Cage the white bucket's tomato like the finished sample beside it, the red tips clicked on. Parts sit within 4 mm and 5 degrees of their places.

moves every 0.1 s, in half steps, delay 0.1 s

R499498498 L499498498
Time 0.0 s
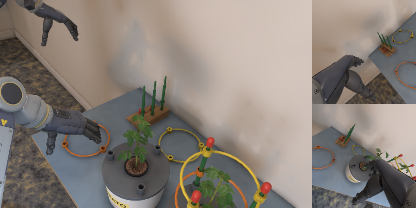C540 R455628357500600500584500554096t515488623i521606624m504606625r487607622l472604602e442614274 L420609463500600500416500446096t515512623i521394624m504394625r487393622l472396602e337607456

hold
Li501500500r500511501l500502501
Li502500500m501500500r500542494l502524507
Li502500500m502500500r502563467l506554496
Lr503549448l507560468
Lr502521458l504536455
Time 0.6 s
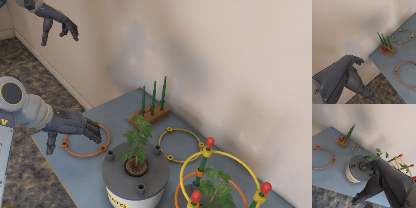C540 R456628357500600500584500554096t515488623i521606624m504606625r487607622l472604602e442614274 L420609463500600500416500446096t515512623i523395624m505394625r489452601l476440605e338607456

Ll501510466
Ll500499488
Lt500499500i500502501m500501500r500499495l501499494
R503492491502496499500 L492498491t500491501i500512501m500509500r500499496
R512480478505492497500 L481496479t500489501i500514501m500512500
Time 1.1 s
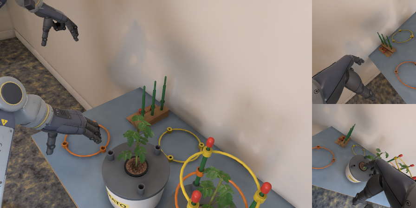C540 R456628357500600500584500554096t515488623i521606624m504606625r487607622l472604602e442614274 L420609463500600500416500446096t515511623i523396625m506395625r490460567l479461561e338607456

R524466460510486493500 L467494465t500486501i501511500m500512500
R534452443513478491500 L459492453502500499500t500488500i501510500m500512500
R541442432515474490500 L461490456t500488500i500511500m500512500
R544438429515472487500e446498435 L472494469t500487500i500511500m500512500e485496503
R547438430515472487500 L484498484t500488500i500511500m500512500e486488507
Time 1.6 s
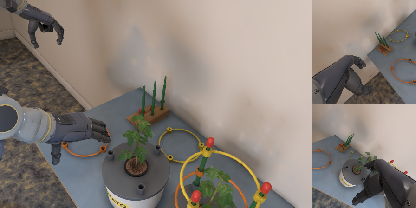C540 R465616344506599511572487568096t515488623i521606624m504606625r487607622l472604602e432615260 L411608453501600501416501446059t515491624i524418626m506416625r490460566l479461560e334610455

R548438429517472489500 L494498494t500490500i500512500m500512500
R548438429517470489500 Lt500491500i500506500m500510500
R546438428514470488500 Lt500498500i500505500m500505500
R546438428514472488500 Lt500497500m500503500
R546440428517472489500 Li500503499
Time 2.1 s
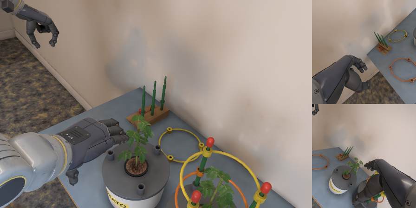C540 R479598325512595529549469582096t515488623i521606624m504606625r487607622l472604602e423613250 L410607452500600501416501446033t515478625i524430626m506430625r490460566l479461560e333608456

R544442432517472489500 Lt501490498i499506498m500505498r500500498l500500498
R541444439514474488500 Lt500497499i500501499m500502499r500500499l500499500
R534454450510480491500e524464496 Lt499500500i500498500m501499500r500500501l500500501
R523470466506486494500 Lt499503501i500497501r500500501l500500501
R509482482503492498500
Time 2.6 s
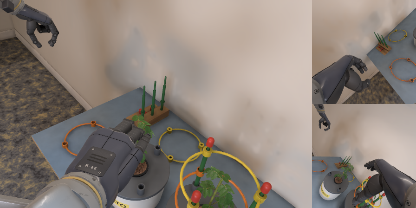C540 R489585310513589543527455585096t515488623i521606624m504606625r487607622l472604602e428606249 L410607452500600501416501446025t515473624i524433624m506433624r490460566l479461559e333609456

R501492494
hold
hold
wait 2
R494498499
L494498499
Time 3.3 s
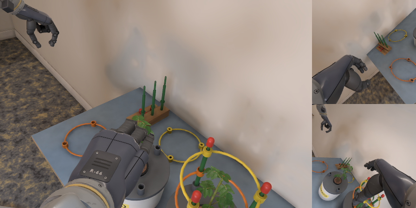C540 R491583307512589545523453585096t515488623i521606624m504606625r487607622l472604602e430604249 L410607452500600501416501446028t515475624i523432625m507432625r490460566l479461560e333608456

hold
hold
hold
B502501498
B509503494
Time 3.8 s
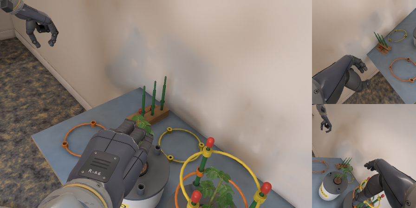C540 R491583307512589545523453585096t515488623i521606624m504606625r487607622l472604602e429604249 L410607452500600501416501446028t515475624i523432625m507432625r490460566l479461560e333609456

R498500501 B518506489
B527509483
B535511477
B542513473
B547514470
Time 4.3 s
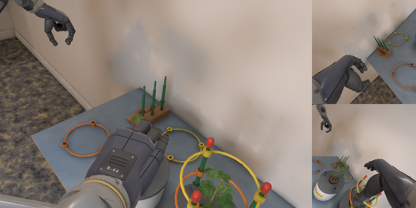C540 R498583309515589544529453584096t515488623i521606624m504606625r487607622l472604602e433604254 L426607458500600501413501451028t515475624i523432625m507432625r490460566l479461560e347609466

L498500501 B551515467
B554516464
B556517463
B556517464
B554516466
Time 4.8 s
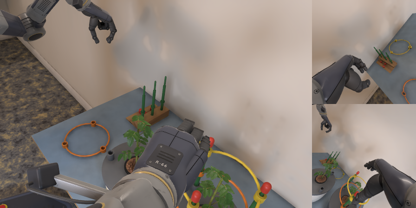C540 R514583310520589542540454579096t515488623i521606624m504606625r487607622l472604602e441604264 L463607468500600501407501463028t515475624i523432625m507432625r490460566l479461560e384609486

B551515467
B546514470
B540512474
B533510478
B525508483
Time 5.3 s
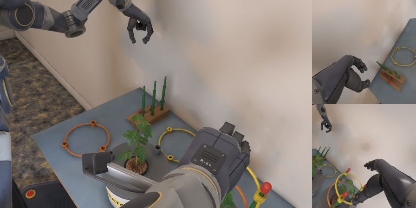C540 R528583310525589539548454574096t515488623i521606624m504606625r487607622l472604602e451604273 L496608473500600500403500474028t515475624i523432625m507432625r490460566l479461560e421609500

B517506489
B508503495
hold
hold
hold
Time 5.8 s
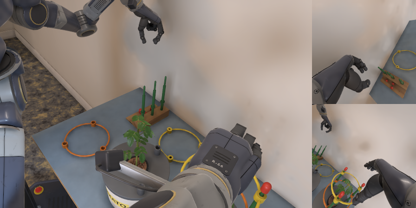C540 R531583310526589538550454573096t515488623i521606624m504606625r487607622l472604602e454604275 L503607473500600500403501477028t515475624i523432625m507432625r490460566l479461560e432609503

hold
hold
hold
hold
hold
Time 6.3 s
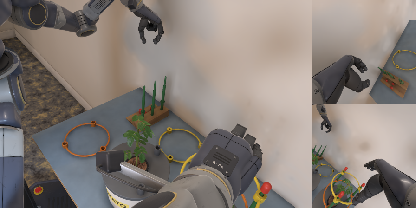C540 R531583310526589538551454573096t515488623i521606624m504606625r487607622l472604602e454604275 L504607473500600500403500477028t515475624i523432625m507432625r490460566l479461560e432609503

L509516499
L524540496
L537566494500504500500
L545582496500508500500
L551590497500512500500e490538478
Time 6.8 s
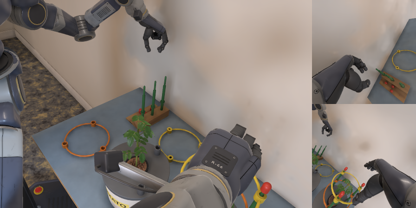C540 R531583310526589538551454573096t515488623i521606624m504606625r487607622l472604602e454604275 L510618472500600500402500479028t515475624i523432625m507432625r490460566l479461560e432613500

L552590499499514498500e493532478
L546580500e497526481
L534566501
L520542501
L508522502
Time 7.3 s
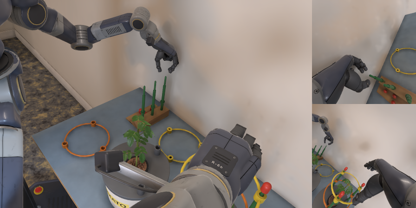C540 R531583310526589538551454573096t515488623i521606624m504606625r487607622l472604602e454604275 L522640472500600500401500486028t515475624i523432625m507432625r490460566l479461560e430621495

L501508502
hold
hold
L497518499500502500500t500499500
L497540499501502502500t501495499i500502500m499501500r500500499l500500499
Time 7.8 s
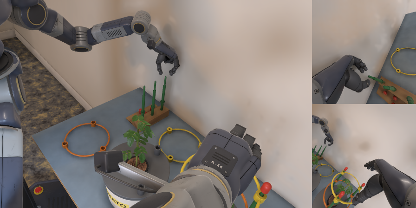C540 R531583310526589538551454573096t515488623i521606624m504606625r487607622l472604602e454604275 L523642472501600500401501486028t515475624i523432625m507432625r490460566l479461560e430623494

L497566502t500498500m500502500r500499500l501500500
L497582502t500496500m500501500
L497582499t500499500i500503500m500502500r500500501e474528479
L497570499t500499500i500501500m500501500r500501500e480520485
L497550502t500495498i500503499m500503499r500500498l500500498
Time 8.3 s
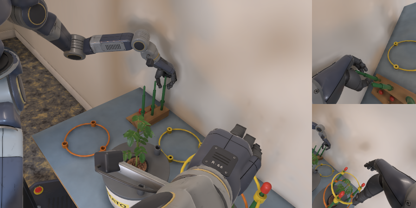C540 R531583310526589538551454573096t515488623i521606624m504606625r487607622l472604602e454604275 L523662472499600500401499487021t515470624i523435625m506434625r490460566l479461560e424630489

L497532499t500497500i500504500m500504500r500500499l499500500
R498498501 L498514501r500500501l500500501
Li500503501m500503501r500500501l500500501
Lt500498500i500504500m500504500
Lt500497500i500505500m500504500
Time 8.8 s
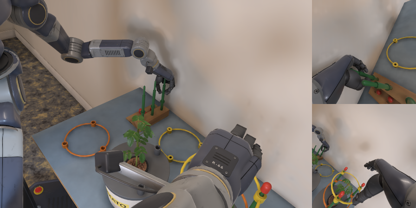C540 R531583310526589538551454573096t515488623i521606624m504606625r487607622l472604602e454604275 L523668472500600500401500487013t515467624i523440626m506439625r490460566l479461560e422632487

Lt500497500i500506500m500505500
L498496501t500497500i500505500m500504500
L498484501t500501500i500501499m500505500
L498470501t500497499i500502499m500501499
L497458499t501491497i499504498m500502498r500500498l500500498
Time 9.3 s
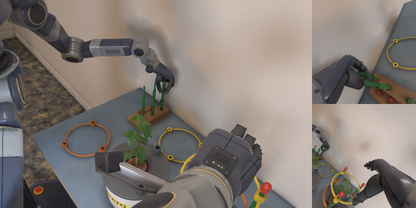C540 R531583310526589538551454573096t515488623i521606624m504606625r487607622l472604602e454604275 L523665472500600500401500487007t515467625i524445625m506444626r490460566l479461560e423632487

L497454499t501488497r500500497l501500497
L498466501t501492498r500500497
L498482501m499503499r500500497l501499497
L498492501r500500497
Lr500500497l500500498
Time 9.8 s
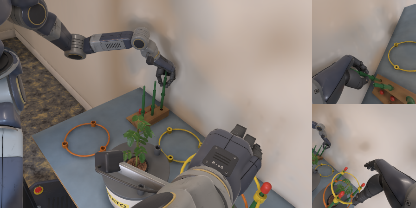C540 R531583310526589538551454573096t515488623i521606624m504606625r487607622l472604602e454604275 L523657472500600500401500487005t515464624i524445625m506443625r490460562l479460556e425629489

Lr500500497l500500498
hold
L499496498r500499498l500499498
L504488488500502500500
L510478472500506500500
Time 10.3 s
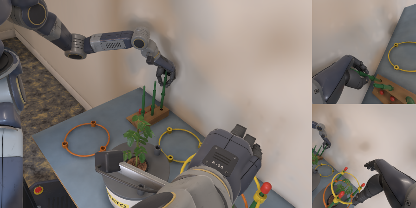C540 R531583310526589538551454573096t515488623i521606624m504606625r487607622l472604602e454604275 L523657471500600500401500487005t515464624i524445625m506443625r490460558l479459553e425629489

L519470449500512500500r499499499l500499499e539478505
L525462430499514498500e552472501
L530460419499516498500e560470493
L532460416500518500500t500493498r500499499l500500499e566470487
L528462413500516500500e566470480
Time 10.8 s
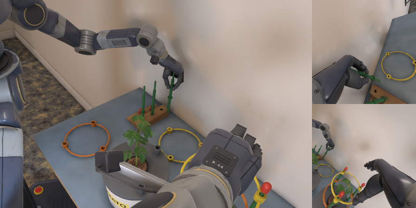C540 R531583310526589538551454573096t515488623i521606624m504606625r487607622l472604602e454604275 L530648454500600500400500500005t515464624i524445625m506443625r490459557l478458552e437623489

L522462411499516498500e561470476
L513460409499518498500
L503460408499518498500t501493498m500504498r500499499
L490460410500516500500t501492498i499505499
L480462410500516500500
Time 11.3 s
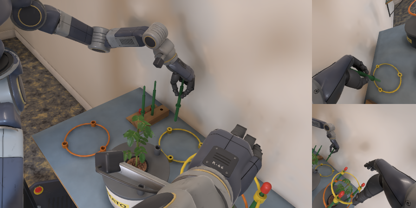C540 R531583310526589538551454573096t515488623i521606624m504606625r487607622l472604602e454604275 L535638431500600500401500514005t515464624i524445625m506443625r490458556l478458551e453616482

L471464411499518498500e536478471
L464464414497518499500t501491497m500505498e533478473
L457468415498516501500
L453468416500516500500
L452472419499512498500i499505498
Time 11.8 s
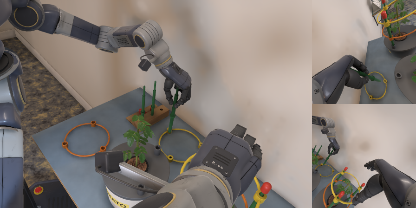C540 R531583310526589538551454573096t515488623i521606624m504606625r487607622l472604602e454604275 L526628403500600500405500532004t515464624i524446626m506444625r490457556l478458551e463610474

L454476425500508500500
L463486441t501490497
L474494457
L483500475
L491502490
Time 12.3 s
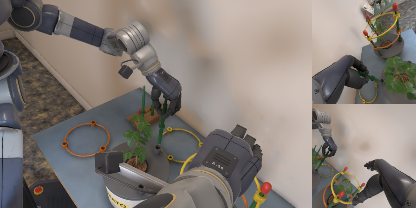C540 R531583309526589538551453573096t515488623i521606624m504606625r487607622l472604602e454604275 L516624386500600500407500537004t515464624i524446625m506444625r490457556l478458551e469608463

hold
hold
hold
L497506499e499498503
L496516498
L497520499
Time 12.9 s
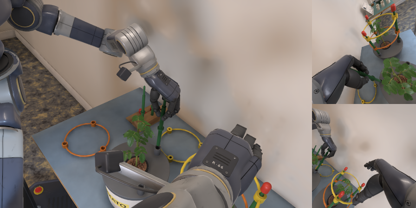C540 R531583310526589538551453573096t515488623i521606624m504606625r487607622l472604602e454604275 L516625385500600500407500536004t515464624i524446625m506444625r490457556l478458551e469608463

L498518501
L497514502
L497508502
L498504501
hold
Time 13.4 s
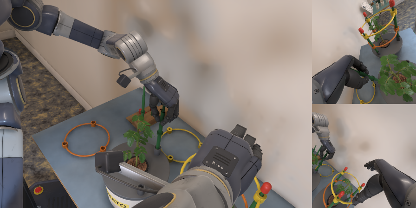C540 R531583310526589538551454573096t515488623i521606624m504606625r487607622l472604602e454604275 L516629385500600500407500536004t515464624i524446625m506444625r490457556l478458551e467610463

hold
hold
L494510502
L491520501t501492498i499504499m500504498
L494522502t500497499i500501499m500501499
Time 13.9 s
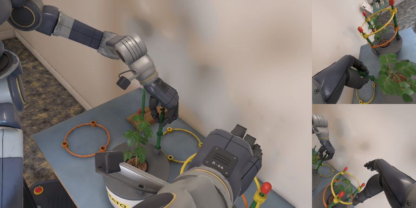C540 R531583310526589538551453573096t515488623i521606624m504606625r487607622l472604602e454604275 L515631385500600500407500536004t515464624i524446625m506444625r490457556l478458551e467611463

L497516502t500501500i500499500m500499500
L497508502t500502500i500498500m500498500
Lt500503500i500497500m500497500
Lt500503500i500497500m500497500
Li500497500r500500501
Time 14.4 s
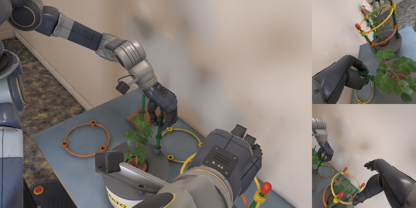C540 R531583310526589538551453573096t515488623i521606624m504606625r487607622l472604602e454604275 L515634385500600500407500536010t515467624i524443625m506441625r490457556l478458551e465613464

Lt501500500i500496500r500501502l500501501
Lm500499500r500502506l501502505
L498496501t500503500i500495500m500496500r500501504l501501504
L498478501t500506500i500493500m500494500l501501506
L498456501r500502503
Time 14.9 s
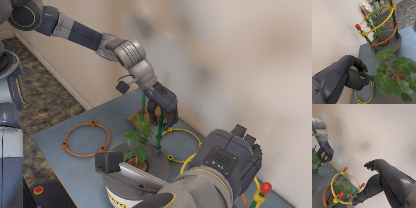C540 R531583310526589538551453573096t515488623i521606624m504606625r487607622l472604602e454604275 L515634385500600500407500536018t515469624i524437625m506437625r490459561l479460555e465613464

L497430502r500502504l500501504e525458495
L497412502l500500502e530446492
R497498502 L497408502r500500502e528446488
L498418504t500501500m500499500e522454490
L503444527r500499501e509470506
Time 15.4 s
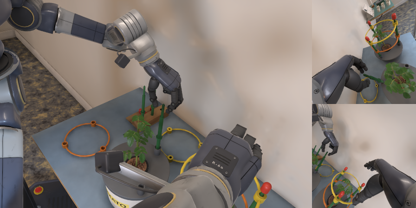C540 R531583310526589538551453573096t515488623i521606624m504606625r487607622l472604602e454604275 L515613385500600500407500536026t515474624i524432625m506433625r490461565l478461560e472602461

L511470553500502500500e492494532
L518492580500512500500e476512557
L518510599500522500500e461524572
L513522605500526500500e449534575
L505530605500528500500
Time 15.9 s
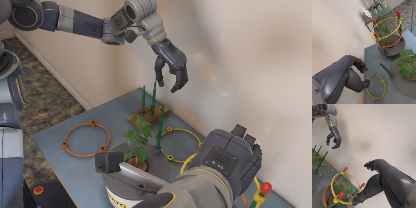C540 R531583310526589538551454573096t515488623i521606624m504606625r487607622l472604602e454604275 L519609404500600500412500547027t515474624i524432625m506432625r490460566l479461560e468601472

L496540602500528500500
L492546599500528500500
L487550598500528500500
L483552596500528500500
L482556594500530500500e440530529
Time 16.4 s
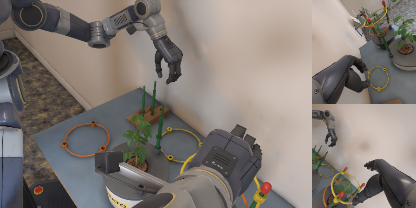C540 R531583310526589539551453573096t515488623i521606624m504606625r487607622l472604602e454604275 L518621432500600500427500569027t515474624i524432625m506432625r490460566l479461560e451613487

L480558593500530500500e446522524
L479558591500528500500
L480556586500526500500
L485546568500522500500
L487536549502518499500
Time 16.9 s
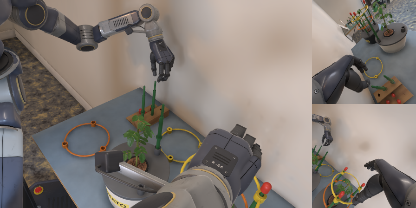C540 R531583310526589538551453573096t515488623i521606624m504606625r487607622l472604602e454604275 L513637456500600499447501585027t515474624i524432625m506432625r490460566l479461560e436620493

L493524529502510499500
L495512513501504502500
L496504505
hold
hold
L498518501
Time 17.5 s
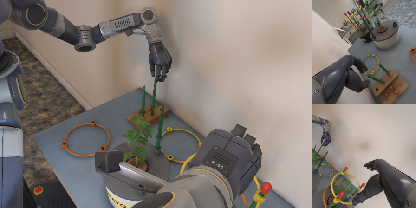C540 R531583310526589538551454573096t515488623i521606624m504606625r487607622l472604602e454604275 L512642462500600500453500588027t515474624i524432625m506432625r490460566l479461560e433621493

L498540501502500499500t500496499i499502499m500502499l500500499
L498564501t500498500i500501500m500502500l501500500
L498580501t500497500i500502500e482526483
L497580499t500499501m500502501e483522485
L497568502t500499500i500501500m500501500
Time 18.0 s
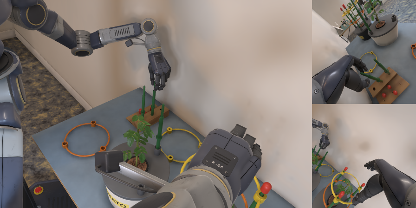C540 R531583310526589538551454573096t515488623i521606624m504606625r487607622l472604602e454604275 L512653462500600500453500588023t515472624i524433625m506434625r490460566l479461559e430626490

L497550502t500494499i499503500m500504499r500500498l500500498
L497532499t500496500i500504500m500505500r500500501l499500500
L498514501i500504500r500500501l500500501
Lt500498500i500504500m500504500l500500501
L498498501t500497500i500504500m500505500
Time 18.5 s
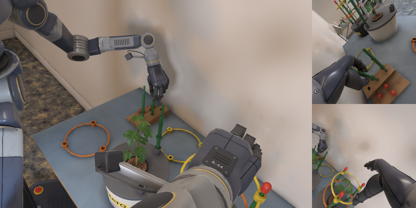C540 R531583310526589538551454573096t515488623i521606624m504606625r487607622l472604602e454604275 L512668462500600500453500588014t515467624i524438625m506439625r490460566l478461559e428630487

Lt500496500i500504500m500505500
Li500504500m500505500
L497496499t500501500i500505500m500500499
L497484499i500505500m500499499
L498470501t500496499i500501500m500503499
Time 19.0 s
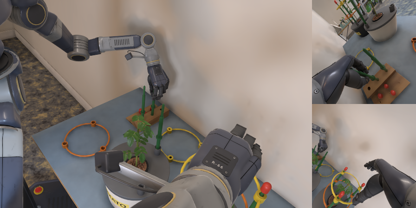C540 R531583310526589538551454573096t515488623i521606624m504606625r487607622l472604602e454604275 L512668462500600500453500588007t515465625i524443625m506444626r490460566l479461560e428630487

L498460501t501490498i499501499m500505499r500500498l500500499
L498456501r500500497l501500497
L498464501i499503498m500504498r500500497
L498480501t500492497i499504498m500505498r500500497l501499497
Lr500500497
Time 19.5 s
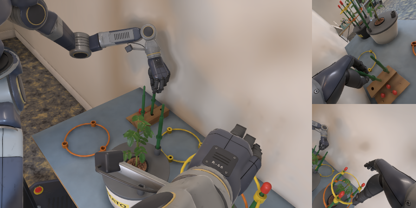C540 R531583310526589538551454573096t515488623i521606624m504606625r487607622l472604602e454604275 L512658462500600501453500588005t516464625i524444625m506444626r490460563l479461557e430627489

Lt500491497r500500497l500500498
L497498499r500500497l500500498
Ll500500498
L497496499m499505498r500499497l500499498
L499480498t500490497l500499498
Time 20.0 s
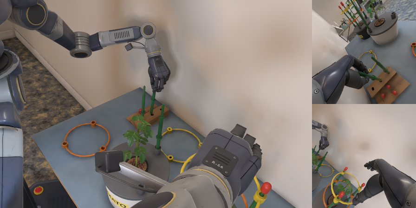C540 R531583310526589538551454573096t515488623i521606624m504606625r487607622l472604602e454604275 L512657462500600500453500588005t516464624i523444625m506445625r490460559l479460554e430627490

L502460489i499504499
L508444468m500505497r499499499l500499499e526476509
L513434448l500499499e537470509
L519434432r499499499
L522438422r500498499
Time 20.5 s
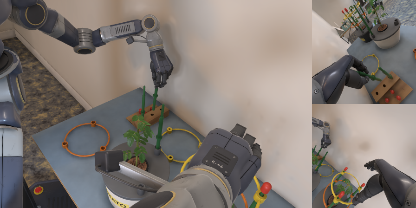C540 R531583310526589538551454573096t515488623i521606624m504606625r487607622l472604602e454604275 L514646455500600501453500588005t516464624i523444625m506445625r490458557l478458551e435622491

L525444416499504498500
L526450413499512498500
L525456411500518500500
L526458410500524500500t500489497i499505498m500506498e569454463
L525460408497526499500e567452457
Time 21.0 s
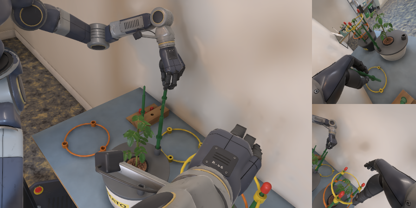C540 R531583310526589538551454573096t515488623i521606624m504606625r487607622l472604602e454604275 L522631431500600501461499592005t516464624i523444625m506445625r490457556l478458551e452613485

L525462408499526498500
L522462408499526498500
L520460407500528500500
L515460408500528500500
L511458408499526498500
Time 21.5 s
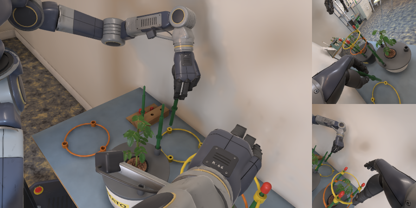C540 R531583310526589538551454573096t515488623i521606624m504606625r487607622l472604602e454604275 L529620405500600500486499599004t516464624i523444625m506445625r490457556l478458551e470600469

L503456408499526498500e535442423
L496454408499526498500
L489452411499526498500
L478450414499526498500
L466448417499526498500
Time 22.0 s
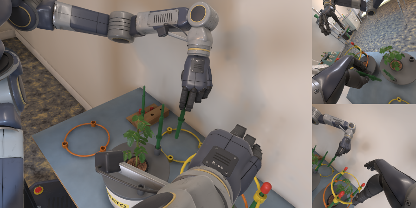C540 R531583310526589538551454573096t515488623i521606624m504606625r487607622l472604602e454604275 L530608379500600500512500599004t516464624i523444625m506445626r490457556l478458551e479585447

L453448423499526498500m499507496
L439454430500526500500
L431464438500526500500
L434484445500524500500
L440512451500522500500e493508468
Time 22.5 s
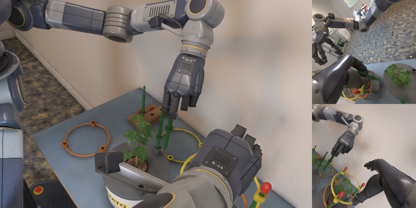C540 R531583310526589538551453573096t515488623i521606624m504606625r487607622l472604602e454604275 L517596358500600500536500593004t516464624i523444625m505446625r490457556l478458551e478575429

L449546460500524500500e494522477
L460572469498524501500
L473586482498524501500
L483590490500524500500
L491576497500520500500
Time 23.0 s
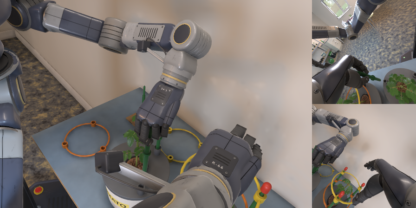C540 R531583310526589538551454573096t515488623i521606624m504606625r487607622l472604602e454604275 L505610347500600500557500582004t516464624i523444625m505446625r490457556l478458551e477583423

L494554499500516500500
L496532501499510498500
L496516501t499489496m500506497
L498504504
hold
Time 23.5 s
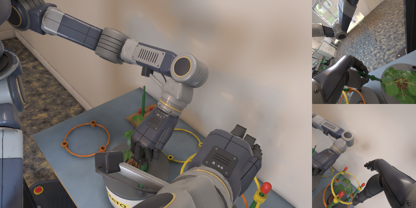C540 R531583310526589538551453573096t515488623i521606624m504606625r487607622l472604602e454604275 L504624346500600500567500575004t515464624i523444625m505446625r490457556l478458551e475588420

L497498502
hold
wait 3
L495498503
hold
hold
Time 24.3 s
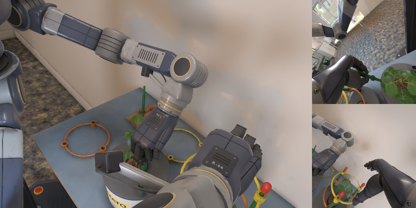C540 R531583310526589538551453573096t515488623i521606624m504606625r487607622l472604602e454604275 L504624346501600500567500575004t515464624i523445625m505445625r490457556l478458551e475589420

L497498502
hold
L496502505
L494510506
L494516506
L494520506
L496518505
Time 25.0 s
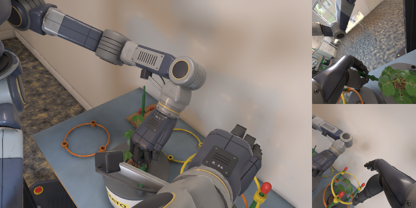C540 R531583310526589538551453573096t515488623i521606624m504606625r487607622l472604602e454604275 L503627347500600500567500575004t515464624i523445625m505445625r490457556l478458551e475590421

L497512502
L497506502
hold
hold
hold
L495510503
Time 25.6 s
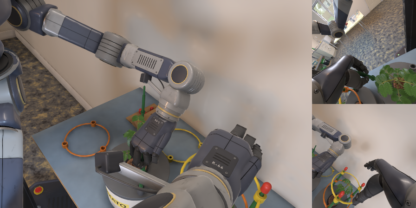C540 R531583310526589538551453573096t515488623i521606624m504606625r487607622l472604602e454604275 L503629348501600500566500575004t515464624i523445625m505445625r490457556l478458551e475593422

L493522504t499492498i500503499m500505498
L495524503t500497499i500501499m500502499
L497518502t500501500i500499500m500499500
L497510502t500502500i500498500m500498500
Lt500503500i500496500m500497500
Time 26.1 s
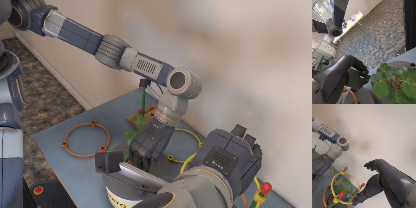C540 R531583310526589538551454573096t515488623i521606624m504606625r487607622l472604602e454604275 L503634348500600500567500575006t515465624i524444625m505444625r490457556l478458551e474595422

L497498502500500500500t500503500m500497500
Lt500501500i500497500m500497500
Lm500497500r500500503l500500503
Li500498500r500502506l501502505
Lm501498500r500501504l501503504
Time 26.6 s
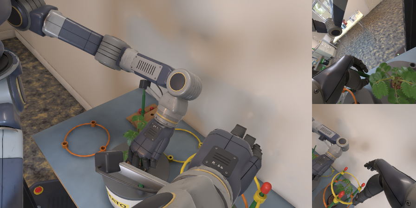C540 R531583310526589538551453573096t515488623i521606624m504606625r487607622l472604602e454604275 L503634348500600500567500575013t515468624i524440625m505440625r490457557l478458552e474595422

Lr500502505l500502504
L497496502t500504500i500496500m501495500r500501504l500501504
L497482502t500506500i500495500m500494500r500502503l500500503e505486497
L497462502r500500502e507474500
L497440502
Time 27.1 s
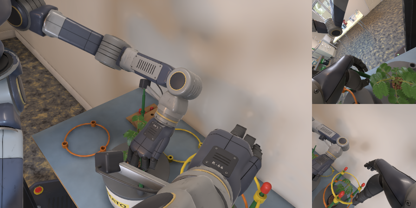C540 R531583310526589538551453573096t515488623i521606624m504606625r487607622l472604602e454604275 L503633348500600500567500575021t515471624i524435625m507434625r490460564l478461559e474594422

L497424502r500500501
L496420501
L496424501
L497442502
L497462502
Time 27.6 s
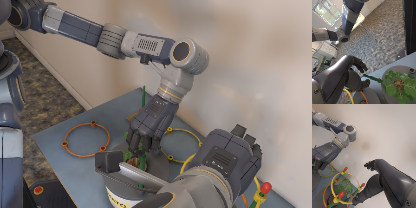C540 R531583310526589538551453573096t515488623i521606624m504606625r487607622l472604602e454604275 L503616348500600500567500575026t515474624i524433625m506432625r490460566l478461559e476585421

L497482502
hold
hold
hold
L498498504
L506492508500496500500
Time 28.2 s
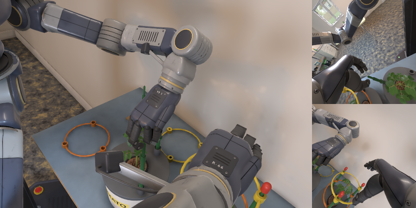C540 R531583310526589538551453573096t515488623i521606624m504606625r487607622l472604602e454604275 L503609348500600500567500575026t515474624i524433625m506432625r490460566l478461559e476582420

L523476523500484500500e508478519
L546454544501470497500e512464543
L567434568501456497500e513454559
L580418591501442497500e511444574
L583408608501434497500e504436589
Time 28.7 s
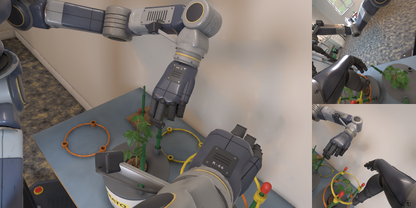C540 R531583310526589539551453573096t515488623i521606624m504606625r487607622l472604602e454604275 L516597359501600501544499590026t515474624i524433625m506432625r490460566l478461559e478575429

L577404622499430498500e494430598
L568404626497430499500e483432596
L555412625496434501500e476438586
L540424613494440502500e472444577
L526440593496450501500e471454561
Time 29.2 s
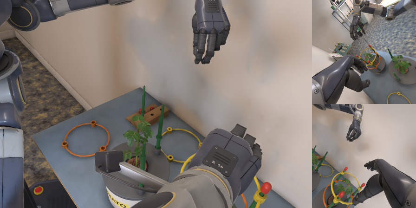C540 R531583310526589538551453573096t515488623i521606624m504606625r487607622l472604602e454604275 L535572392501600499480501598026t515474624i524433625m506432625r490460566l478461559e476557455

L514458568497466499500e478468539
L506476537497482499500e487484521
hold
hold
hold
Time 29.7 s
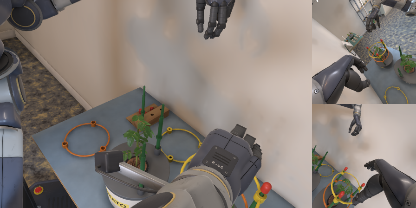C540 R531583310526589538551453573096t515488623i521606624m504606625r487607622l472604602e454604275 L539565404501600497459503591026t515474624i524433625m506432625r490460566l478461559e471549466

L497498502500500500500
L494502506t500501500i500499500m500499500
L486516514
L475536524
L467558537
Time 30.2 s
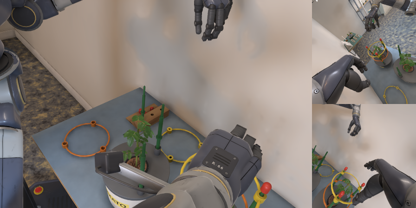C540 R531583309526589539551453573096t515488623i521606624m504606625r487607622l472604602e454604275 L537567406501600497459503591027t515474624i524432625m506432625r490460566l478461559e470550468

L459576547e474544576
L454584550500502500500
L453586551
L454584553501504502500
L455584555501506502500e456554556
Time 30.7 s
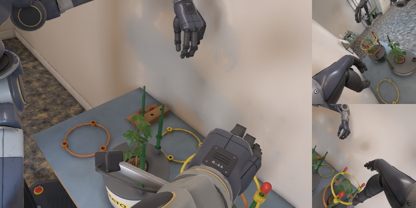C540 R531583310526589539551453573096t515488623i521606624m504606625r487607622l472604602e454604275 L526589419502600497460503591028t515475624i524432625m506431625r490460566l478461559e462564489

L456584556501506502500e451550552
Re503498501 L453584556501506502500e451554545
L453584556501506502500e447556540
L454582557501506502500e446556534
L454584557503504501500e445550530
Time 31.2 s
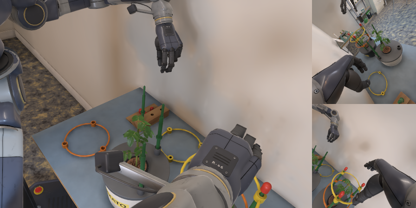C540 R531583310526589539551453573096t515488623i521606624m504606625r487607622l472604602e454604275 L514613434500600498465502594028t515475624i524432625m506431625r490460566l478461559e448579503

L456584556503504501500e442552525
L458582555501506502500e443550519
L460578551501506502500e447542514
L466566542
L474548530
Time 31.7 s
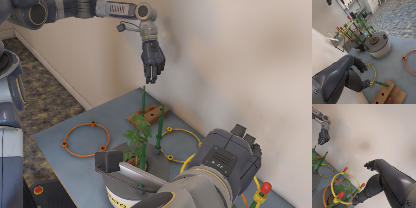C540 R531583310526589538551453573096t515488623i521606624m504606625r487607622l472604602e454604275 L503636449500600500469500595028t515475624i524432625m506431625r490460566l478461559e432593510

L485528517
L493512507
L497504502
hold
hold
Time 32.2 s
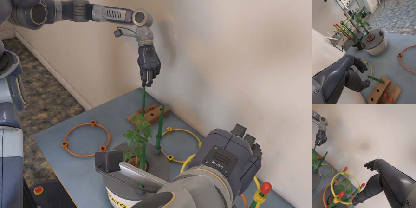C540 R531583310526589538551454573096t515488623i521606624m504606625r487607622l472604602e454604275 L501641452500600500469500595028t515475624i524432625m506431625r490460566l478461559e426597510

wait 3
L500500500
hold
hold
L497502499t500499500i500499500m500501500
L497518499t500497500i500500501
L500538500499502498500t501493499i500502500m500503499r500500499l501500499
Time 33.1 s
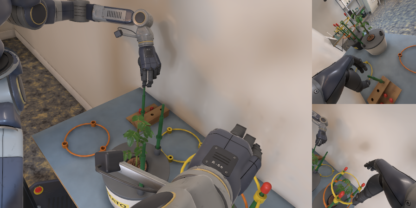C540 R531583310526589538551454573096t515488623i521606624m504606625r487607622l472604602e454604275 L501642452500600500469500595027t515474624i524432625m506432625r490460566l478461559e427597510

L501564502t500498500i499500500m500501500r500500501l501500500e498528489
L498582501t500495499i500502499m500503499r500500499l500500499e497532488
L497582499t500501500i501500500m500499500r500500501l500500501
L497570499t500497499i500502500m500501500r500500499l501500500
L498548501502500499500t500500501m500502501r500500501l500500501
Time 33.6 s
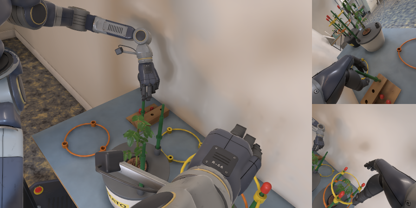C540 R531583310526589538551454573096t515488623i521606624m504606625r487607622l472604602e454604275 L501660452500600499470500595020t515469624i524433625m506434624r490460565l479461559e425606507

L498530501t500498501i500504501m500504501
L497514499t500498500i500504500m500504500
L497504499t500496500i500505500m500505500
Lt500496500i500506500m500505500
L498498501i500505500m500505500
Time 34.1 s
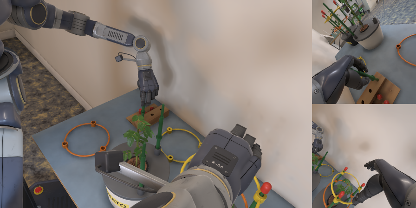C540 R531583310526589538551454573096t515488623i521606624m504606625r487607622l472604602e454604275 L501668452500600500470500595011t515466624i524439625m506440625r490460566l478461560e425610505

Li500506500m500505500
L498496501t500501500i500506500m500500499
L498484501i500506500
L498470501t500494498i499501499m500503499r500500499
L498460501t501488497i499501498m500506499r500500497l501500498e504478509
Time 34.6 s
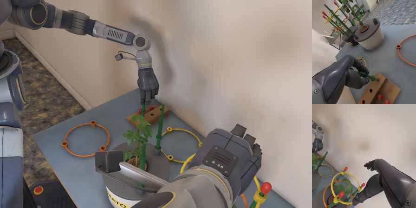C540 R531583310526589538551454573096t515488623i521606624m504606625r487607622l472604602e454604275 L501665452500600500470500595007t515466625i524447626m506442625r490460566l478461560e425609505

L497456499t500491498i499502498e505474511
L498466501t500492498i499504498r500500497l501500497
L498480501m499506497r500500497
Lt500492497r500500497l500500497
L497498499t500491497r500500497
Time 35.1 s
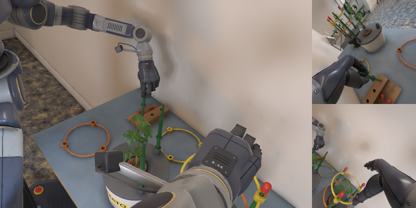C540 R531583310526589538551454573096t515488623i521606624m504606625r487607622l472604602e454604275 L501657452500600500470500595004t516464625i523447625m506443625r490460562l479461556e425605508

Lr500500497l500499498
Lr500499497l500499498
L497496499t500490497l500499498
L493486490m500506497l500499498
L489472476r499499499
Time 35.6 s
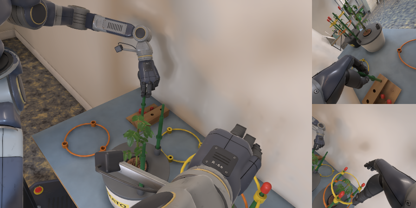C540 R531583310526589538551454573096t515488623i521606624m504606625r487607622l472604602e454604275 L501656451500600500470500595004t516464624i523447625m506444625r491459558l479460553e426605508

L480456456t499490497l500499499
L475446437r500499499l500499499
L471442425500502500500t499489497m500507497r500499499e526472502
L469444422r500499499e532468500
L469444422498502501500e537470497
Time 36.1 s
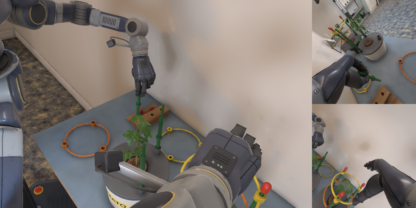C540 R531583310526589538551454573096t515488623i521606624m504606625r487607622l472604602e454604275 L495643436500600501471499596004t515464625i523447625m506443625r490458556l478458551e429600508

L468444420t500489496r500499499
L468446420500502500500
L467450419m499508496
L467452416497502499500e559468473
L468456413e563466465
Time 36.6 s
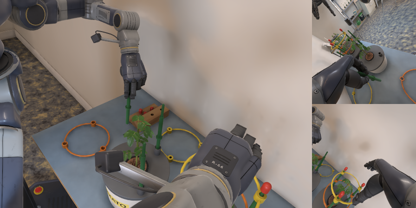C540 R531583310526589538551454573096t515488623i521606624m504606625r487607622l472604602e454604275 L487629413500600501472499596004t515464624i523447625m506444625r490457555l478458551e442591505

L470466409500502500500e571468455
L472476408500502500500e574468441
L475488409
L475500413t499489496i500502499
L479506430498502501500
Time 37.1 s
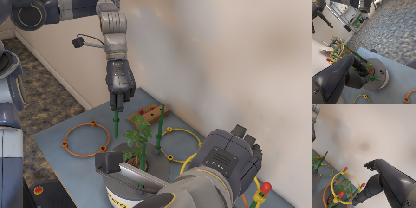C540 R531583310526589538551454573096t515488623i521606624m504606625r487607622l472604602e454604275 L479622387500600500474500596004t515464624i523447625m506444625r490457555l478458551e461582491

L485508452
L489506473
L494504487499500498500
hold
hold
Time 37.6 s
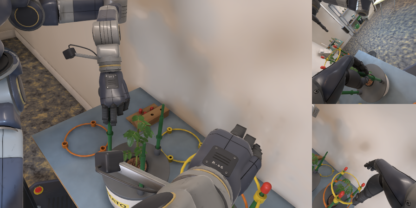C540 R531583310526589538551454573096t515488623i521606624m504606625r487607622l472604602e454604275 L477624377500600500475500597004t515464624i524447624m506444625r490457555l478458551e469582480

hold
L499506503
L501514504e498500504
L501518504e497506502
L498518504e497512502
L497514502e498508501
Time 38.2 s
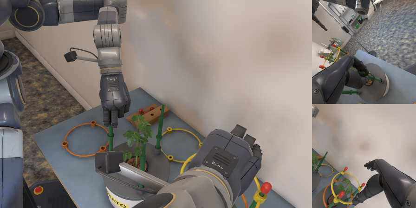C540 R531583310526589539551453573096t515488623i521606624m504606625r487607622l472604602e454604275 L477627378500600500475500597004t515464624i524447624m506444625r490457555l478458551e468583481

L497508502
L498502501t498489497i499502500m500509496
hold
hold
hold
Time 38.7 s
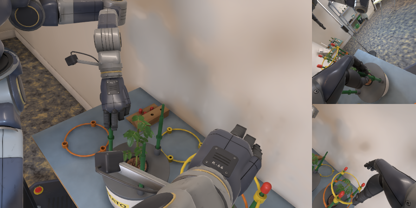C540 R531583310526589538551453573096t515488623i521606624m504606625r487607622l472604602e454604275 L477629378500600500475500597004t515464624i523447625m506444625r490457555l478458551e468584481

L490510499
L484520498t499491497i500501499m499507496
L489522498t500497499i500501500m500502499
L496520501t500501500i500499500m500499500
Lt500502500i500498500m500498500
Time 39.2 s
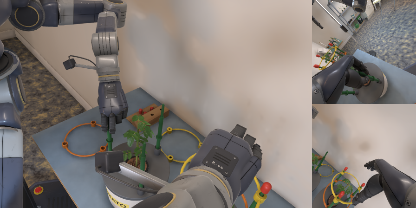C540 R531583310526589538551453573096t515488623i521606624m504606625r487607622l472604602e454604275 L476633377500600500475500597005t515464625i524446625m506443625r490457555l478458551e468587481

Lt500503500i500496500m500497500
L497500502t500504500i500495500m500496500
Lt500503500i500496500r500500501
Lt500501500i500496500r500501502l500501501
Lr500502506l501502505
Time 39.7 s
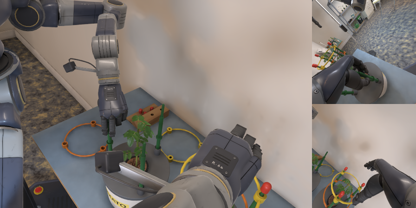C540 R531583310526589538551453573096t515488623i521606624m504606625r487607622l472604602e454604275 L476634377500600500475500597014t515469625i524441625m506438625r490457556l478458551e467588481

Lt500499500r500501504l500502504
Lr500501507l501501506
L498496501t500503500i500495500m500496500
L498478501t500505500i500494500m500495500l501501503
L498456501r500500502
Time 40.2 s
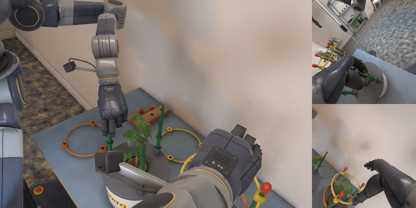C540 R531583310526589538551453573096t515488623i521606624m504606625r487607622l472604602e454604275 L476634377500600500475500597017t515469625i524438625m506437625r490460564l479460558e467587481

L497434502l500500501e507462496
L497416502t500503500i500497500m500497500e508448497
L497408502t500507500i500494500m500494500e507446493
L495412503t500506500
L490432517
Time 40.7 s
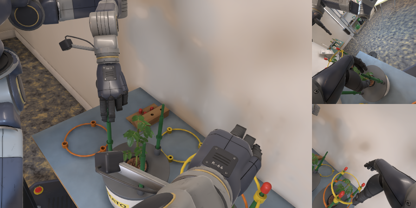C540 R531583310526589539551453573096t515488623i521606624m504606625r487607622l472604602e454604275 L476615377500600500475500597031t515476625i524430625m506430625r490460566l479461560e469577480

L479460533
L469490557
L458518574499498503500e447524572
L460546577499496506500
L469566572499492510500
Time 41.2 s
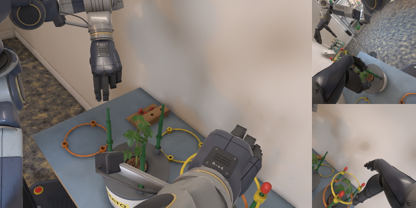C540 R531583310526589539551453573096t515488623i521606624m504606625r487607622l472604602e454604275 L470608389500600499474500597037t515479625i524427625m506427625r490460566l479461560e462575490

L478580561498490511500
L484590552498490511500e422566545
L489596544498492511500e425558536
L491598537498492511500e431556522
L495600532498490511500e435552515
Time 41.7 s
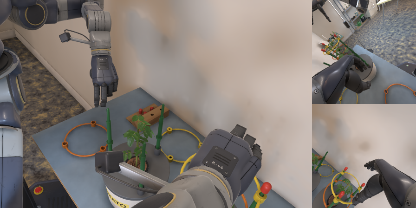C540 R531583310526589538551453573096t515488623i521606624m504606625r487607622l472604602e454604275 L464630405490599497466500594037t515480625i524427625m506427625r490460566l479461560e441593505

L496602527498490511500
L497604521499490510500
L498604518498490508500
L498604516497490509500
L498604511498490511500e478536486
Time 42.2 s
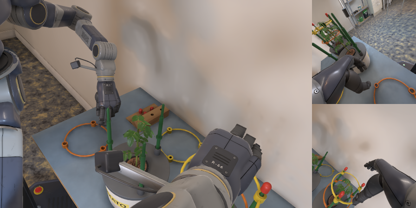C540 R531583310526589538551454573096t515488623i521606624m504606625r487607622l472604602e454604275 L463659411479598493457497590037t515480625i524427625m506427625r490460566l479461560e425607506

L500602507498490511500e489534483
L500598507498490508500
L499580506497492507500
L498558501499494506500
L498534501
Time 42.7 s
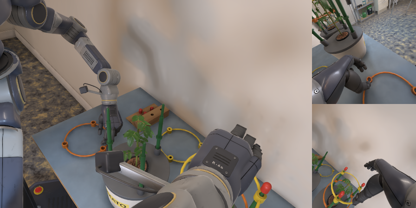C540 R531583310526589538551454573096t515488623i521606624m504606625r487607622l472604602e454604275 L463686413471595489450495586037t515480625i524427625m506427625r490460566l479461560e420618502

L498516501
L499506503500500500500
hold
hold
L499510498t500497500i500503500m500503500
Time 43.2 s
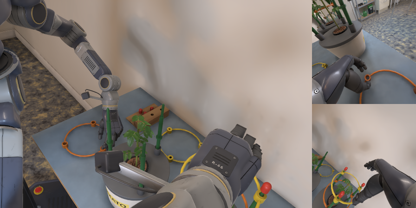C540 R531583310526589538551454573096t515488623i521606624m504606625r487607622l472604602e454604275 L463692413469594488449494586037t515480625i524427625m506427625r490460566l479461560e420620500

L499524498t501494499i500501500m500502499r500500499
L497532499t500498500i500502500m500502500r499500500
L498534501t500494499m500502499r500500499
L498528501t500498500i500502500m500502500r500500501
L498518501t500496500i500510500m500504500
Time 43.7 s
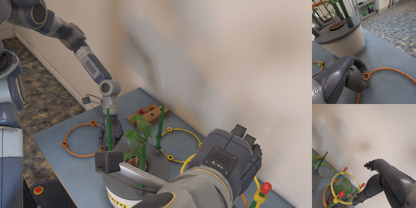C540 R531583310526589538551454573096t515488623i521606624m504606625r487607622l472604602e454604275 L463698413469594488449494586030t515475624i524429625m506430625r490460566l479461560e420623498

L498508501
L498502501t500497500i500505500m500504500
Lt500499500m500504500
Lt500501500m500504500r500500499
Lt500496499i500502499m500501499
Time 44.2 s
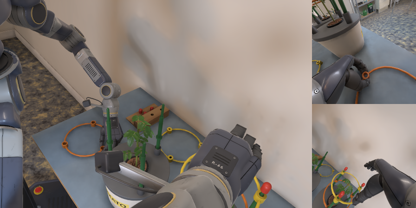C540 R531583310526589538551453573096t515488623i521606624m504606625r487607622l472604602e454604275 L463701413469594488449494586020t515472624i524437625m506436625r490460567l479461560e420624497

L498498501t501487496i499507498m500504498r500500497l500500498
L498484501t502479493i498510497m500507497r500500497
L498468501t502478492i498512496m500509496r500500497l501500497
L497456502t503478493i498512496m500510496r500500497
L496452501r500500497l501499498e504478517
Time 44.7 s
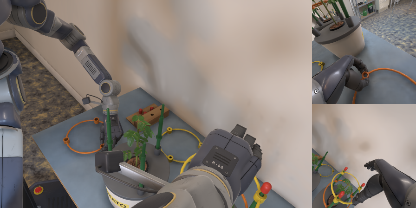C540 R531583310526589538551453573096t515488623i521606624m504606625r487607622l472604602e454604275 L463697413469594488449494586016t514469623i524438625m506437624r490460563l479461557e420622498

L497464499t504478492i498512496r500500497l500500498e506482513
L500480500m499510496r500500497l500500498e504492507
Lt504479493l500500498e501498502
Lt503480493r500499497l500499498
hold
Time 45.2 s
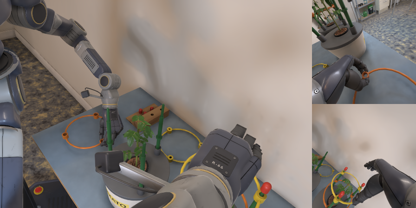C540 R531583310526589538551453573096t515488623i521606624m504606625r487607622l472604602e454604275 L463690413469594488449494586016t515469624i524439625m506437624r490460559l479460553e420619501

hold
L498478501498498501500t504481493i498511496m500509496r499499499l500499499
L499452503498496501500
L501426504500488500500
L504406507500476500500t503480493r500498499
L508396509500468500500
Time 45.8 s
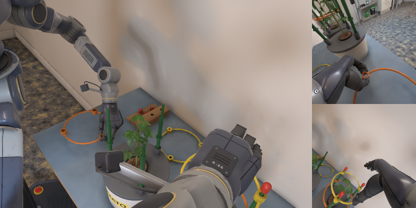C540 R531583310526589538551454573096t515488623i521606624m504606625r487607622l472604602e454604275 L463680413470594486445495583016t515469624i524439625m507437624r490458556l478458552e419616503

L509394510498466501500t504479493i497512496l500500499e483470521
L511392509498466501500
L512392511498464501500
L515394512498464501500
L515394512499464503500
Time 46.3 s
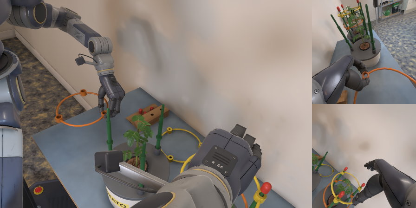C540 R531583310526589538551453573096t515488623i521606624m504606625r487607622l472604602e454604275 L467650416476594476421495561016t515469624i523438625m507437624r490457556l478458551e414608508

L519394507499466503500e544462509
L524396503498466501500e558450507
L533400495498464501500e577442499
L542404487498464501500e593432488
L553414474498464501500e604424476
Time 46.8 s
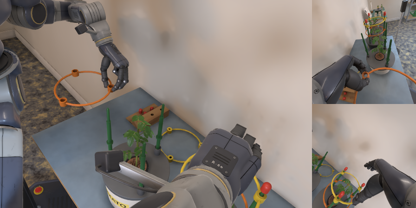C540 R531583310526589538551454573096t515488623i521606624m504606625r487607622l472604602e454604275 L474621417485594469405495531016t515469624i523438625m507437624r490457556l478458551e426597510

L561424461498466501500e607420459
L567438450498466501500e606428443
L575454443498464501500e598434431
L577468436498464501500e591446417
L577480436499464498500e577452414
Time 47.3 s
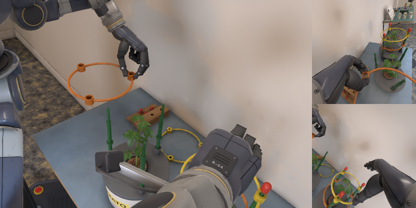C540 R531583310526589538551454573096t515488623i521606624m504606625r487607622l472604602e454604275 L493602405495593464400494498016t515469624i523438625m507437624r490457556l478458551e455576497

L577494436499464498500
L571504440499466498500t503480493m499509497
L552518455499472498500
L529528475500480500500
L513524491498488501500
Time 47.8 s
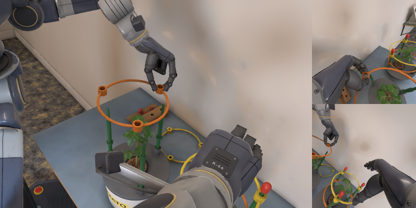C540 R531583309526589538551454573096t515488623i521606624m504606625r487607622l472604602e454604275 L513601388506593464406494467016t515469624i523438625m506437624r490457556l478458551e472569474

L504514499
L499506503499498498500
L497502502
Lt502481494i499512496m500508497
hold
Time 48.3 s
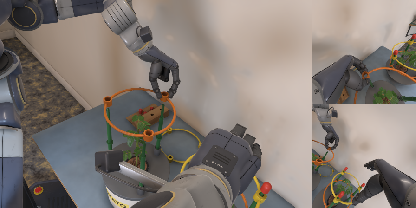C540 R531583310526589538551454573096t515488623i521606624m504606625r487607622l472604602e454604275 L515605386509593464408494462016t515469624i523438625m506437624r490457556l478458551e473570471

L498500501500502500500
L498508501499504498500
L497516502499508498500t503482494i498510497m499507497e495504511
L497520502499506498500e495504511
L497518502499504498500t504483494e497510507
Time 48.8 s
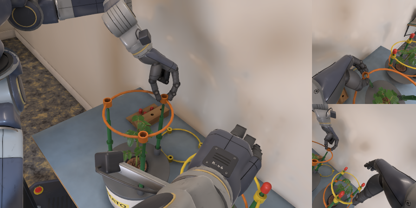C540 R531583310526589538551454573096t515488623i521606624m504606625r487607622l472604602e454604275 L515608386508593463406494465016t514469624i524439625m506437625r490457556l478458551e473571472

L496518501
L496524501
L498532501
L498534501i497512495
L497528502
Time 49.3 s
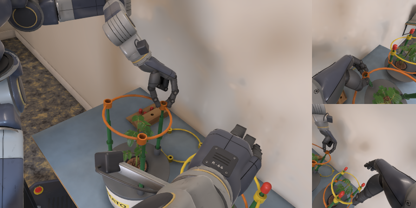C540 R531583310526589538551453573096t515488623i521606624m504606625r487607622l472604602e454604275 L515614386508593463406494467015t516468623i525438626m505438624r490457556l478458551e473575473

L497518502
L498508501t501483494i497516494m501508497
Lt500482494i497517494
Lt500481493m500509496
L497500502501500497500t500481494
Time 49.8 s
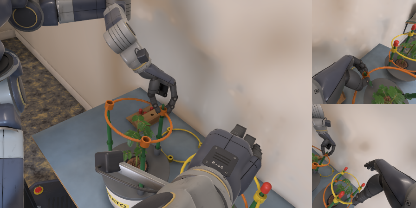C540 R531583310526589538551453573096t515488623i521606624m504606625r487607622l472604602e454604275 L515619386508592463406494467015t517467623i524436626m506437625r490457556l478458551e472578474

hold
hold
L498488501
L498478501
L497470502t499482494e502478496
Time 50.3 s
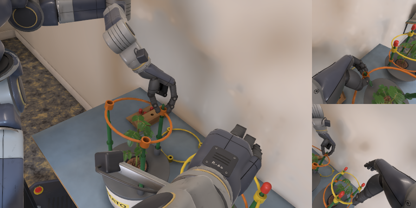C540 R531583310526589538551454573096t515488623i521606624m504606625r487607622l472604602e454604275 L515618386508592463406495467015t517467623i524436626m505438624r490457556l478458551e472578474

L497466502
L498466501t500482494i498515494m501508497
L498468501500500500500
L498474501t502482494i498513495m500507497
L496486501t504482494i498511496
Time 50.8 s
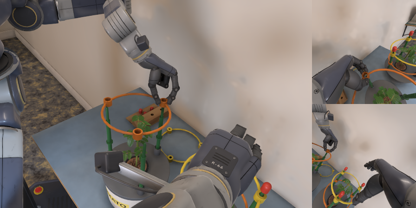C540 R531583310526589538551453573096t515488623i521606624m504606625r487607622l472604602e454604275 L515611386508593463406495467015t513469624i524439625m506438624r490457556l478458551e473573473

Lt505483494i498510496
Li498510497m500507498
hold
Lt505482494i498511496
L498498501
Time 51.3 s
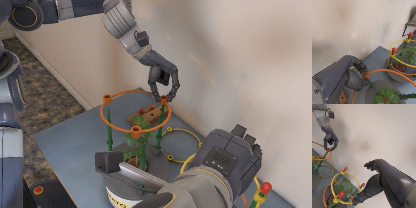C540 R531583310526589538551453573096t515488623i521606624m504606625r487607622l472604602e454604275 L515608386508593463406495467016t513469624i524439625m506437625r490457556l478458551e473572473

L498496501501496502500
L498494501503494501500t504484495i497511496
L498494501503494501500
L497496499504492502500
L497498499507488503500
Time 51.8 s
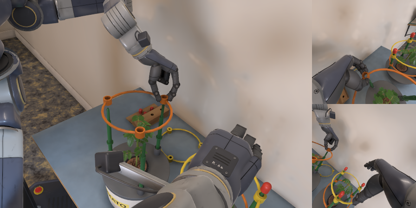C540 R531583310526589538551454573096t515488623i521606624m504606625r487607622l472604602e454604275 L515607386509593465407495464016t514469624i524439625m506438625r490457556l478458551e474571471

L497500499507488503500
L497498499506490501500
L498498501503492501500
hold
L497500502501498502500
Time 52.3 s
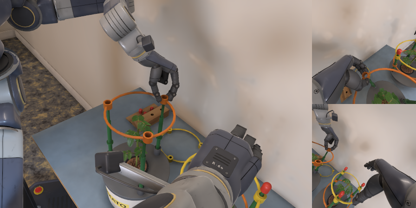C540 R531583310526589538551453573096t515488623i521606624m504606625r487607622l472604602e454604275 L515607386511595471411496454016t515469624i524439625m506438625r490457556l478458551e475569466

hold
hold
hold
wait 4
L497500502499502498500
L498502501499504498500e498494504
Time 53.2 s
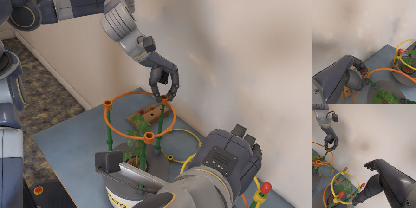C540 R531583310526589538551453573096t515488623i521606624m504606625r487607622l472604602e454604275 L515607386510595471412495454016t515469624i524439625m506438625r490457556l478458551e476569465

L498502501500506500500e497494507
L498502504500506500500e498500504
L497502502500506500500e499506506
L497502502500506500500
hold
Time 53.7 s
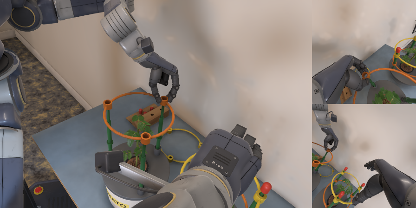C540 R531583310526589539551453573096t515488623i521606624m504606625r487607622l472604602e454604275 L515609386509595471409496459016t515469624i524439625m506438625r490457556l478458551e475568467

hold
hold
L498506501
L498514501
L497520499
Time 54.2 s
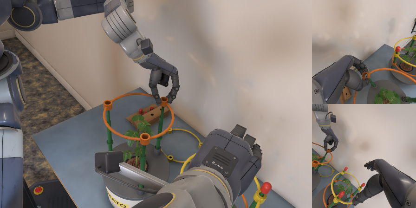C540 R531583310526589538551453573096t515488623i521606624m504606625r487607622l472604602e454604275 L515610386509595471409496459016t515469624i524439625m506438625r490457556l478458551e475569467

L496522501
L497530502
L497534502
L498526501
L498516501e500502500
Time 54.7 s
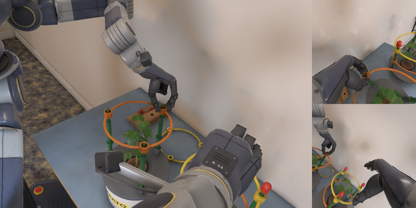C540 R531583310526589538551454573096t515488623i521606624m504606625r487607622l472604602e454604275 L515618386508595471409496459016t515469624i524439625m506438625r490457556l478458551e475574467

L498506501
L497500502
hold
hold
L498508504
L498518504
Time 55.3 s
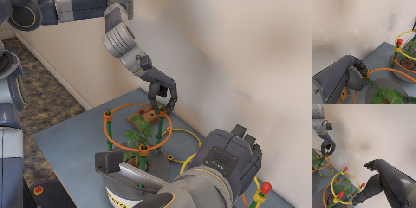C540 R531583310526589538551453573096t515488623i521606624m504606625r487607622l472604602e454604275 L515619386509595471409496459016t515469624i524439625m506438625r490457556l478458551e475574467

L497522502
L497524502
L497532502
L497542502
L498552501e499524496
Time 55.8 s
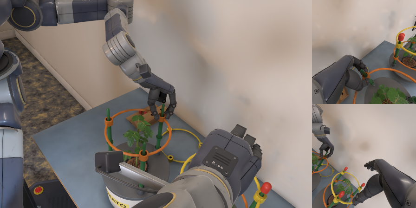C540 R531583310526589538551453573096t515488623i521606624m504606625r487607622l472604602e454604275 L515625386509595471409496459016t515469624i524439625m506438625r490457556l478458551e475578468

L497558499502500499500e500524493
L496556501e501522490
L496550501503500501500t503488496i499508497m500504498
L498534501t501496499i500503499m500501499
L498520501t500501500i500499500m500499500
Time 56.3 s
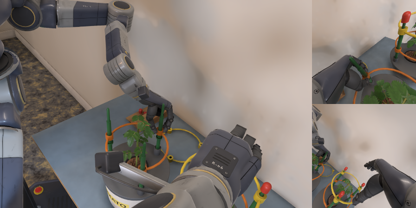C540 R531583310526589538551454573096t515488623i521606624m504606625r487607622l472604602e454604275 L515642386509596473409497459016t515470624i524439625m506438624r490457556l478458551e475585466

Lt500502500i499498500m500498500
Lt500503500i499497500m500496501
Li500497500
Li500497500m500498500
Li500497500m500499500r500501502l500501501
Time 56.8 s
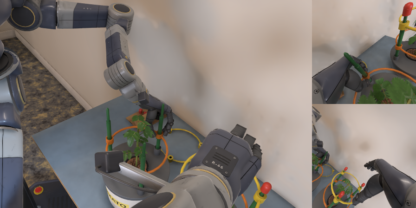C540 R531583310526589538551453573096t515488623i521606624m504606625r487607622l472604602e454604275 L515644386509596473409497459023t515473624i523435625m506434625r490457556l478458551e475586466

Lm500499500r500502506l501502505
L497496502t500503500i500496500m500496500r500502504l501501504
L496480508r500502506l501501506
L495460513r500501505
L492438520l500501504e496470519
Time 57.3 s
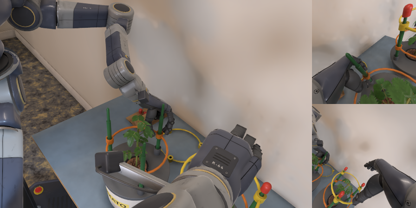C540 R531583310526589539551453573096t515488623i521606624m504606625r487607622l472604602e454604275 L515643386509596473409497459030t515476624i524430625m506431625r490459561l479460556e474586467

L490420524r500500502l500500502e495454525
L489412527e493450526
L489410527r500500501e492458524
Re501496502 L491412526e490460521
L492424524t500503500i500497500m500497500e489460519
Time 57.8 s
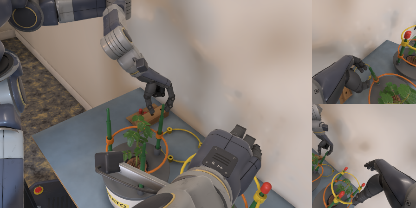C540 R531583310526589539551453573096t515488623i521606624m504606625r487607622l472604602e454604275 L513621392509596473409497459032t515476624i524430625m506430625r490460566l478461560e473575473

L494454523500502500500
L498484523502508499500
L508524530503516498500
L515558540503524498500
Re501500502 L516578549505532497500e459546561
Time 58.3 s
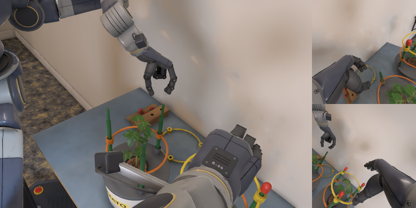C540 R531583310526589539551453573096t515488623i521606624m504606625r487607622l472604602e454604275 L513611398508596473407498463037t514479624i524427625m506427625r490460566l478461560e469571481

L519584553506534494500e452544561
L519586553506534494500e453542551
L519588553506534494500e452542544
L520588551506536494500e455536537
L520588551507536496500e463530527
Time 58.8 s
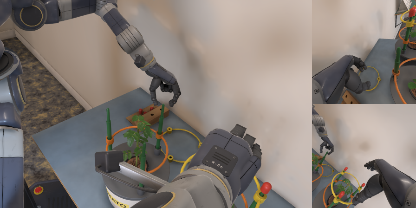C540 R531583310526589538551453573096t515488623i521606624m504606625r487607622l472604602e454604275 L519636413504597477400503496037t514479624i524427625m506427625r490460566l478461560e456583496

L519588553507534496500e472522519
L519588553504534495500e482510512
L520588551504534495500
L519586550507534496500
L517576547507530496500
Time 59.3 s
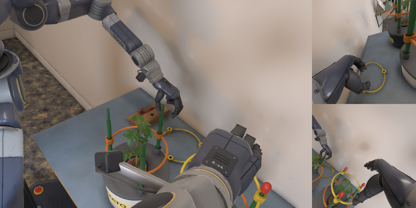C540 R531583310526589538551453573096t515488623i521606624m504606625r487607622l472604602e454604275 L525661427500598482405506530037t514479624i524427625m506427625r490460566l478461560e450587500

L516564542506526494500
L517562539506526494500
L516566542506528494500e468610481
L515570543507530496500
L509560535505526497500
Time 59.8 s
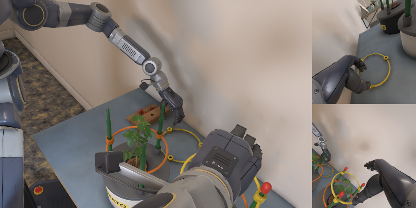C540 R531583310526589538551453573096t515488623i521606624m504606625r487607622l472604602e454604275 L530681439500599487416507554037t514479624i524427625m506427625r490460566l478461560e447602497

L506544523502520496500
L502526513502512496500
L501512504
L499502503502502499500
hold
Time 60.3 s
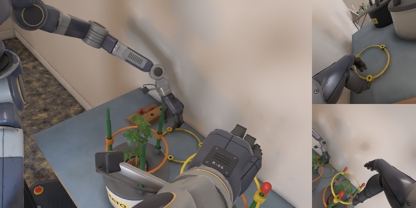C540 R531583310526589538551454573096t515488623i521606624m504606625r487607622l472604602e454604275 L532692445501599489426508566037t514479624i524427625m506427625r490460566l478461560e446614491

hold
hold
L498512501t501498500
L499524503t501489498i500505499m500504499r500500498l501500498
L498532501501500502500t501497500i500501500m500501500r500500499l501500500
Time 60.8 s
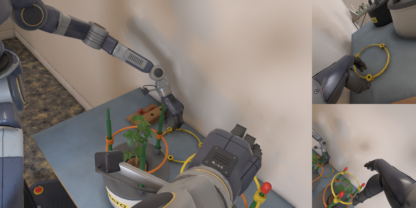C540 R531583310526589538551453573096t515488623i521606624m504606625r487607622l472604602e454604275 L533693445501599490426507567037t515479624i524427625m506427625r490460566l478461560e446615490

L498532501t501491498i500504499m500504499r500500498l500500498
L497528499t500502501i500501501m500501501r500500501l500500501
L498518501t499500501i500510501m500510501
Lt499501502
Lt500498501i500506500m500505500
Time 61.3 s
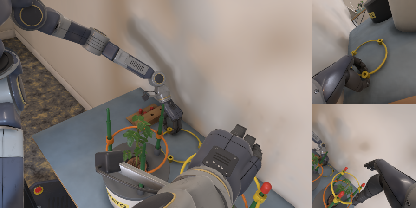C540 R531583310526589538551454573096t515488623i521606624m504606625r487607622l472604602e454604275 L533701445500600490426506567023t515473624i524435626m506435626r490460566l479461560e447619485

Lt500496500i500502500m500502500
Lt500494498i499505498m500503498
Lt501484495i499510497m500508497r500500497l500500498
L498498501t502478493i498512496m500511496l501500497
L497484499t502480493m500509496r500500497e502488511
L497468499m500509496r500500497l501499497e499478520
L498454501t502483495i498510497r500500497e498474523
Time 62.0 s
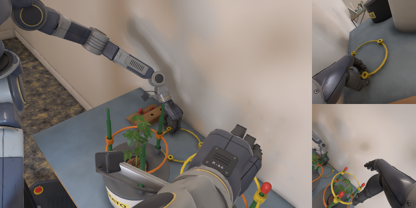C540 R531583310526589538551454573096t515488623i521606624m504606625r487607622l472604602e454604275 L533700445500600490426506567015t515470624i524440625m506440625r490460563l479461557e447618486

L498450501t502484496m499508497r500500497l500500498e498474523
L498464501t501485496i499509497m499507497r500500497l500500498e498480516
L498480501t501486496l500500498e500490507
L498490501t501488497i499507498m500505498r500499498l500499498e499496503
Lt501489497l500499498e500498500
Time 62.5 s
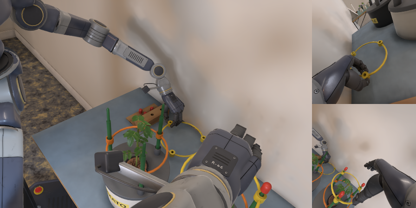C540 R531583310526589538551453573096t515488623i521606624m504606625r487607622l472604602e454604275 L533691445500600491426506567016t515470624i524440626m506440625r490460559l479460553e447612491

Lt501490497i498506498m500504498r500499498
Lr499499499l500499499
L496496501t501491498i499506498m500504499r499499499
L496478501t501489497i499507497m500505498r500498499
L492458503t501487497m500506498
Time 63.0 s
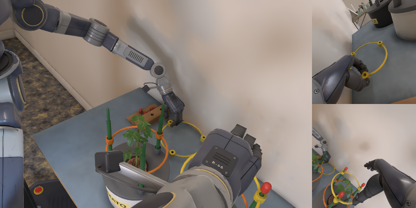C540 R531583310526589538551454573096t515488623i521606624m504606625r487607622l472604602e454604275 L532690445500600490426506567016t515471624i524439626m506439625r490458556l478458551e447612492

L486432504
L480412506t501486496i499508498e485446542
L476402507e483436543
L471400507e482436538
L470398508498512501500t501488496e480448531
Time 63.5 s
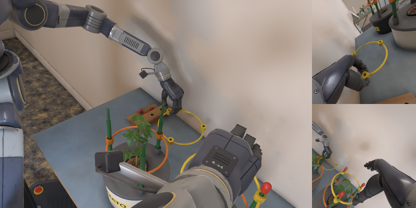C540 R531583310526589539551453573096t515488623i521606624m504606625r487607622l472604602e454604275 L529673446500600491426506567016t515470624i524439626m506439625r490457556l478458551e443600501

L470398508498524501500t501489497i498507497e486456522
L470398508498530501500t501490498i498507498e493462514
L470398508498534501500m500505498e495464511
L470398506497536502500t501488497e505464504
L470398498497536502500e512462499
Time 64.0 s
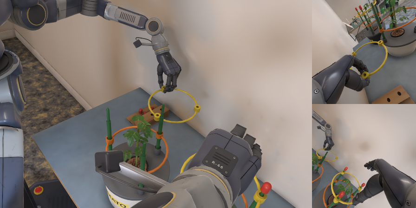C540 R531583310526589538551454573096t515488623i521606624m504606625r487607622l472604602e454604275 L521643449498600491441506581016t515471624i524440626m506440625r490457556l478458551e438587508

L472398490497536502500t501490497i499506498e518460495
L475398481497536502500t501491498m500504499e528456488
L478402467498536501500t501492498
L479408451498536501500i499505498
L485420435498536504500t501492498
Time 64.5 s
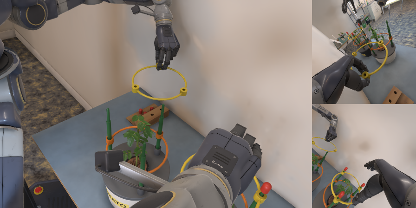C540 R531583310526589538551454573096t515488623i521606624m504606625r487607622l472604602e454604275 L513615445493599491471507596017t515471624i524440626m507439626r490457556l478458551e443575506

L491434422499534503500e560464453
L497450410498534501500e565468442
L502464402498534501500e573482429
L506476397498534501500t501491498i498506498m499504498e573490419
L507488399498534501500t501490498e569494410
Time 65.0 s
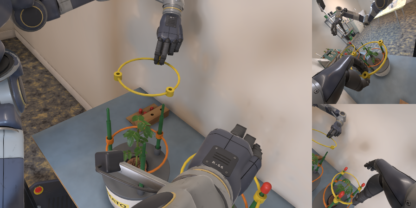C540 R531583310526589538551454573096t515488623i521606624m504606625r487607622l472604602e454604275 L512599422489599493505507600017t516471624i524439626m507439626r490457556l478458551e459567492

L508494398498534501500e565494396
L508500398498534501500t501489497i499507498m500504498e558496386
L506514405498534501500e548508386
L505528417498532501500t500490497e536512392
L502536446498524501500
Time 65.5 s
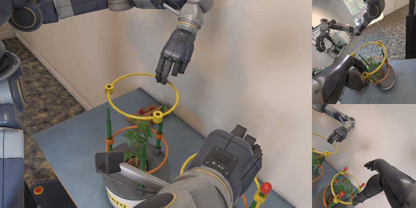C540 R531583310526589538551454573096t515488623i521606624m504606625r487607622l472604602e454604275 L514598396485599496534508594016t516471624i524439626m506440625r490457556l478458551e476566464

L501536473499518498500
L499526491499510498500t501489497m500505498
L498512497t501488497
L497504499
L496500501500500500500
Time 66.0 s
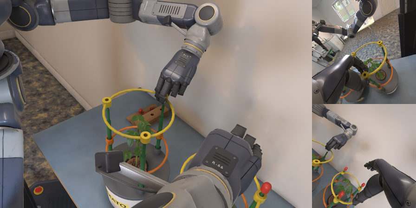C540 R531583310526589538551454573096t515488623i521606624m504606625r487607622l472604602e454604275 L515607385484599498550509586016t515471624i524439626m506440625r490457556l478458551e479570451

L497498502
hold
hold
L497502502498502501500
L497504502
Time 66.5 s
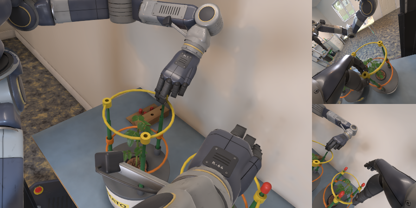C540 R531583310526589538551453573096t515488623i521606624m504606625r487607622l472604602e454604275 L515607385484599498550509586016t515471624i524439626m506439625r490457556l478458551e479570451

L498506504497502499500
L498506504497502499500
L498506504
hold
hold
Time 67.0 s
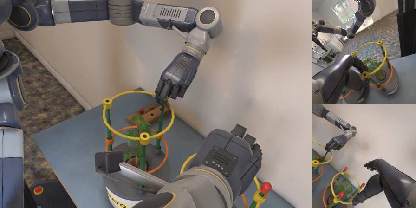C540 R531583310526589538551454573096t515488623i521606624m504606625r487607622l472604602e454604275 L516609385484599497551511585016t515471624i524439626m506439625r490457556l478458551e479571451

hold
hold
L497500502
hold
L495498503498500501500
hold
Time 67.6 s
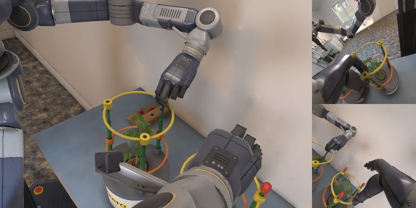C540 R531583310526589538551453573096t515488623i521606624m504606625r487607622l472604602e454604275 L516609385484599497551511585016t515471624i524439626m506439625r490457556l478458551e479571451

L496498501
hold
L497500502
L497506502499500498500
L497512499501500497500
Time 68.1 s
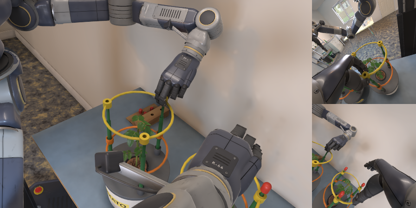C540 R531583310526589538551453573096t515488623i521606624m504606625r487607622l472604602e454604275 L515609385483599496551512585016t515471624i524439626m506439625r490457556l478458551e479571451

L498516501
L498516501
L497514502
L496510501
L497504502
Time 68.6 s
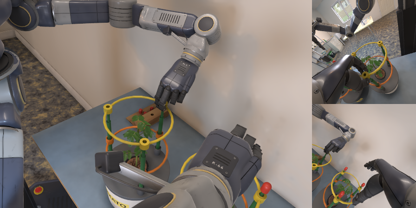C540 R531583310526589538551453573096t515488623i521606624m504606625r487607622l472604602e454604275 L516613385484599497552511585016t515471624i524439626m506439625r490457556l478458551e479574452

L497500502
hold
hold
L497510502
L497522502498500501500
L497530502e501512497
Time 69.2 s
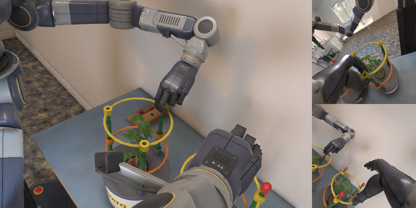C540 R531583310526589538551453573096t515488623i521606624m504606625r487607622l472604602e454604275 L516616385484599497552511585016t515471624i524439626m506439625r490457556l478458551e479575452

L496534501t500492498i499506498m500504498e501512497
L496526501t500497499i500502499m500501499
L497516502t500501500i500499500m500499500
L497508502t500502500i500498500m500498500
Lt500503500i500497500m500497500
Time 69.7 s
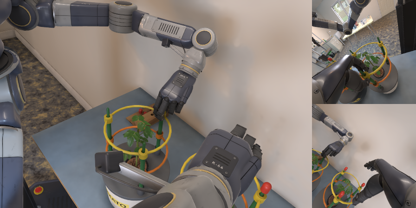C540 R531583310526589538551453573096t515488623i521606624m504606625r487607622l472604602e454604275 L516623385484599496552512585019t515472624i524438626m506438625r490457556l478458551e479578452

Lt500504500i500496500m500496500
Li500495500m500495500r500501501l500500501
Lt500499500r500502504l500501501
Lt500499500l501502505
L497494502t500501500i500497500m500497500r500501506l500501503
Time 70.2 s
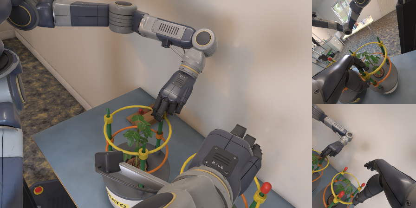C540 R531583310526589538551453573096t515488623i521606624m504606625r487607622l472604602e454604275 L516623385484599496552512585028t515475624i524432626m506432625r490459558l478459552e479578452

L499478503l500501502
L504458502t500499500i499502500m501500500r500501505l500501505
L506440506500498500500t500493499i499506499m500504499l501501504
L508432509500494500500t500498500i500503499m500503500l501500503
L506446516502488499500t500494499i500503499m500503499
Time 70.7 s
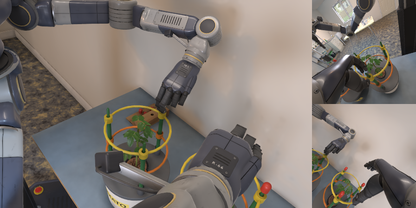C540 R531583310526589538551453573096t515488623i521606624m504606625r487607622l472604602e454604275 L517613386484599496550512586023t515472624i523434625m506433625r490460565l479461559e479574451

L504466524502482499500t500502501i500499501m500499501e494480531
L502484539502476499500t500496499i500502500m500501500e491490552
L502494549502472499500t500503501i500498501m500499501e486500565
L500502558503468501500i500498500e476500576
L499512563503466501500i500498500
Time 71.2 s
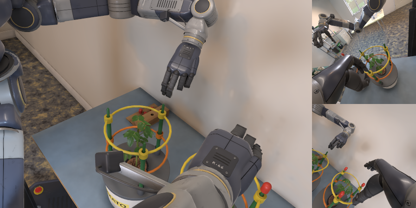C540 R531583310526589539550453573096t515488623i521606624m504606625r487607622l472604602e454604275 L519606395486599495531509595022t515471624i524434626m506433625r490460566l479461559e477570462

L499518563502464499500t500501500
L499522563502464499500
L497524560503464501500e461512567
L493530558503464501500e456506561
Re507504500 L492534556502464499500e454508560
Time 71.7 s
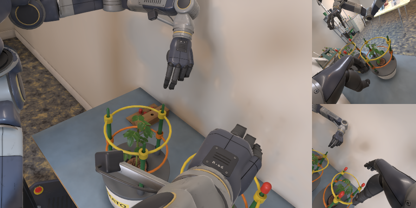C540 R531583310526589538551453573096t515488623i521606624m504606625r487607622l472604602e454604276 L520612412488599493497507600025t515473624i524433625m507433626r490460566l479461559e467573483

L489536556503464501500e453514556
L489538551503464501500e454510550
L486542548502464499500e452508547
L485542546503464498500
L485544546504464499500
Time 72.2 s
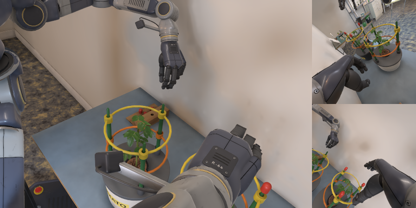C540 R531583310526589538551454573096t515488623i521606624m504606625r487607622l472604602e454604275 L517623426491599492463504593025t515473624i524433625m507433626r490460566l479461559e453575499

L484546544503466501500
L484546544503466501500
L483546543503464498500
L482548541503464498500e461488524
L481548539503464501500
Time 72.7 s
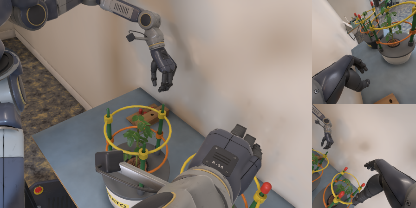C540 R531583310526589538551454573096t515488623i521606624m504606625r487607622l472604602e455604275 L514637438494599492434502575025t515473624i524433625m507433626r490460566l479461559e440576508

L481548539503464501500
L482550538504464499500
L482550538504464499500
L481550537504464499500
L480550535503464501500
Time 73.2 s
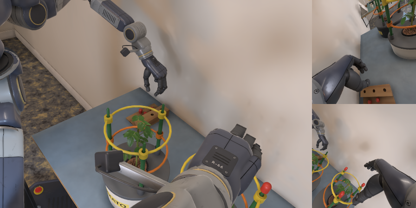C540 R531583310526589538551454573096t515488623i521606624m504606625r487607622l472604602e455604275 L509651449496600494412500548025t515473624i524433625m507433626r490460566l479461559e432572512

L481550537502464499500
L481550537503464498500
L481550537504464499500
L481550537504464499500
L483550536504462499500
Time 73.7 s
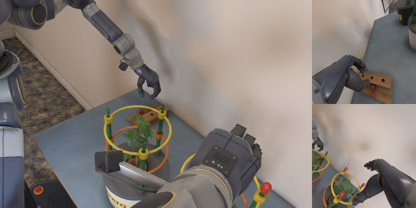C540 R531583310526589538551454573096t515488623i521606624m504606625r487607622l472604602e455604275 L504665459498600495401499515025t515473624i524433625m507433626r490460566l479461559e425582514

L482550534504462499500e464576490
L482550534504464499500e468568485
L485552534504466499500e469566482
L484554533504466499500e473566477
L484550530503466501500e476560475
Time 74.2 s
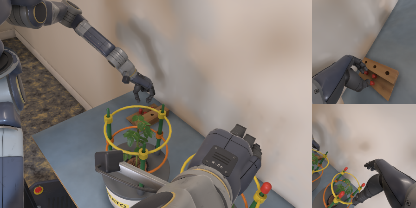C540 R531583310526589538551454573096t515488623i521606624m504606625r487607622l472604602e454604276 L500680468500600498402500480025t515473624i524433625m507433626r490460566l479461559e415603511

L489538519502472499500e485546478
L493526512502480499500
L494516506502490499500
L496510505502496499500
hold
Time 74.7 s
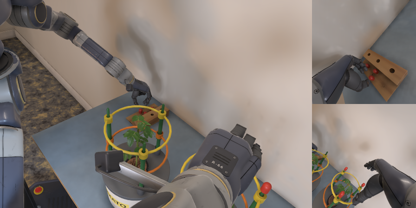C540 R531583310526589538551454573096t515488623i521606624m504606625r487607622l472604602e455604276 L498688472501600500408501462025t515473624i524433625m507433626r490460566l479461559e411614506

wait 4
L500500500
hold
L499500498
hold
hold
L498512501499500503500
L499524503
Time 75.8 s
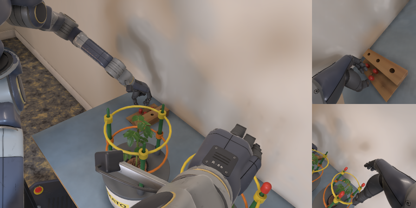C540 R531583310526589538551454573096t515488623i521606624m504606625r487607622l472604602e455604276 L498689472501600500408501461025t515473624i524433625m507433626r490460566l479461559e411614505

L499532503
L498534501t500496500i500504500m500505500
L497528499t500495500i500505500
L496520501t500495500i500505500m500506500
Lt500496500i500505500m500506500
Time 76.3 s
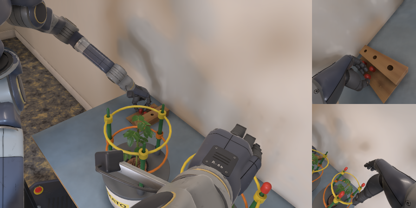C540 R531583310526589538551454573096t515488623i521606624m504606625r487607622l472604602e455604276 L499697472499600500408499462019t515470624i524436625m507437626r490460566l479461559e411618503

L498502501t500496500i500505500
Lt500495498i500503499m500503498
L497502499t501483494i499507497m499508496r500499498l500500498
Lt503474489i498511495m499512493r500500497
L497500499l501500497
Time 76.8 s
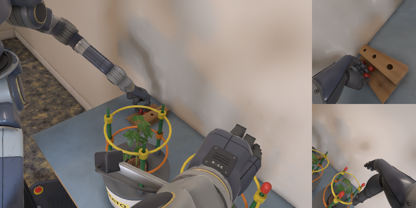C540 R531583310526589538551454573096t515488623i521606624m504606625r487607622l472604602e455604276 L498698473500600500408500461011t515466624i524441625m506440625r490460565l479461559e411619502

L497490499t502475489i497512495m499513493r500500497
L497480499t502474489m499514493l501500498e503488508
L498472501t502475489r499500497l500500498e505484511
L498470501r499500497l500500498e504484509
L498478501e502490506
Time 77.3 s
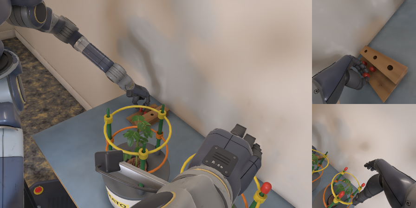C540 R531583310526589538551454573096t515488623i521606624m504606625r487607622l472604602e455604276 L498694472500600500408499461009t515465623i523441625m505441625r490460561l479461555e411617504

L498486501t502477490m500513494r500499497l500499498e502494503
Le501498502
hold
Li498511496r500499499l500499499
hold
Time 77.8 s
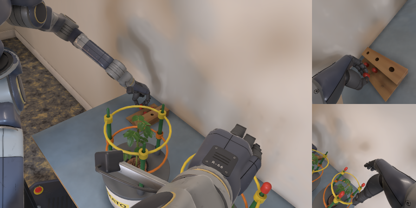C540 R531583310526589538551454573096t515488623i521606624m504606625r487607622l472604602e455604276 L498691472499600500408499461009t516465623i523441625m506441625r490459557l479460552e411615505

L497496499t501478491m500512494r500499499l500499499
L499480498
L499458496
L500432486r499498499e512474514
L501412473e522468514
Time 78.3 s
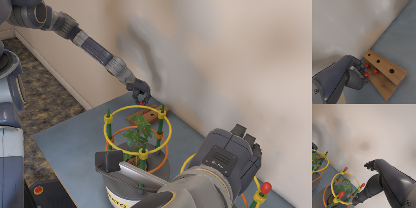C540 R531583310526589538551454573096t515488623i521606624m504606625r487607622l472604602e455604276 L498685471500600500408499461009t515465623i523441625m506440625r490458556l478458551e411614506

L502406460e533472509
L503408450e544478504
L503412440e555484496
L504416435e565486490
L506420431500504500500e572484485
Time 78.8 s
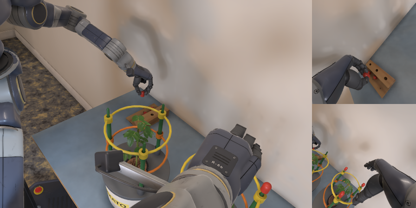C540 R531583310526589538551454573096t515488623i521606624m504606625r487607622l472604602e455604276 L499662460500600500408500461009t515465623i523441625m506440625r489457556l478458551e420607508

L505422429500510500500e576478480
L505424425500512500500t501479492i499511496e578476476
L505428422500514500500e581476467
L505430422500514500500e581472462
L506430419499514498500i498510496e579468456
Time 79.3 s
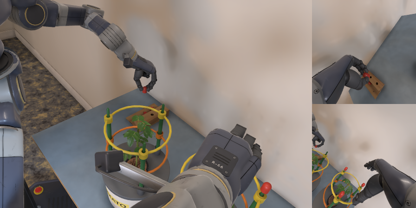C540 R531583310526589538551454573096t515488623i521606624m504606625r487607622l472604602e454604276 L501638437500600500404500471009t515465624i524441625m507441625r489457556l478458551e442601502

L505434417499514498500t501479492e578466448
L505436417500514500500i498509497m499512495e575464440
L505438415500516500500e569462434
L504440413499516498500e561464433
L500446411499514498500t501481492e556464426
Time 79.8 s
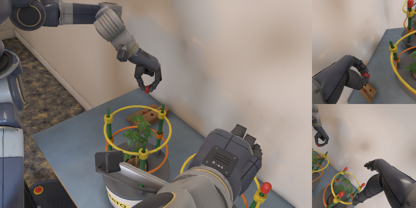C540 R531583310526589538551454573096t515488623i521606624m504606625r487607622l472604602e454604276 L503620413500600500401500485009t515465624i524441625m506440625r489457556l478458551e463591486

L501450408499514498500e550460420
L501452405499514498500t501482493m499511494e542438423
L498458405499514498500e535438426
L497466403499514498500t502481493e528460416
L495472400499514498500t502480492e523476412
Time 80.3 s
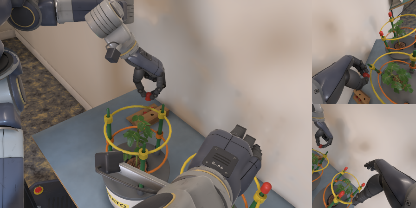C540 R531583310526589538551454573096t515488623i521606624m504606625r487607622l472604602e454604276 L504608387502600500400502498009t514465623i524442625m505441625r489457556l478458551e476577465

Re501496502 L494478398499514498500t502479492i498510496m500512495e515480411
L494486398499514498500e509486410
L494492398499514498500e503492411
L496498404499514498500t503479492e497490417
L496510426499512498500
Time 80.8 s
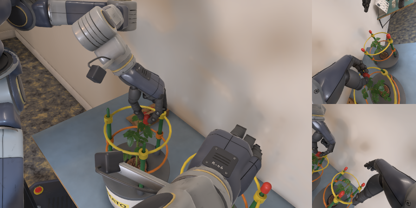C540 R531583310526589538551454573096t515488623i521606624m504606625r487607622l472604602e454604276 L503604358502600500401502511008t514465623i524442625m505441625r489457556l478458551e479572440

L495518450499510498500
L497518473
L496510491499502498500
L497504499
hold
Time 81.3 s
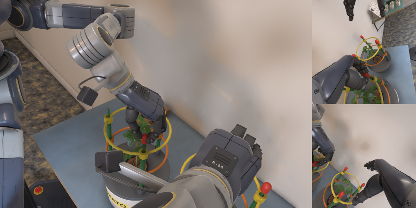C540 R531583310526589538551454573096t515488623i521606624m504606625r487607622l472604602e455604276 L503607347502600500402502517008t515465623i524442625m505441625r489457556l478458551e479573430

hold
Lt502480492
hold
hold
L498498504
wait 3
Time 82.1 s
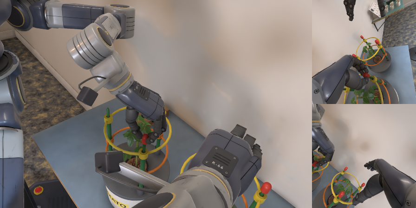C540 R531583310526589538551453573096t515488623i521606624m504606625r487607622l472604602e455604276 L503607347503600500402503517009t514465623i524442625m505441625r489457556l478458551e479573430

L495506503
L494514502t503476490i497512495m500513493
L495518503t504474488i497513494m500515492
L497518502t504472488i497515494m500516492
L498518501499500498500
L497518502m500516492
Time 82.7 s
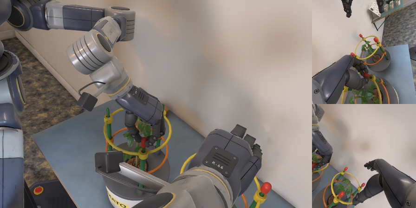C540 R531583310526589538551454573096t515488623i521606624m504606625r487607622l472604602e455604276 L502611348503600500402503517008t515465623i524442624m505441625r489457556l478458551e479575430

L497520502
L497526502
L497526502
L498522504t504471487i497513495m500515493
L498512504
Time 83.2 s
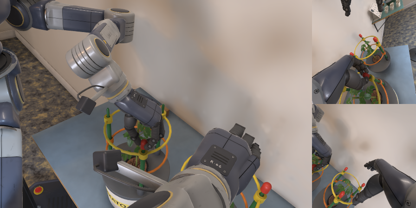C540 R531583310526589538550453573096t515488623i521606624m504606625r487607622l472604602e455604276 L502613347505600498402505517008t515465623i524443624m505441624r489457556l478458551e479577431

L498500504e500494500
L498494504e501488497
L497490502
hold
hold
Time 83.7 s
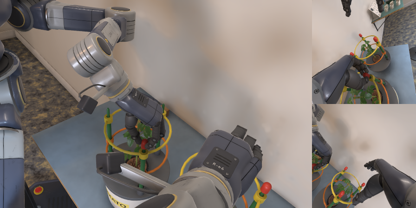C540 R532583310526589539551454573096t515488623i521606624m504606625r487607622l472604602e455604275 L502612348503600499402503517008t515464623i524442625m506441625r489457556l478458551e479575431

hold
hold
L498502501t503478491i498510496m500512494
L497506502t501492498i499504499m500504499
L497504502t500501500i500499500m500499500
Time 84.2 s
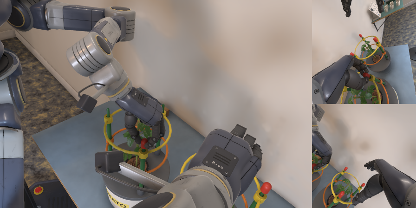C540 R531583310526589538551454573096t515488623i521606624m504606625r487607622l472604602e455604275 L502612347503600499402503517009t515465623i524442625m506441625r489457556l478458551e479575430

Lt500502500i500498500m500498500
Lt500503500i500497500m500497500
L498498501t500499500i499500500m500500499
L498480501t500504500i500495500m500496500r500501501l500500501
L496462505t500505500i500495500m500495500r500502504l501502503
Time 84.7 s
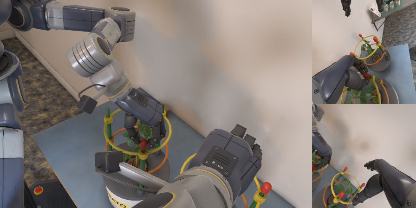C540 R531583310526589538551453573096t515488623i521606624m504606625r487607622l472604602e455604275 L502612347503600499402503517014t515468624i524439625m506438625r490457556l478458551e479575431

L495458521i500495500r500501503l501502505
L492464542r500501506l500501503
L489474570l500500502e505490557
L486486594r500500504l500500502e503498583
L485498604498496501500r500500502e498510593
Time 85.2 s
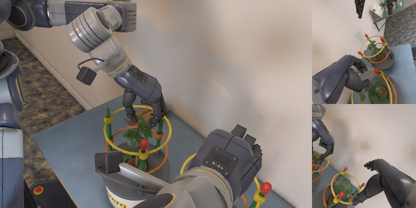C540 R531583310526588539551453573096t515488623i521606624m504606625r487607622l472604602e454604276 L501603359504600499402504517025t515473624i524434625m506433625r490459563l478460556e479572438

L487508605498492501500m501500500r500500502l501500502e491518590
Re500500500 L493520604498486501500e484524590
L496532602498482501500l501500502e478530589
L498542598496480501500r500501501e471536582
L502548595496480501500l500501501e464542582
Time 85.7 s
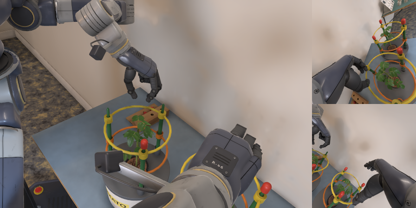C540 R531583310526588539551453573096t515488623i521606624m504606625r487607622l472604602e454604276 L499608387504600497400504506025t515473624i524434625m507433625r490459565l479460559e476577464

L505552593497480499500e458542577
L505554590497478499500e452540576
L507558589496478501500e444542571
L509560588496480501500e436544570
L508560587497480499500e433540562
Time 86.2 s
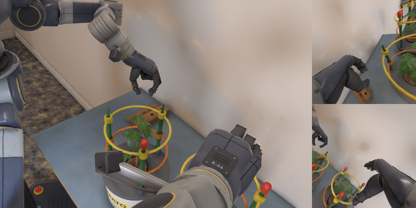C540 R531583310526589539551453573096t515488623i521606624m504606625r487607622l472604602e454604276 L502623412505600493401503485025t515473624i524434625m507433625r490460566l478461560e463589486

L509562585497480499500e432536553
L508564584496480501500e429536548
L508564584494480499500e426534540
L510564583496478498500e429532534
L510566583497478499500e431530527
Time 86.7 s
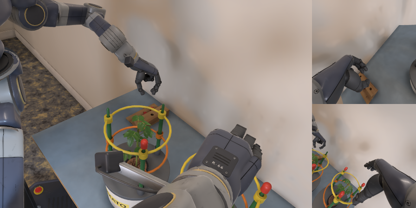C540 R531583310526589539551453573096t515488623i521606624m504606625r487607622l472604602e454604275 L505641435506599490406503466025t515473624i524434625m507433625r490460566l478461560e443599501

L510568580496480501500e436528519
L510568580496480501500e441528513
L510570580496480498500e447528507
L509570578496478498500e453526502
L510572575497478499500e462526497
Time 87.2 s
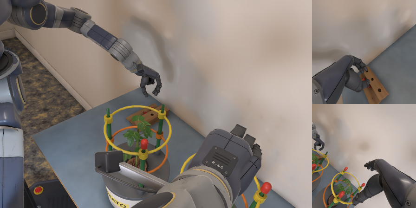C540 R531583310526589538551454573096t515488623i521606624m504606625r487607622l472604602e454604275 L509661457509599487414501448025t515473624i524434625m507433625r490460566l478461560e426607506

L509574571497482499500e469526494
L507578565497488499500e474524493
L507578558e483520492
L504566541e489518491
L501550523e496516491
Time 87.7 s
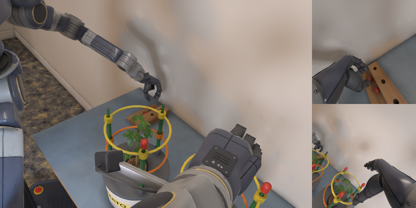C540 R531583310526589538551454573096t515488623i521606624m504606625r487607622l472604602e454604275 L511682475510599486421499439025t515473624i524433625m507433625r490460566l478461560e418614505

L501530512e500510493
L498516504
hold
L498500501
hold
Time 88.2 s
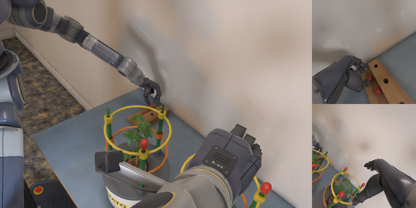C540 R531583310526589538551454573096t515488623i521606624m504606625r487607622l472604602e454604276 L512688477510599486421500439025t515473624i524434625m507433625r490460566l478461560e417616503

hold
hold
hold
L499498498
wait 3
L498512501
L498526501
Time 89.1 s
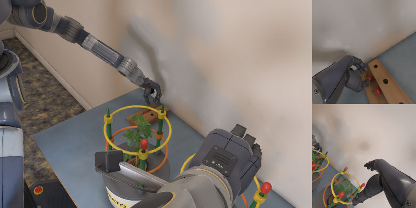C540 R531583310526589538551454573096t515488623i521606624m504606625r487607622l472604602e454604276 L512689477510599486421500439025t515473624i524434625m507433625r490460566l478461560e417617503

L497534499499500498500
L497536499t500497500i500503500m500504500
L498530501t500491500i500509500m500505500
L498520501i500504500m500505500e507504496
Lt500497500i500505500m500505500
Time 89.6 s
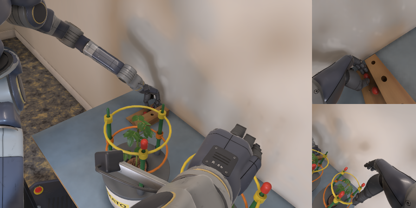C540 R531583310526589538551454573096t515488623i521606624m504606625r487607622l472604602e454604276 L512697477511598486421500439015t515468624i524439625m507437625r490460566l478461560e417621500

L498502501t501501500i500501500m500501500
Lt501490496i499506498m499505497r500500499l501499499
Lt503477491i498511496m499510495r500500497l501500497
Lt503470486i497514494m499514493l501500497
L498498501t502479492i498510496m500510496r500500497l501500497
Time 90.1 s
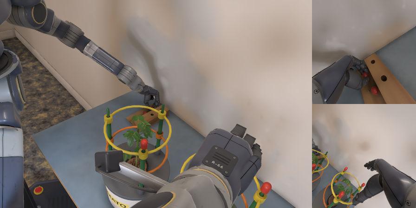C540 R531583310526589538551454573096t515488623i521606624m504606625r487607622l472604602e454604276 L512698477511598486421500439009t515464623i524441625m506439625r490460564l479461558e418621500

L497488499t502482494r500500497l501499497
L497478499i498509497
L498472501t502482493m499510496r500500497l500500498
L499470503t502482493i498508497m499509496l500500498
L498478501t501483494r500499497l500500498
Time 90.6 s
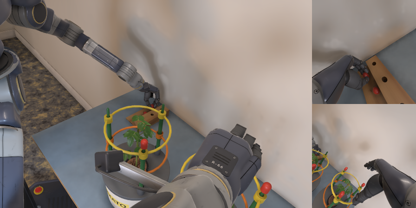C540 R531583310526589538551454573096t515488623i521606624m504606625r487607622l472604602e454604276 L512693477511598486421500439009t515464623i524441625m506439625r490460560l479460554e417619501

L498488501t501484494l500499498
hold
Lr500499499l500499499
L497498499l500499499
hold
L497496499r500499499
L496482493500506500500
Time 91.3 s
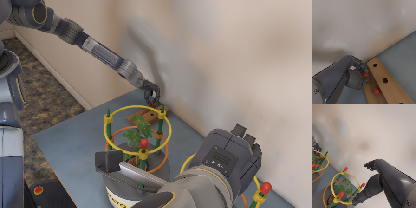C540 R531583310526589538551454573096t515488623i521606624m504606625r487607622l472604602e454604276 L512691477511598486421500439009t515464623i524441625m506439625r490459557l478459551e417618502

L495462482500510500500e503478515
L491442465500516500500e506468520
L487428448502522499500e507462522
L486420440500524500500e512460521
L484418434500524500500t502482493i498509497m500510496r499499500e517462518
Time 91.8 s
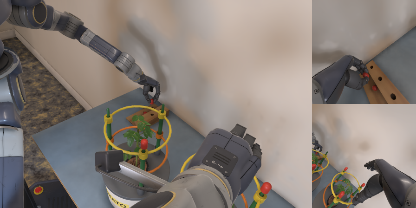C540 R531583310526589538551454573096t515488623i521606624m504606625r487607622l472604602e454604276 L510679470510598485414501449009t515464623i524441625m506439625r490458556l478458551e417612506

L483420432500526500500t502479492i498511496m499511495e522460514
L484420434500526500500t502477490i497512495m499512494e528458513
L486420432500526500500e533460509
L485422431499524498500t503476490i497513495m500514494e537460504
L482422430497524499500t503475490
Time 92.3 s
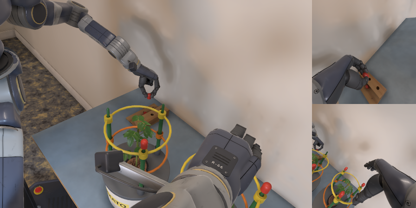C540 R531583310526589538551454573096t515488623i521606624m504606625r487607622l472604602e454604276 L506657451506599484404501471009t514464623i523442625m506439625r490457556l478458551e423601510

L481422429498526501500
L481424429500526500500
L480426427500526500500t503477490m499513494e553458489
L477428426500524500500t502481492i499510496m499512495e557456484
L476430425500524500500t501485494i499508497m500509496e558460478
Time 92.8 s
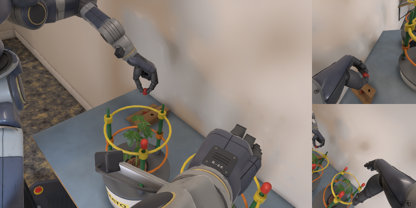C540 R531583310526589538551454573096t515488623i521606624m504606625r487607622l472604602e454604276 L501636431502598483400501494009t514464623i523442625m506439625r490457556l478458551e436590508

L473432424500526500500t502483494i498509497m500510496e558464471
L469436422499526498500t502481493i498509497m500511495e558462464
L465440420497524499500t502479492i498511497m499512495e556464462
L462446419498524501500t503478491i498511496e558462454
L457454415500526500500t503479492
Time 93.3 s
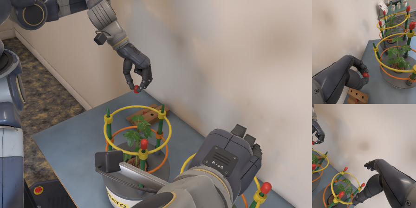C540 R531583310526589538551454573096t515488623i521606624m504606625r487607622l472604602e454604276 L493617409499598483402502518009t514464623i524442625m506439625r490457556l478458551e452579500

L452462414500526500500t503480492i497510496
L449470416500524500500
L451478420499522498500t503481493i498509496m500511495
L458488434499520498500e535482445
L468494452498516501500
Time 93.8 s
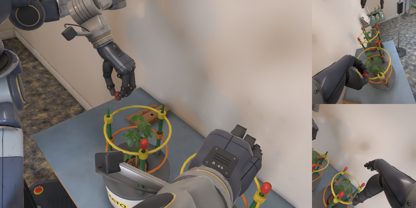C540 R531583310526589538551454573096t515488623i521606624m504606625r487607622l472604602e454604276 L482608388495599484408502539009t514465623i523442625m506439625r490457556l478458551e468571482

L479500473498510501500
L489502488
L493500497t503480493
hold
hold
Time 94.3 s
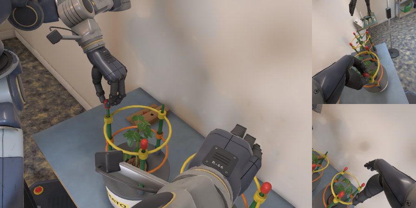C540 R531583310526589538551454573096t515488623i521606624m504606625r487607622l472604602e454604276 L476608378493598484412502548009t514465624i524442625m506439625r490457556l478458551e471570475

L498500501
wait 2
L497500502
hold
Lt503481493i498509497
hold
Lm500510495
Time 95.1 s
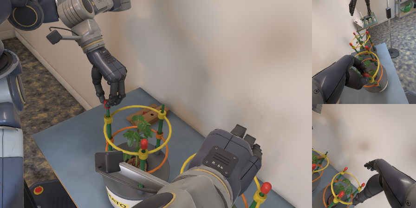C540 R531583310526589538551453573096t515488623i521606624m504606625r487607622l472604602e454604276 L476608378494598484412502548009t514465624i524442625m506439625r490457556l478458551e471570475

Lt502482493
L497502502502500499500
L496510501503500498500
L497516499503500498500t503474489i497513495m499514494
L497518499t504472487i497514494m499515492
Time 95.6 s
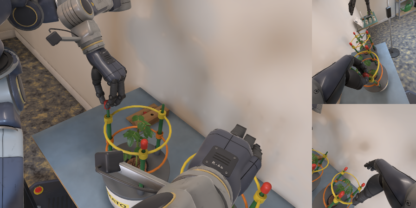C540 R531583310526589538551454573096t515488623i521606624m504606625r487607622l472604602e454604276 L475609378494599485412502548009t514465624i524442625m506439625r490457556l478458551e472570475

L496518501502500499500t504472487m499516492
L497520502i497514494
L497520502
L495526503501500502500
L496528505
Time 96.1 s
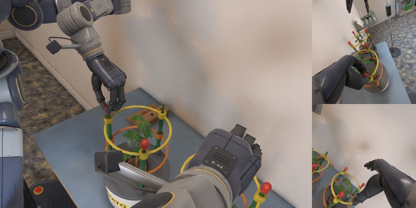C540 R531583310526589538551453573096t515488623i521606624m504606625r487607622l472604602e454604276 L476612377496599486412503548008t514463623i524442625m505439625r490457556l478458551e472572474

hold
L498510504t505472487m500515493
L495496503e500488500
L497488502
L497484499
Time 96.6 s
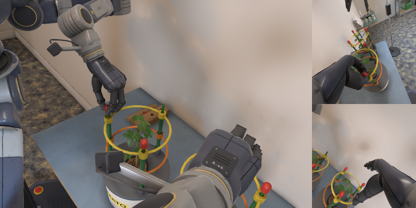C540 R531583310526589538551454573096t515488623i521606624m504606625r487607622l472604602e454604276 L475614378495599486412502548007t513463623i523442625m505439625r490457556l478458551e472572474

L496486501
hold
hold
hold
L497504502
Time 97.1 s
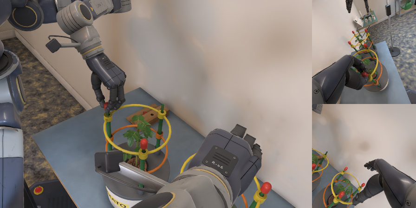C540 R531583310526589538551454573096t515488623i521606624m504606625r487607622l472604602e454604275 L475612377495599486412502548008t513464623i523442625m505439625r490457556l478458551e472570474

L496510501t504478491i498511496m500512495
L496512501t501492498i499504499m500504499
L496510501t500501500i500499500m500499500
Lt500502500i500498500m500498500
Lt500503500i500497500m500497500
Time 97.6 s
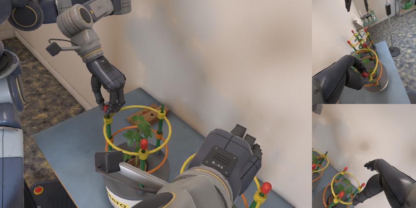C540 R531583310526589538551453573096t515488623i521606624m504606625r487607622l472604602e454604276 L475614377495599486412502548011t513465624i524441625m505438625r490457556l478458551e472572474

hold
L497498502t500504500i500496500m500496500
L497480502t501505500i500495500m501497500r500500503l500501501
L498462504r500501504l501502505
L503460515500494500500t502503501r500502507l500501504
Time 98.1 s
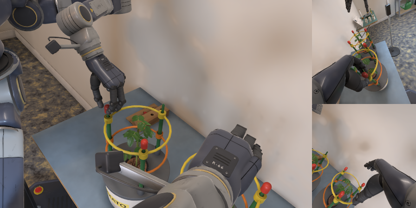C540 R531583310526589539551453573096t515488623i521606624m504606625r487607622l472604602e454604276 L475611377495599486412502548022t513471624i523435625m505434625r490457558l478459551e472571474

L511472531500488500500i500499500l501501506
L522498555500480500500r500500503e475496546
L530522574500472500500r500500502l501501504e466512564
L534538586499468498500r500500502l500500502e456524568
L536546589500468500500e451528567
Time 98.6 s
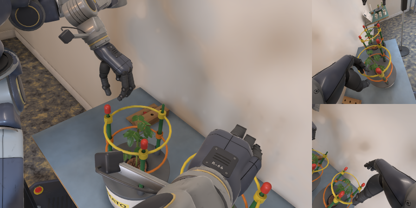C540 R531583310526589539551453573096t515488623i521606624m504606625r487607622l472604602e454604276 L481611391497599485405502531025t515473624i523434625m506433625r490459565l479461559e467570483

Re501502502 L536550589500466500500r500501501e448532562
L534554586500466500500e446534556
L531556585500466500500e446536548
L530560584500466500500e447538540
L527564583499466498500e447538533
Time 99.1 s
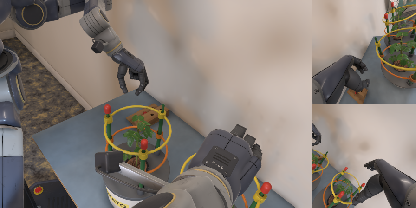C540 R531583310526589538551453573096t515488623i521606624m504606625r487607622l472604602e454604276 L491626415501599484400501500025t515473624i523434625m506433625r490460566l478461560e452579500

L526566581499466498500e448534530
L522570579500466500500e454538521
L517574575500466500500e458538516
L515576572500466500500
L512578572500466500500
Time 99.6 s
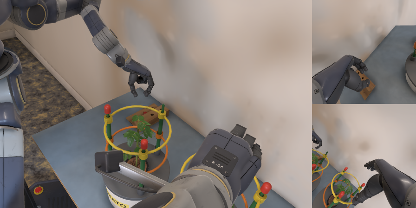C540 R531583310526589538551454573096t515488623i521606624m504606625r487607622l472604602e455604276 L499645436506599485405501467025t515473624i523434625m506433625r490460566l478461560e438589507

L510582568500466500500e467546501
L509584567500466500500e472544497
L507584565500466500500e474546493
L506586563500466500500e476548490
L505586562501466497500e480546485
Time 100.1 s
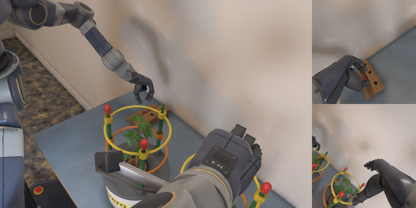C540 R531583310526589538551454573096t515488623i521606624m504606625r487607622l472604602e455604276 L502669455510599487421500439025t515473624i523434625m506433625r490460566l478461560e429602507

L505582557501468497500e486542483
L503566544500474500500
L500550529500480500500
L501530516500488500500
L500514507
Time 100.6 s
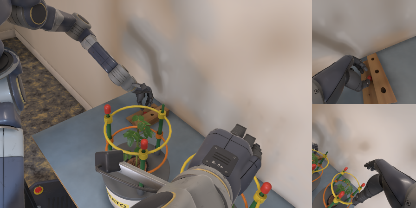C540 R531583310526589538551454573096t515488623i521606624m504606625r487607622l472604602e455604276 L503688467514598490438500421025t515473624i523434625m506433625r490460566l478461560e425613503

L499504503500498500500
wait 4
L497498499
hold
L498498501
hold
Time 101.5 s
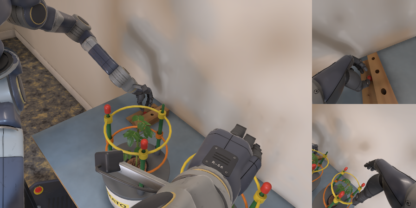C540 R531583310526589538551454573096t515488623i521606624m504606625r487607622l472604602e455604276 L504689467514599490439500420025t515473624i523434625m506433625r490460566l478461560e425614502

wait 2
L498512501
L497526502
L496534501499500498500e502510492
L498534501t500495500i500503500m501504500
L498528501t500494500i500509500m501505500
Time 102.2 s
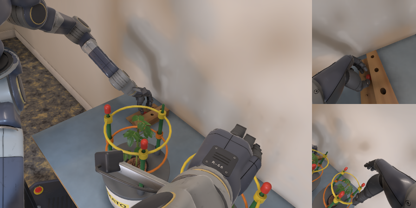C540 R531583310526589538551454573096t515488623i521606624m504606625r487607622l472604602e455604276 L503693468514598489439500420025t515473624i523434625m506433625r490460566l478461560e425616501

L498520501i500504500m500505500
Lt500495500i500504500m500505500
L497502499t500496499m500502500
Lt501489496i499506498m500504498r500500498l501500498
Lt502484494i498509497m499506496r500500497
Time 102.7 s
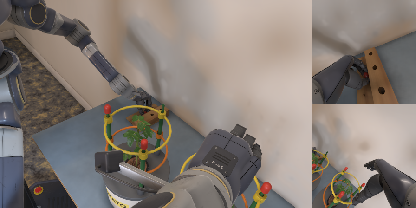C540 R531583310526589538551454573096t515488623i521606624m504606625r487607622l472604602e455604276 L503698468514598489439500420013t515467625i524439626m507440625r490460566l478461560e425618500

Lt502483494i498510496m499507496r500500497l501500497
L498498501t502482493i498511496r500500497
L498488501t503480493i498512496m500508497r500500497l501500497
L498478501t503479492r500500497
L498472501t503480492m500508496r500500497l500500498
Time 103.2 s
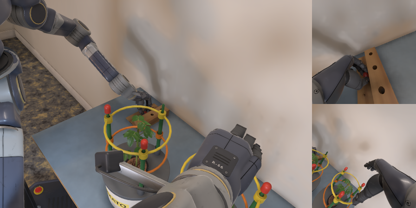C540 R531583310526589538551454573096t515488623i521606624m504606625r487607622l472604602e455604276 L503697468514598489439500420009t514465624i524440625m506441624r490460562l479461556e425618500

L498472501i498512495r500499497l500500498
L498478501t503482493m500508496l500499498
L498488501t503483494i498512496r500499498e506490506
L498494501
Li498511496m499507497r500499499l500499499
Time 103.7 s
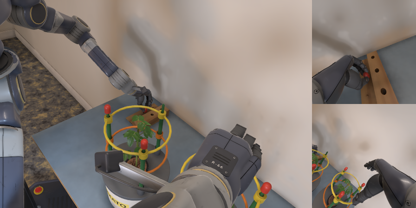C540 R531583310526589538551454573096t515488623i521606624m504606625r487607622l472604602e455604276 L503691468514598489440500420009t515465623i524440625m506441624r490459558l479460552e425615502

hold
Lt503483494r500499499l500499499
L499496498r499499499l500499499
L500480493
L500458483r500499499
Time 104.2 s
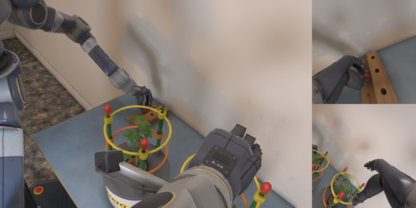C540 R531583310526589538551454573096t515488623i521606624m504606625r487607622l472604602e455604276 L503691468514598489439500420009t515465624i524440625m505441624r490458556l478458551e425615502

L502434467e521484503
L505418453t503481493i497512495e535482498
L508412444t503480492i497513495m500508496e547484490
L509412438t504477491i497514495m500509496e554486483
L508412437t504477490i497515494e561486476
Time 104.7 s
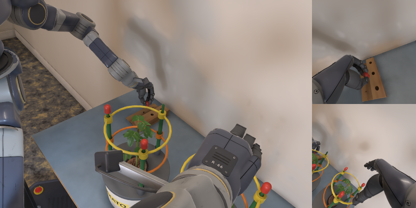C540 R531583310526589538551454573096t515488623i521606624m504606625r487607622l472604602e455604276 L505673457515598489440500420009t514465624i524440625m505441624r490457556l478458551e432611502

L507412435500502500500e565484471
L509412434500510500500e561476473
L509414434500520500500t504478491e558468475
L507416432501526497500e554464476
L507414432501528497500e551462473
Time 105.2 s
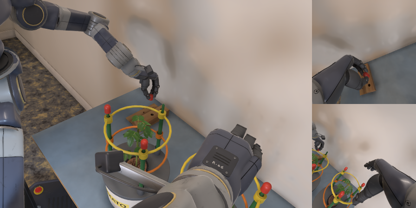C540 R531583310526589538551454573096t515488623i521606624m504606625r487607622l472604602e455604276 L508648439514598489434501425009t515464623i523440625m506441624r490457556l478458551e448605495

L509416431501528497500e550460471
L508418430499528498500e550458466
L509420427499528498500e549454462
L510422426501528497500t503479492
L510426421501528497500
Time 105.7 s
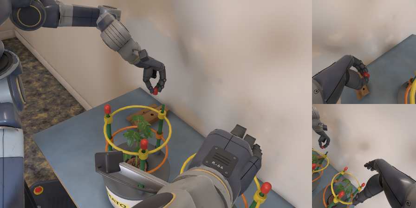C540 R531583310526589538551454573096t515488623i521606624m504606625r487607622l472604602e455604276 L510625419512598486416502446009t515464623i523440625m506441624r490457556l478458551e463593486

L509432417501528497500
L510444411501528497500e537464444
L510456411499528498500e531466443
L507472425499524498500e523478451
L504486442498518497500e514490464
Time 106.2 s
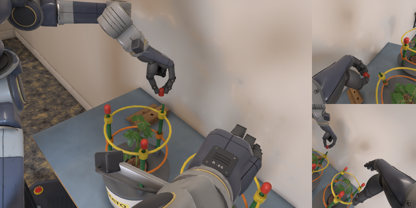C540 R531583310526589538551454573096t515488623i521606624m504606625r487607622l472604602e455604276 L514609395510598484405504470009t515465624i523440625m506441624r490457556l478458551e474583470

L503496464499510498500
L500502486
L498502497m500507496
L497500499499500498500
hold
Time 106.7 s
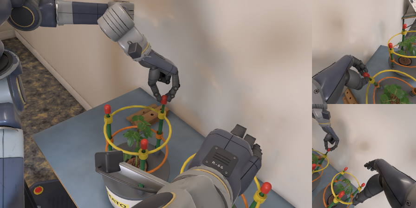C540 R531583310526589538551454573096t515488623i521606624m504606625r487607622l472604602e455604276 L515607385509598483402505478009t515465624i523440625m506441624r490457556l478458551e476581464

L497498502
hold
hold
L498498504
Lt503478491m500508497
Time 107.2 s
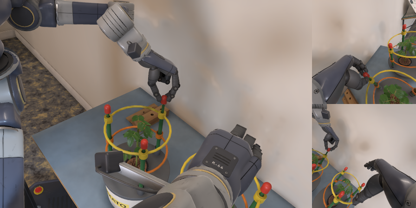C540 R531583310526589538551453573096t515488623i521606624m504606625r487607622l472604602e455604276 L515607385509598483402505478009t514465623i523440625m506441624r490457556l478458551e476581464

hold
hold
L497508502501500502500
L497516502502500503500t503476490i498517493m500509496
L497518502t504474488i498518492m500510495
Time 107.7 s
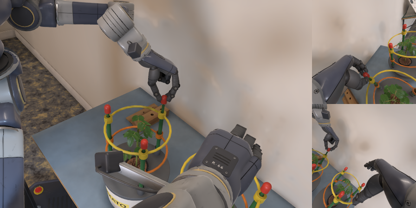C540 R531583310526589538551453573096t515488623i521606624m504606625r487607622l472604602e455604276 L515608386509598483402505478009t514465623i523440625m506441624r490457556l478458551e476582464

L498518501
L498520501
L497522502t505477491i495515494m500510496
L497520502t504483494i496512495m500507497
L497524502t505480492i496514494m499509496
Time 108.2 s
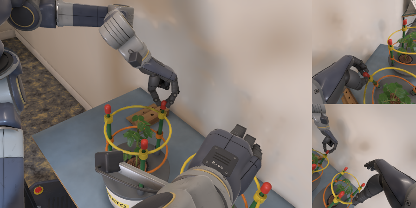C540 R531583310526589538551454573096t515488623i521606624m504606625r487607622l472604602e455604276 L515613386508598483402505479008t513464623i525441625m506441624r490457556l478458551e476584464

L497524502t506477490i497516493m499510495
L497520502t506473488i497514495m499512494
L497508502
L497496502
L497490502e502490499
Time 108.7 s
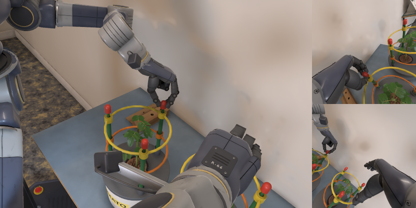C540 R531583310526589538551453573096t515488623i521606624m504606625r487607622l472604602e455604276 L515613386509598483402505479008t512463623i524441625m505441624r490457556l478458551e475585464

L497486502e502488499
Lt505480493i498512496m501509496e501490502
L496494501t504483493i498511496m501508496
hold
Lt504482493
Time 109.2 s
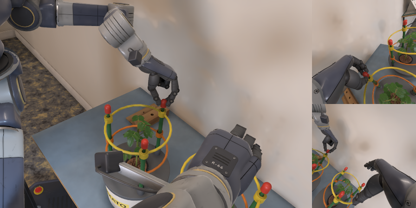C540 R531583310526589538551453573096t515488623i521606624m504606625r487607622l472604602e455604276 L515612386508598484402504479008t513464623i525440625m506440625r490457556l478458551e476583464

Lt503486495i498508497m500507497
L497504502t501495499i499503499m500502499
L497510502t500501500i500499500m500499500
L497508502t500502500i500498500m500497500
Lt500502500i500497500m500497500
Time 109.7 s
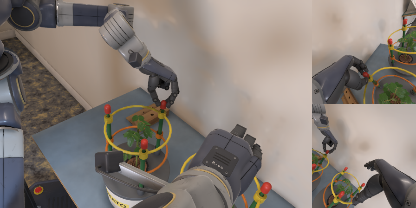C540 R531583310526589538551453573096t515488623i521606624m504606625r487607622l472604602e455604276 L515613386508598484402504479011t512466623i525439625m506439624r490457556l478458551e476584464

hold
L498496501t500504500i500496500m500496500
L497480502t501505500r500501502l500501501
L496460505t502506501i499496500m500496501r500502506l501502505
L494438516t502513501i499489500m500489501r500501504l500502504
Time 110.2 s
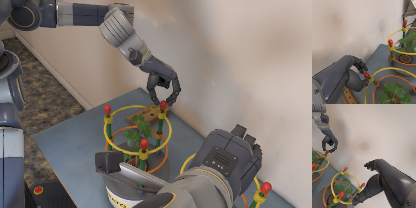C540 R531583310526589538551454573096t515488623i521606624m504606625r487607622l472604602e455604276 L515610386508598484402504478022t513471623i525434625m506434624r490458557l478459551e476583464

L493420529r500501506l501501506e498460518
L491416540t501508500e496456522
Re503496501 L492424542r500501505l501501504e491462523
L492444532m500499500r500500502l500500502e490458524
L493464519r500500501l500500501e490462521
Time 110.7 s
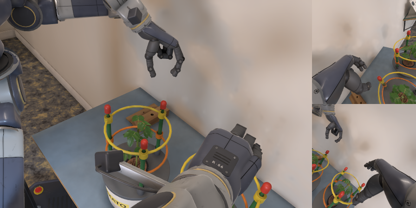C540 R531583310526589538550454573096t515488623i521606624m504606625r487607622l472604602e455604276 L513590394508598483402504478044t515483624i524424625m506424625r490460565l479461559e475573468

L497482509e493474512
L498494504r500500501
L497500502
hold
hold
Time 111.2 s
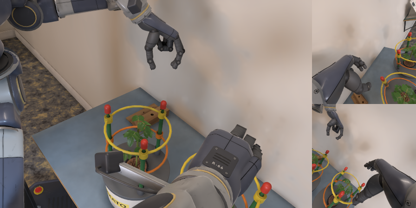C540 R531583310526589539551453573096t515488623i521606624m504606625r487607622l472604602e455604276 L513587396508598484402504479044t515483624i524424625m506423625r490460566l479461560e473567471

hold
hold
hold
hold
hold
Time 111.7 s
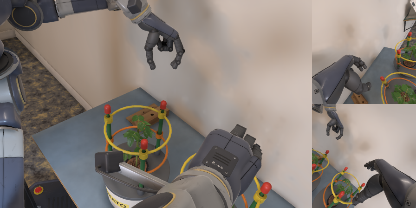C540 R531583310526589538551453573096t515488623i521606624m504606625r487607622l472604602e455604276 L513587396508598484402504478045t515483624i524424625m506423625r490460566l479461560e473567471

done
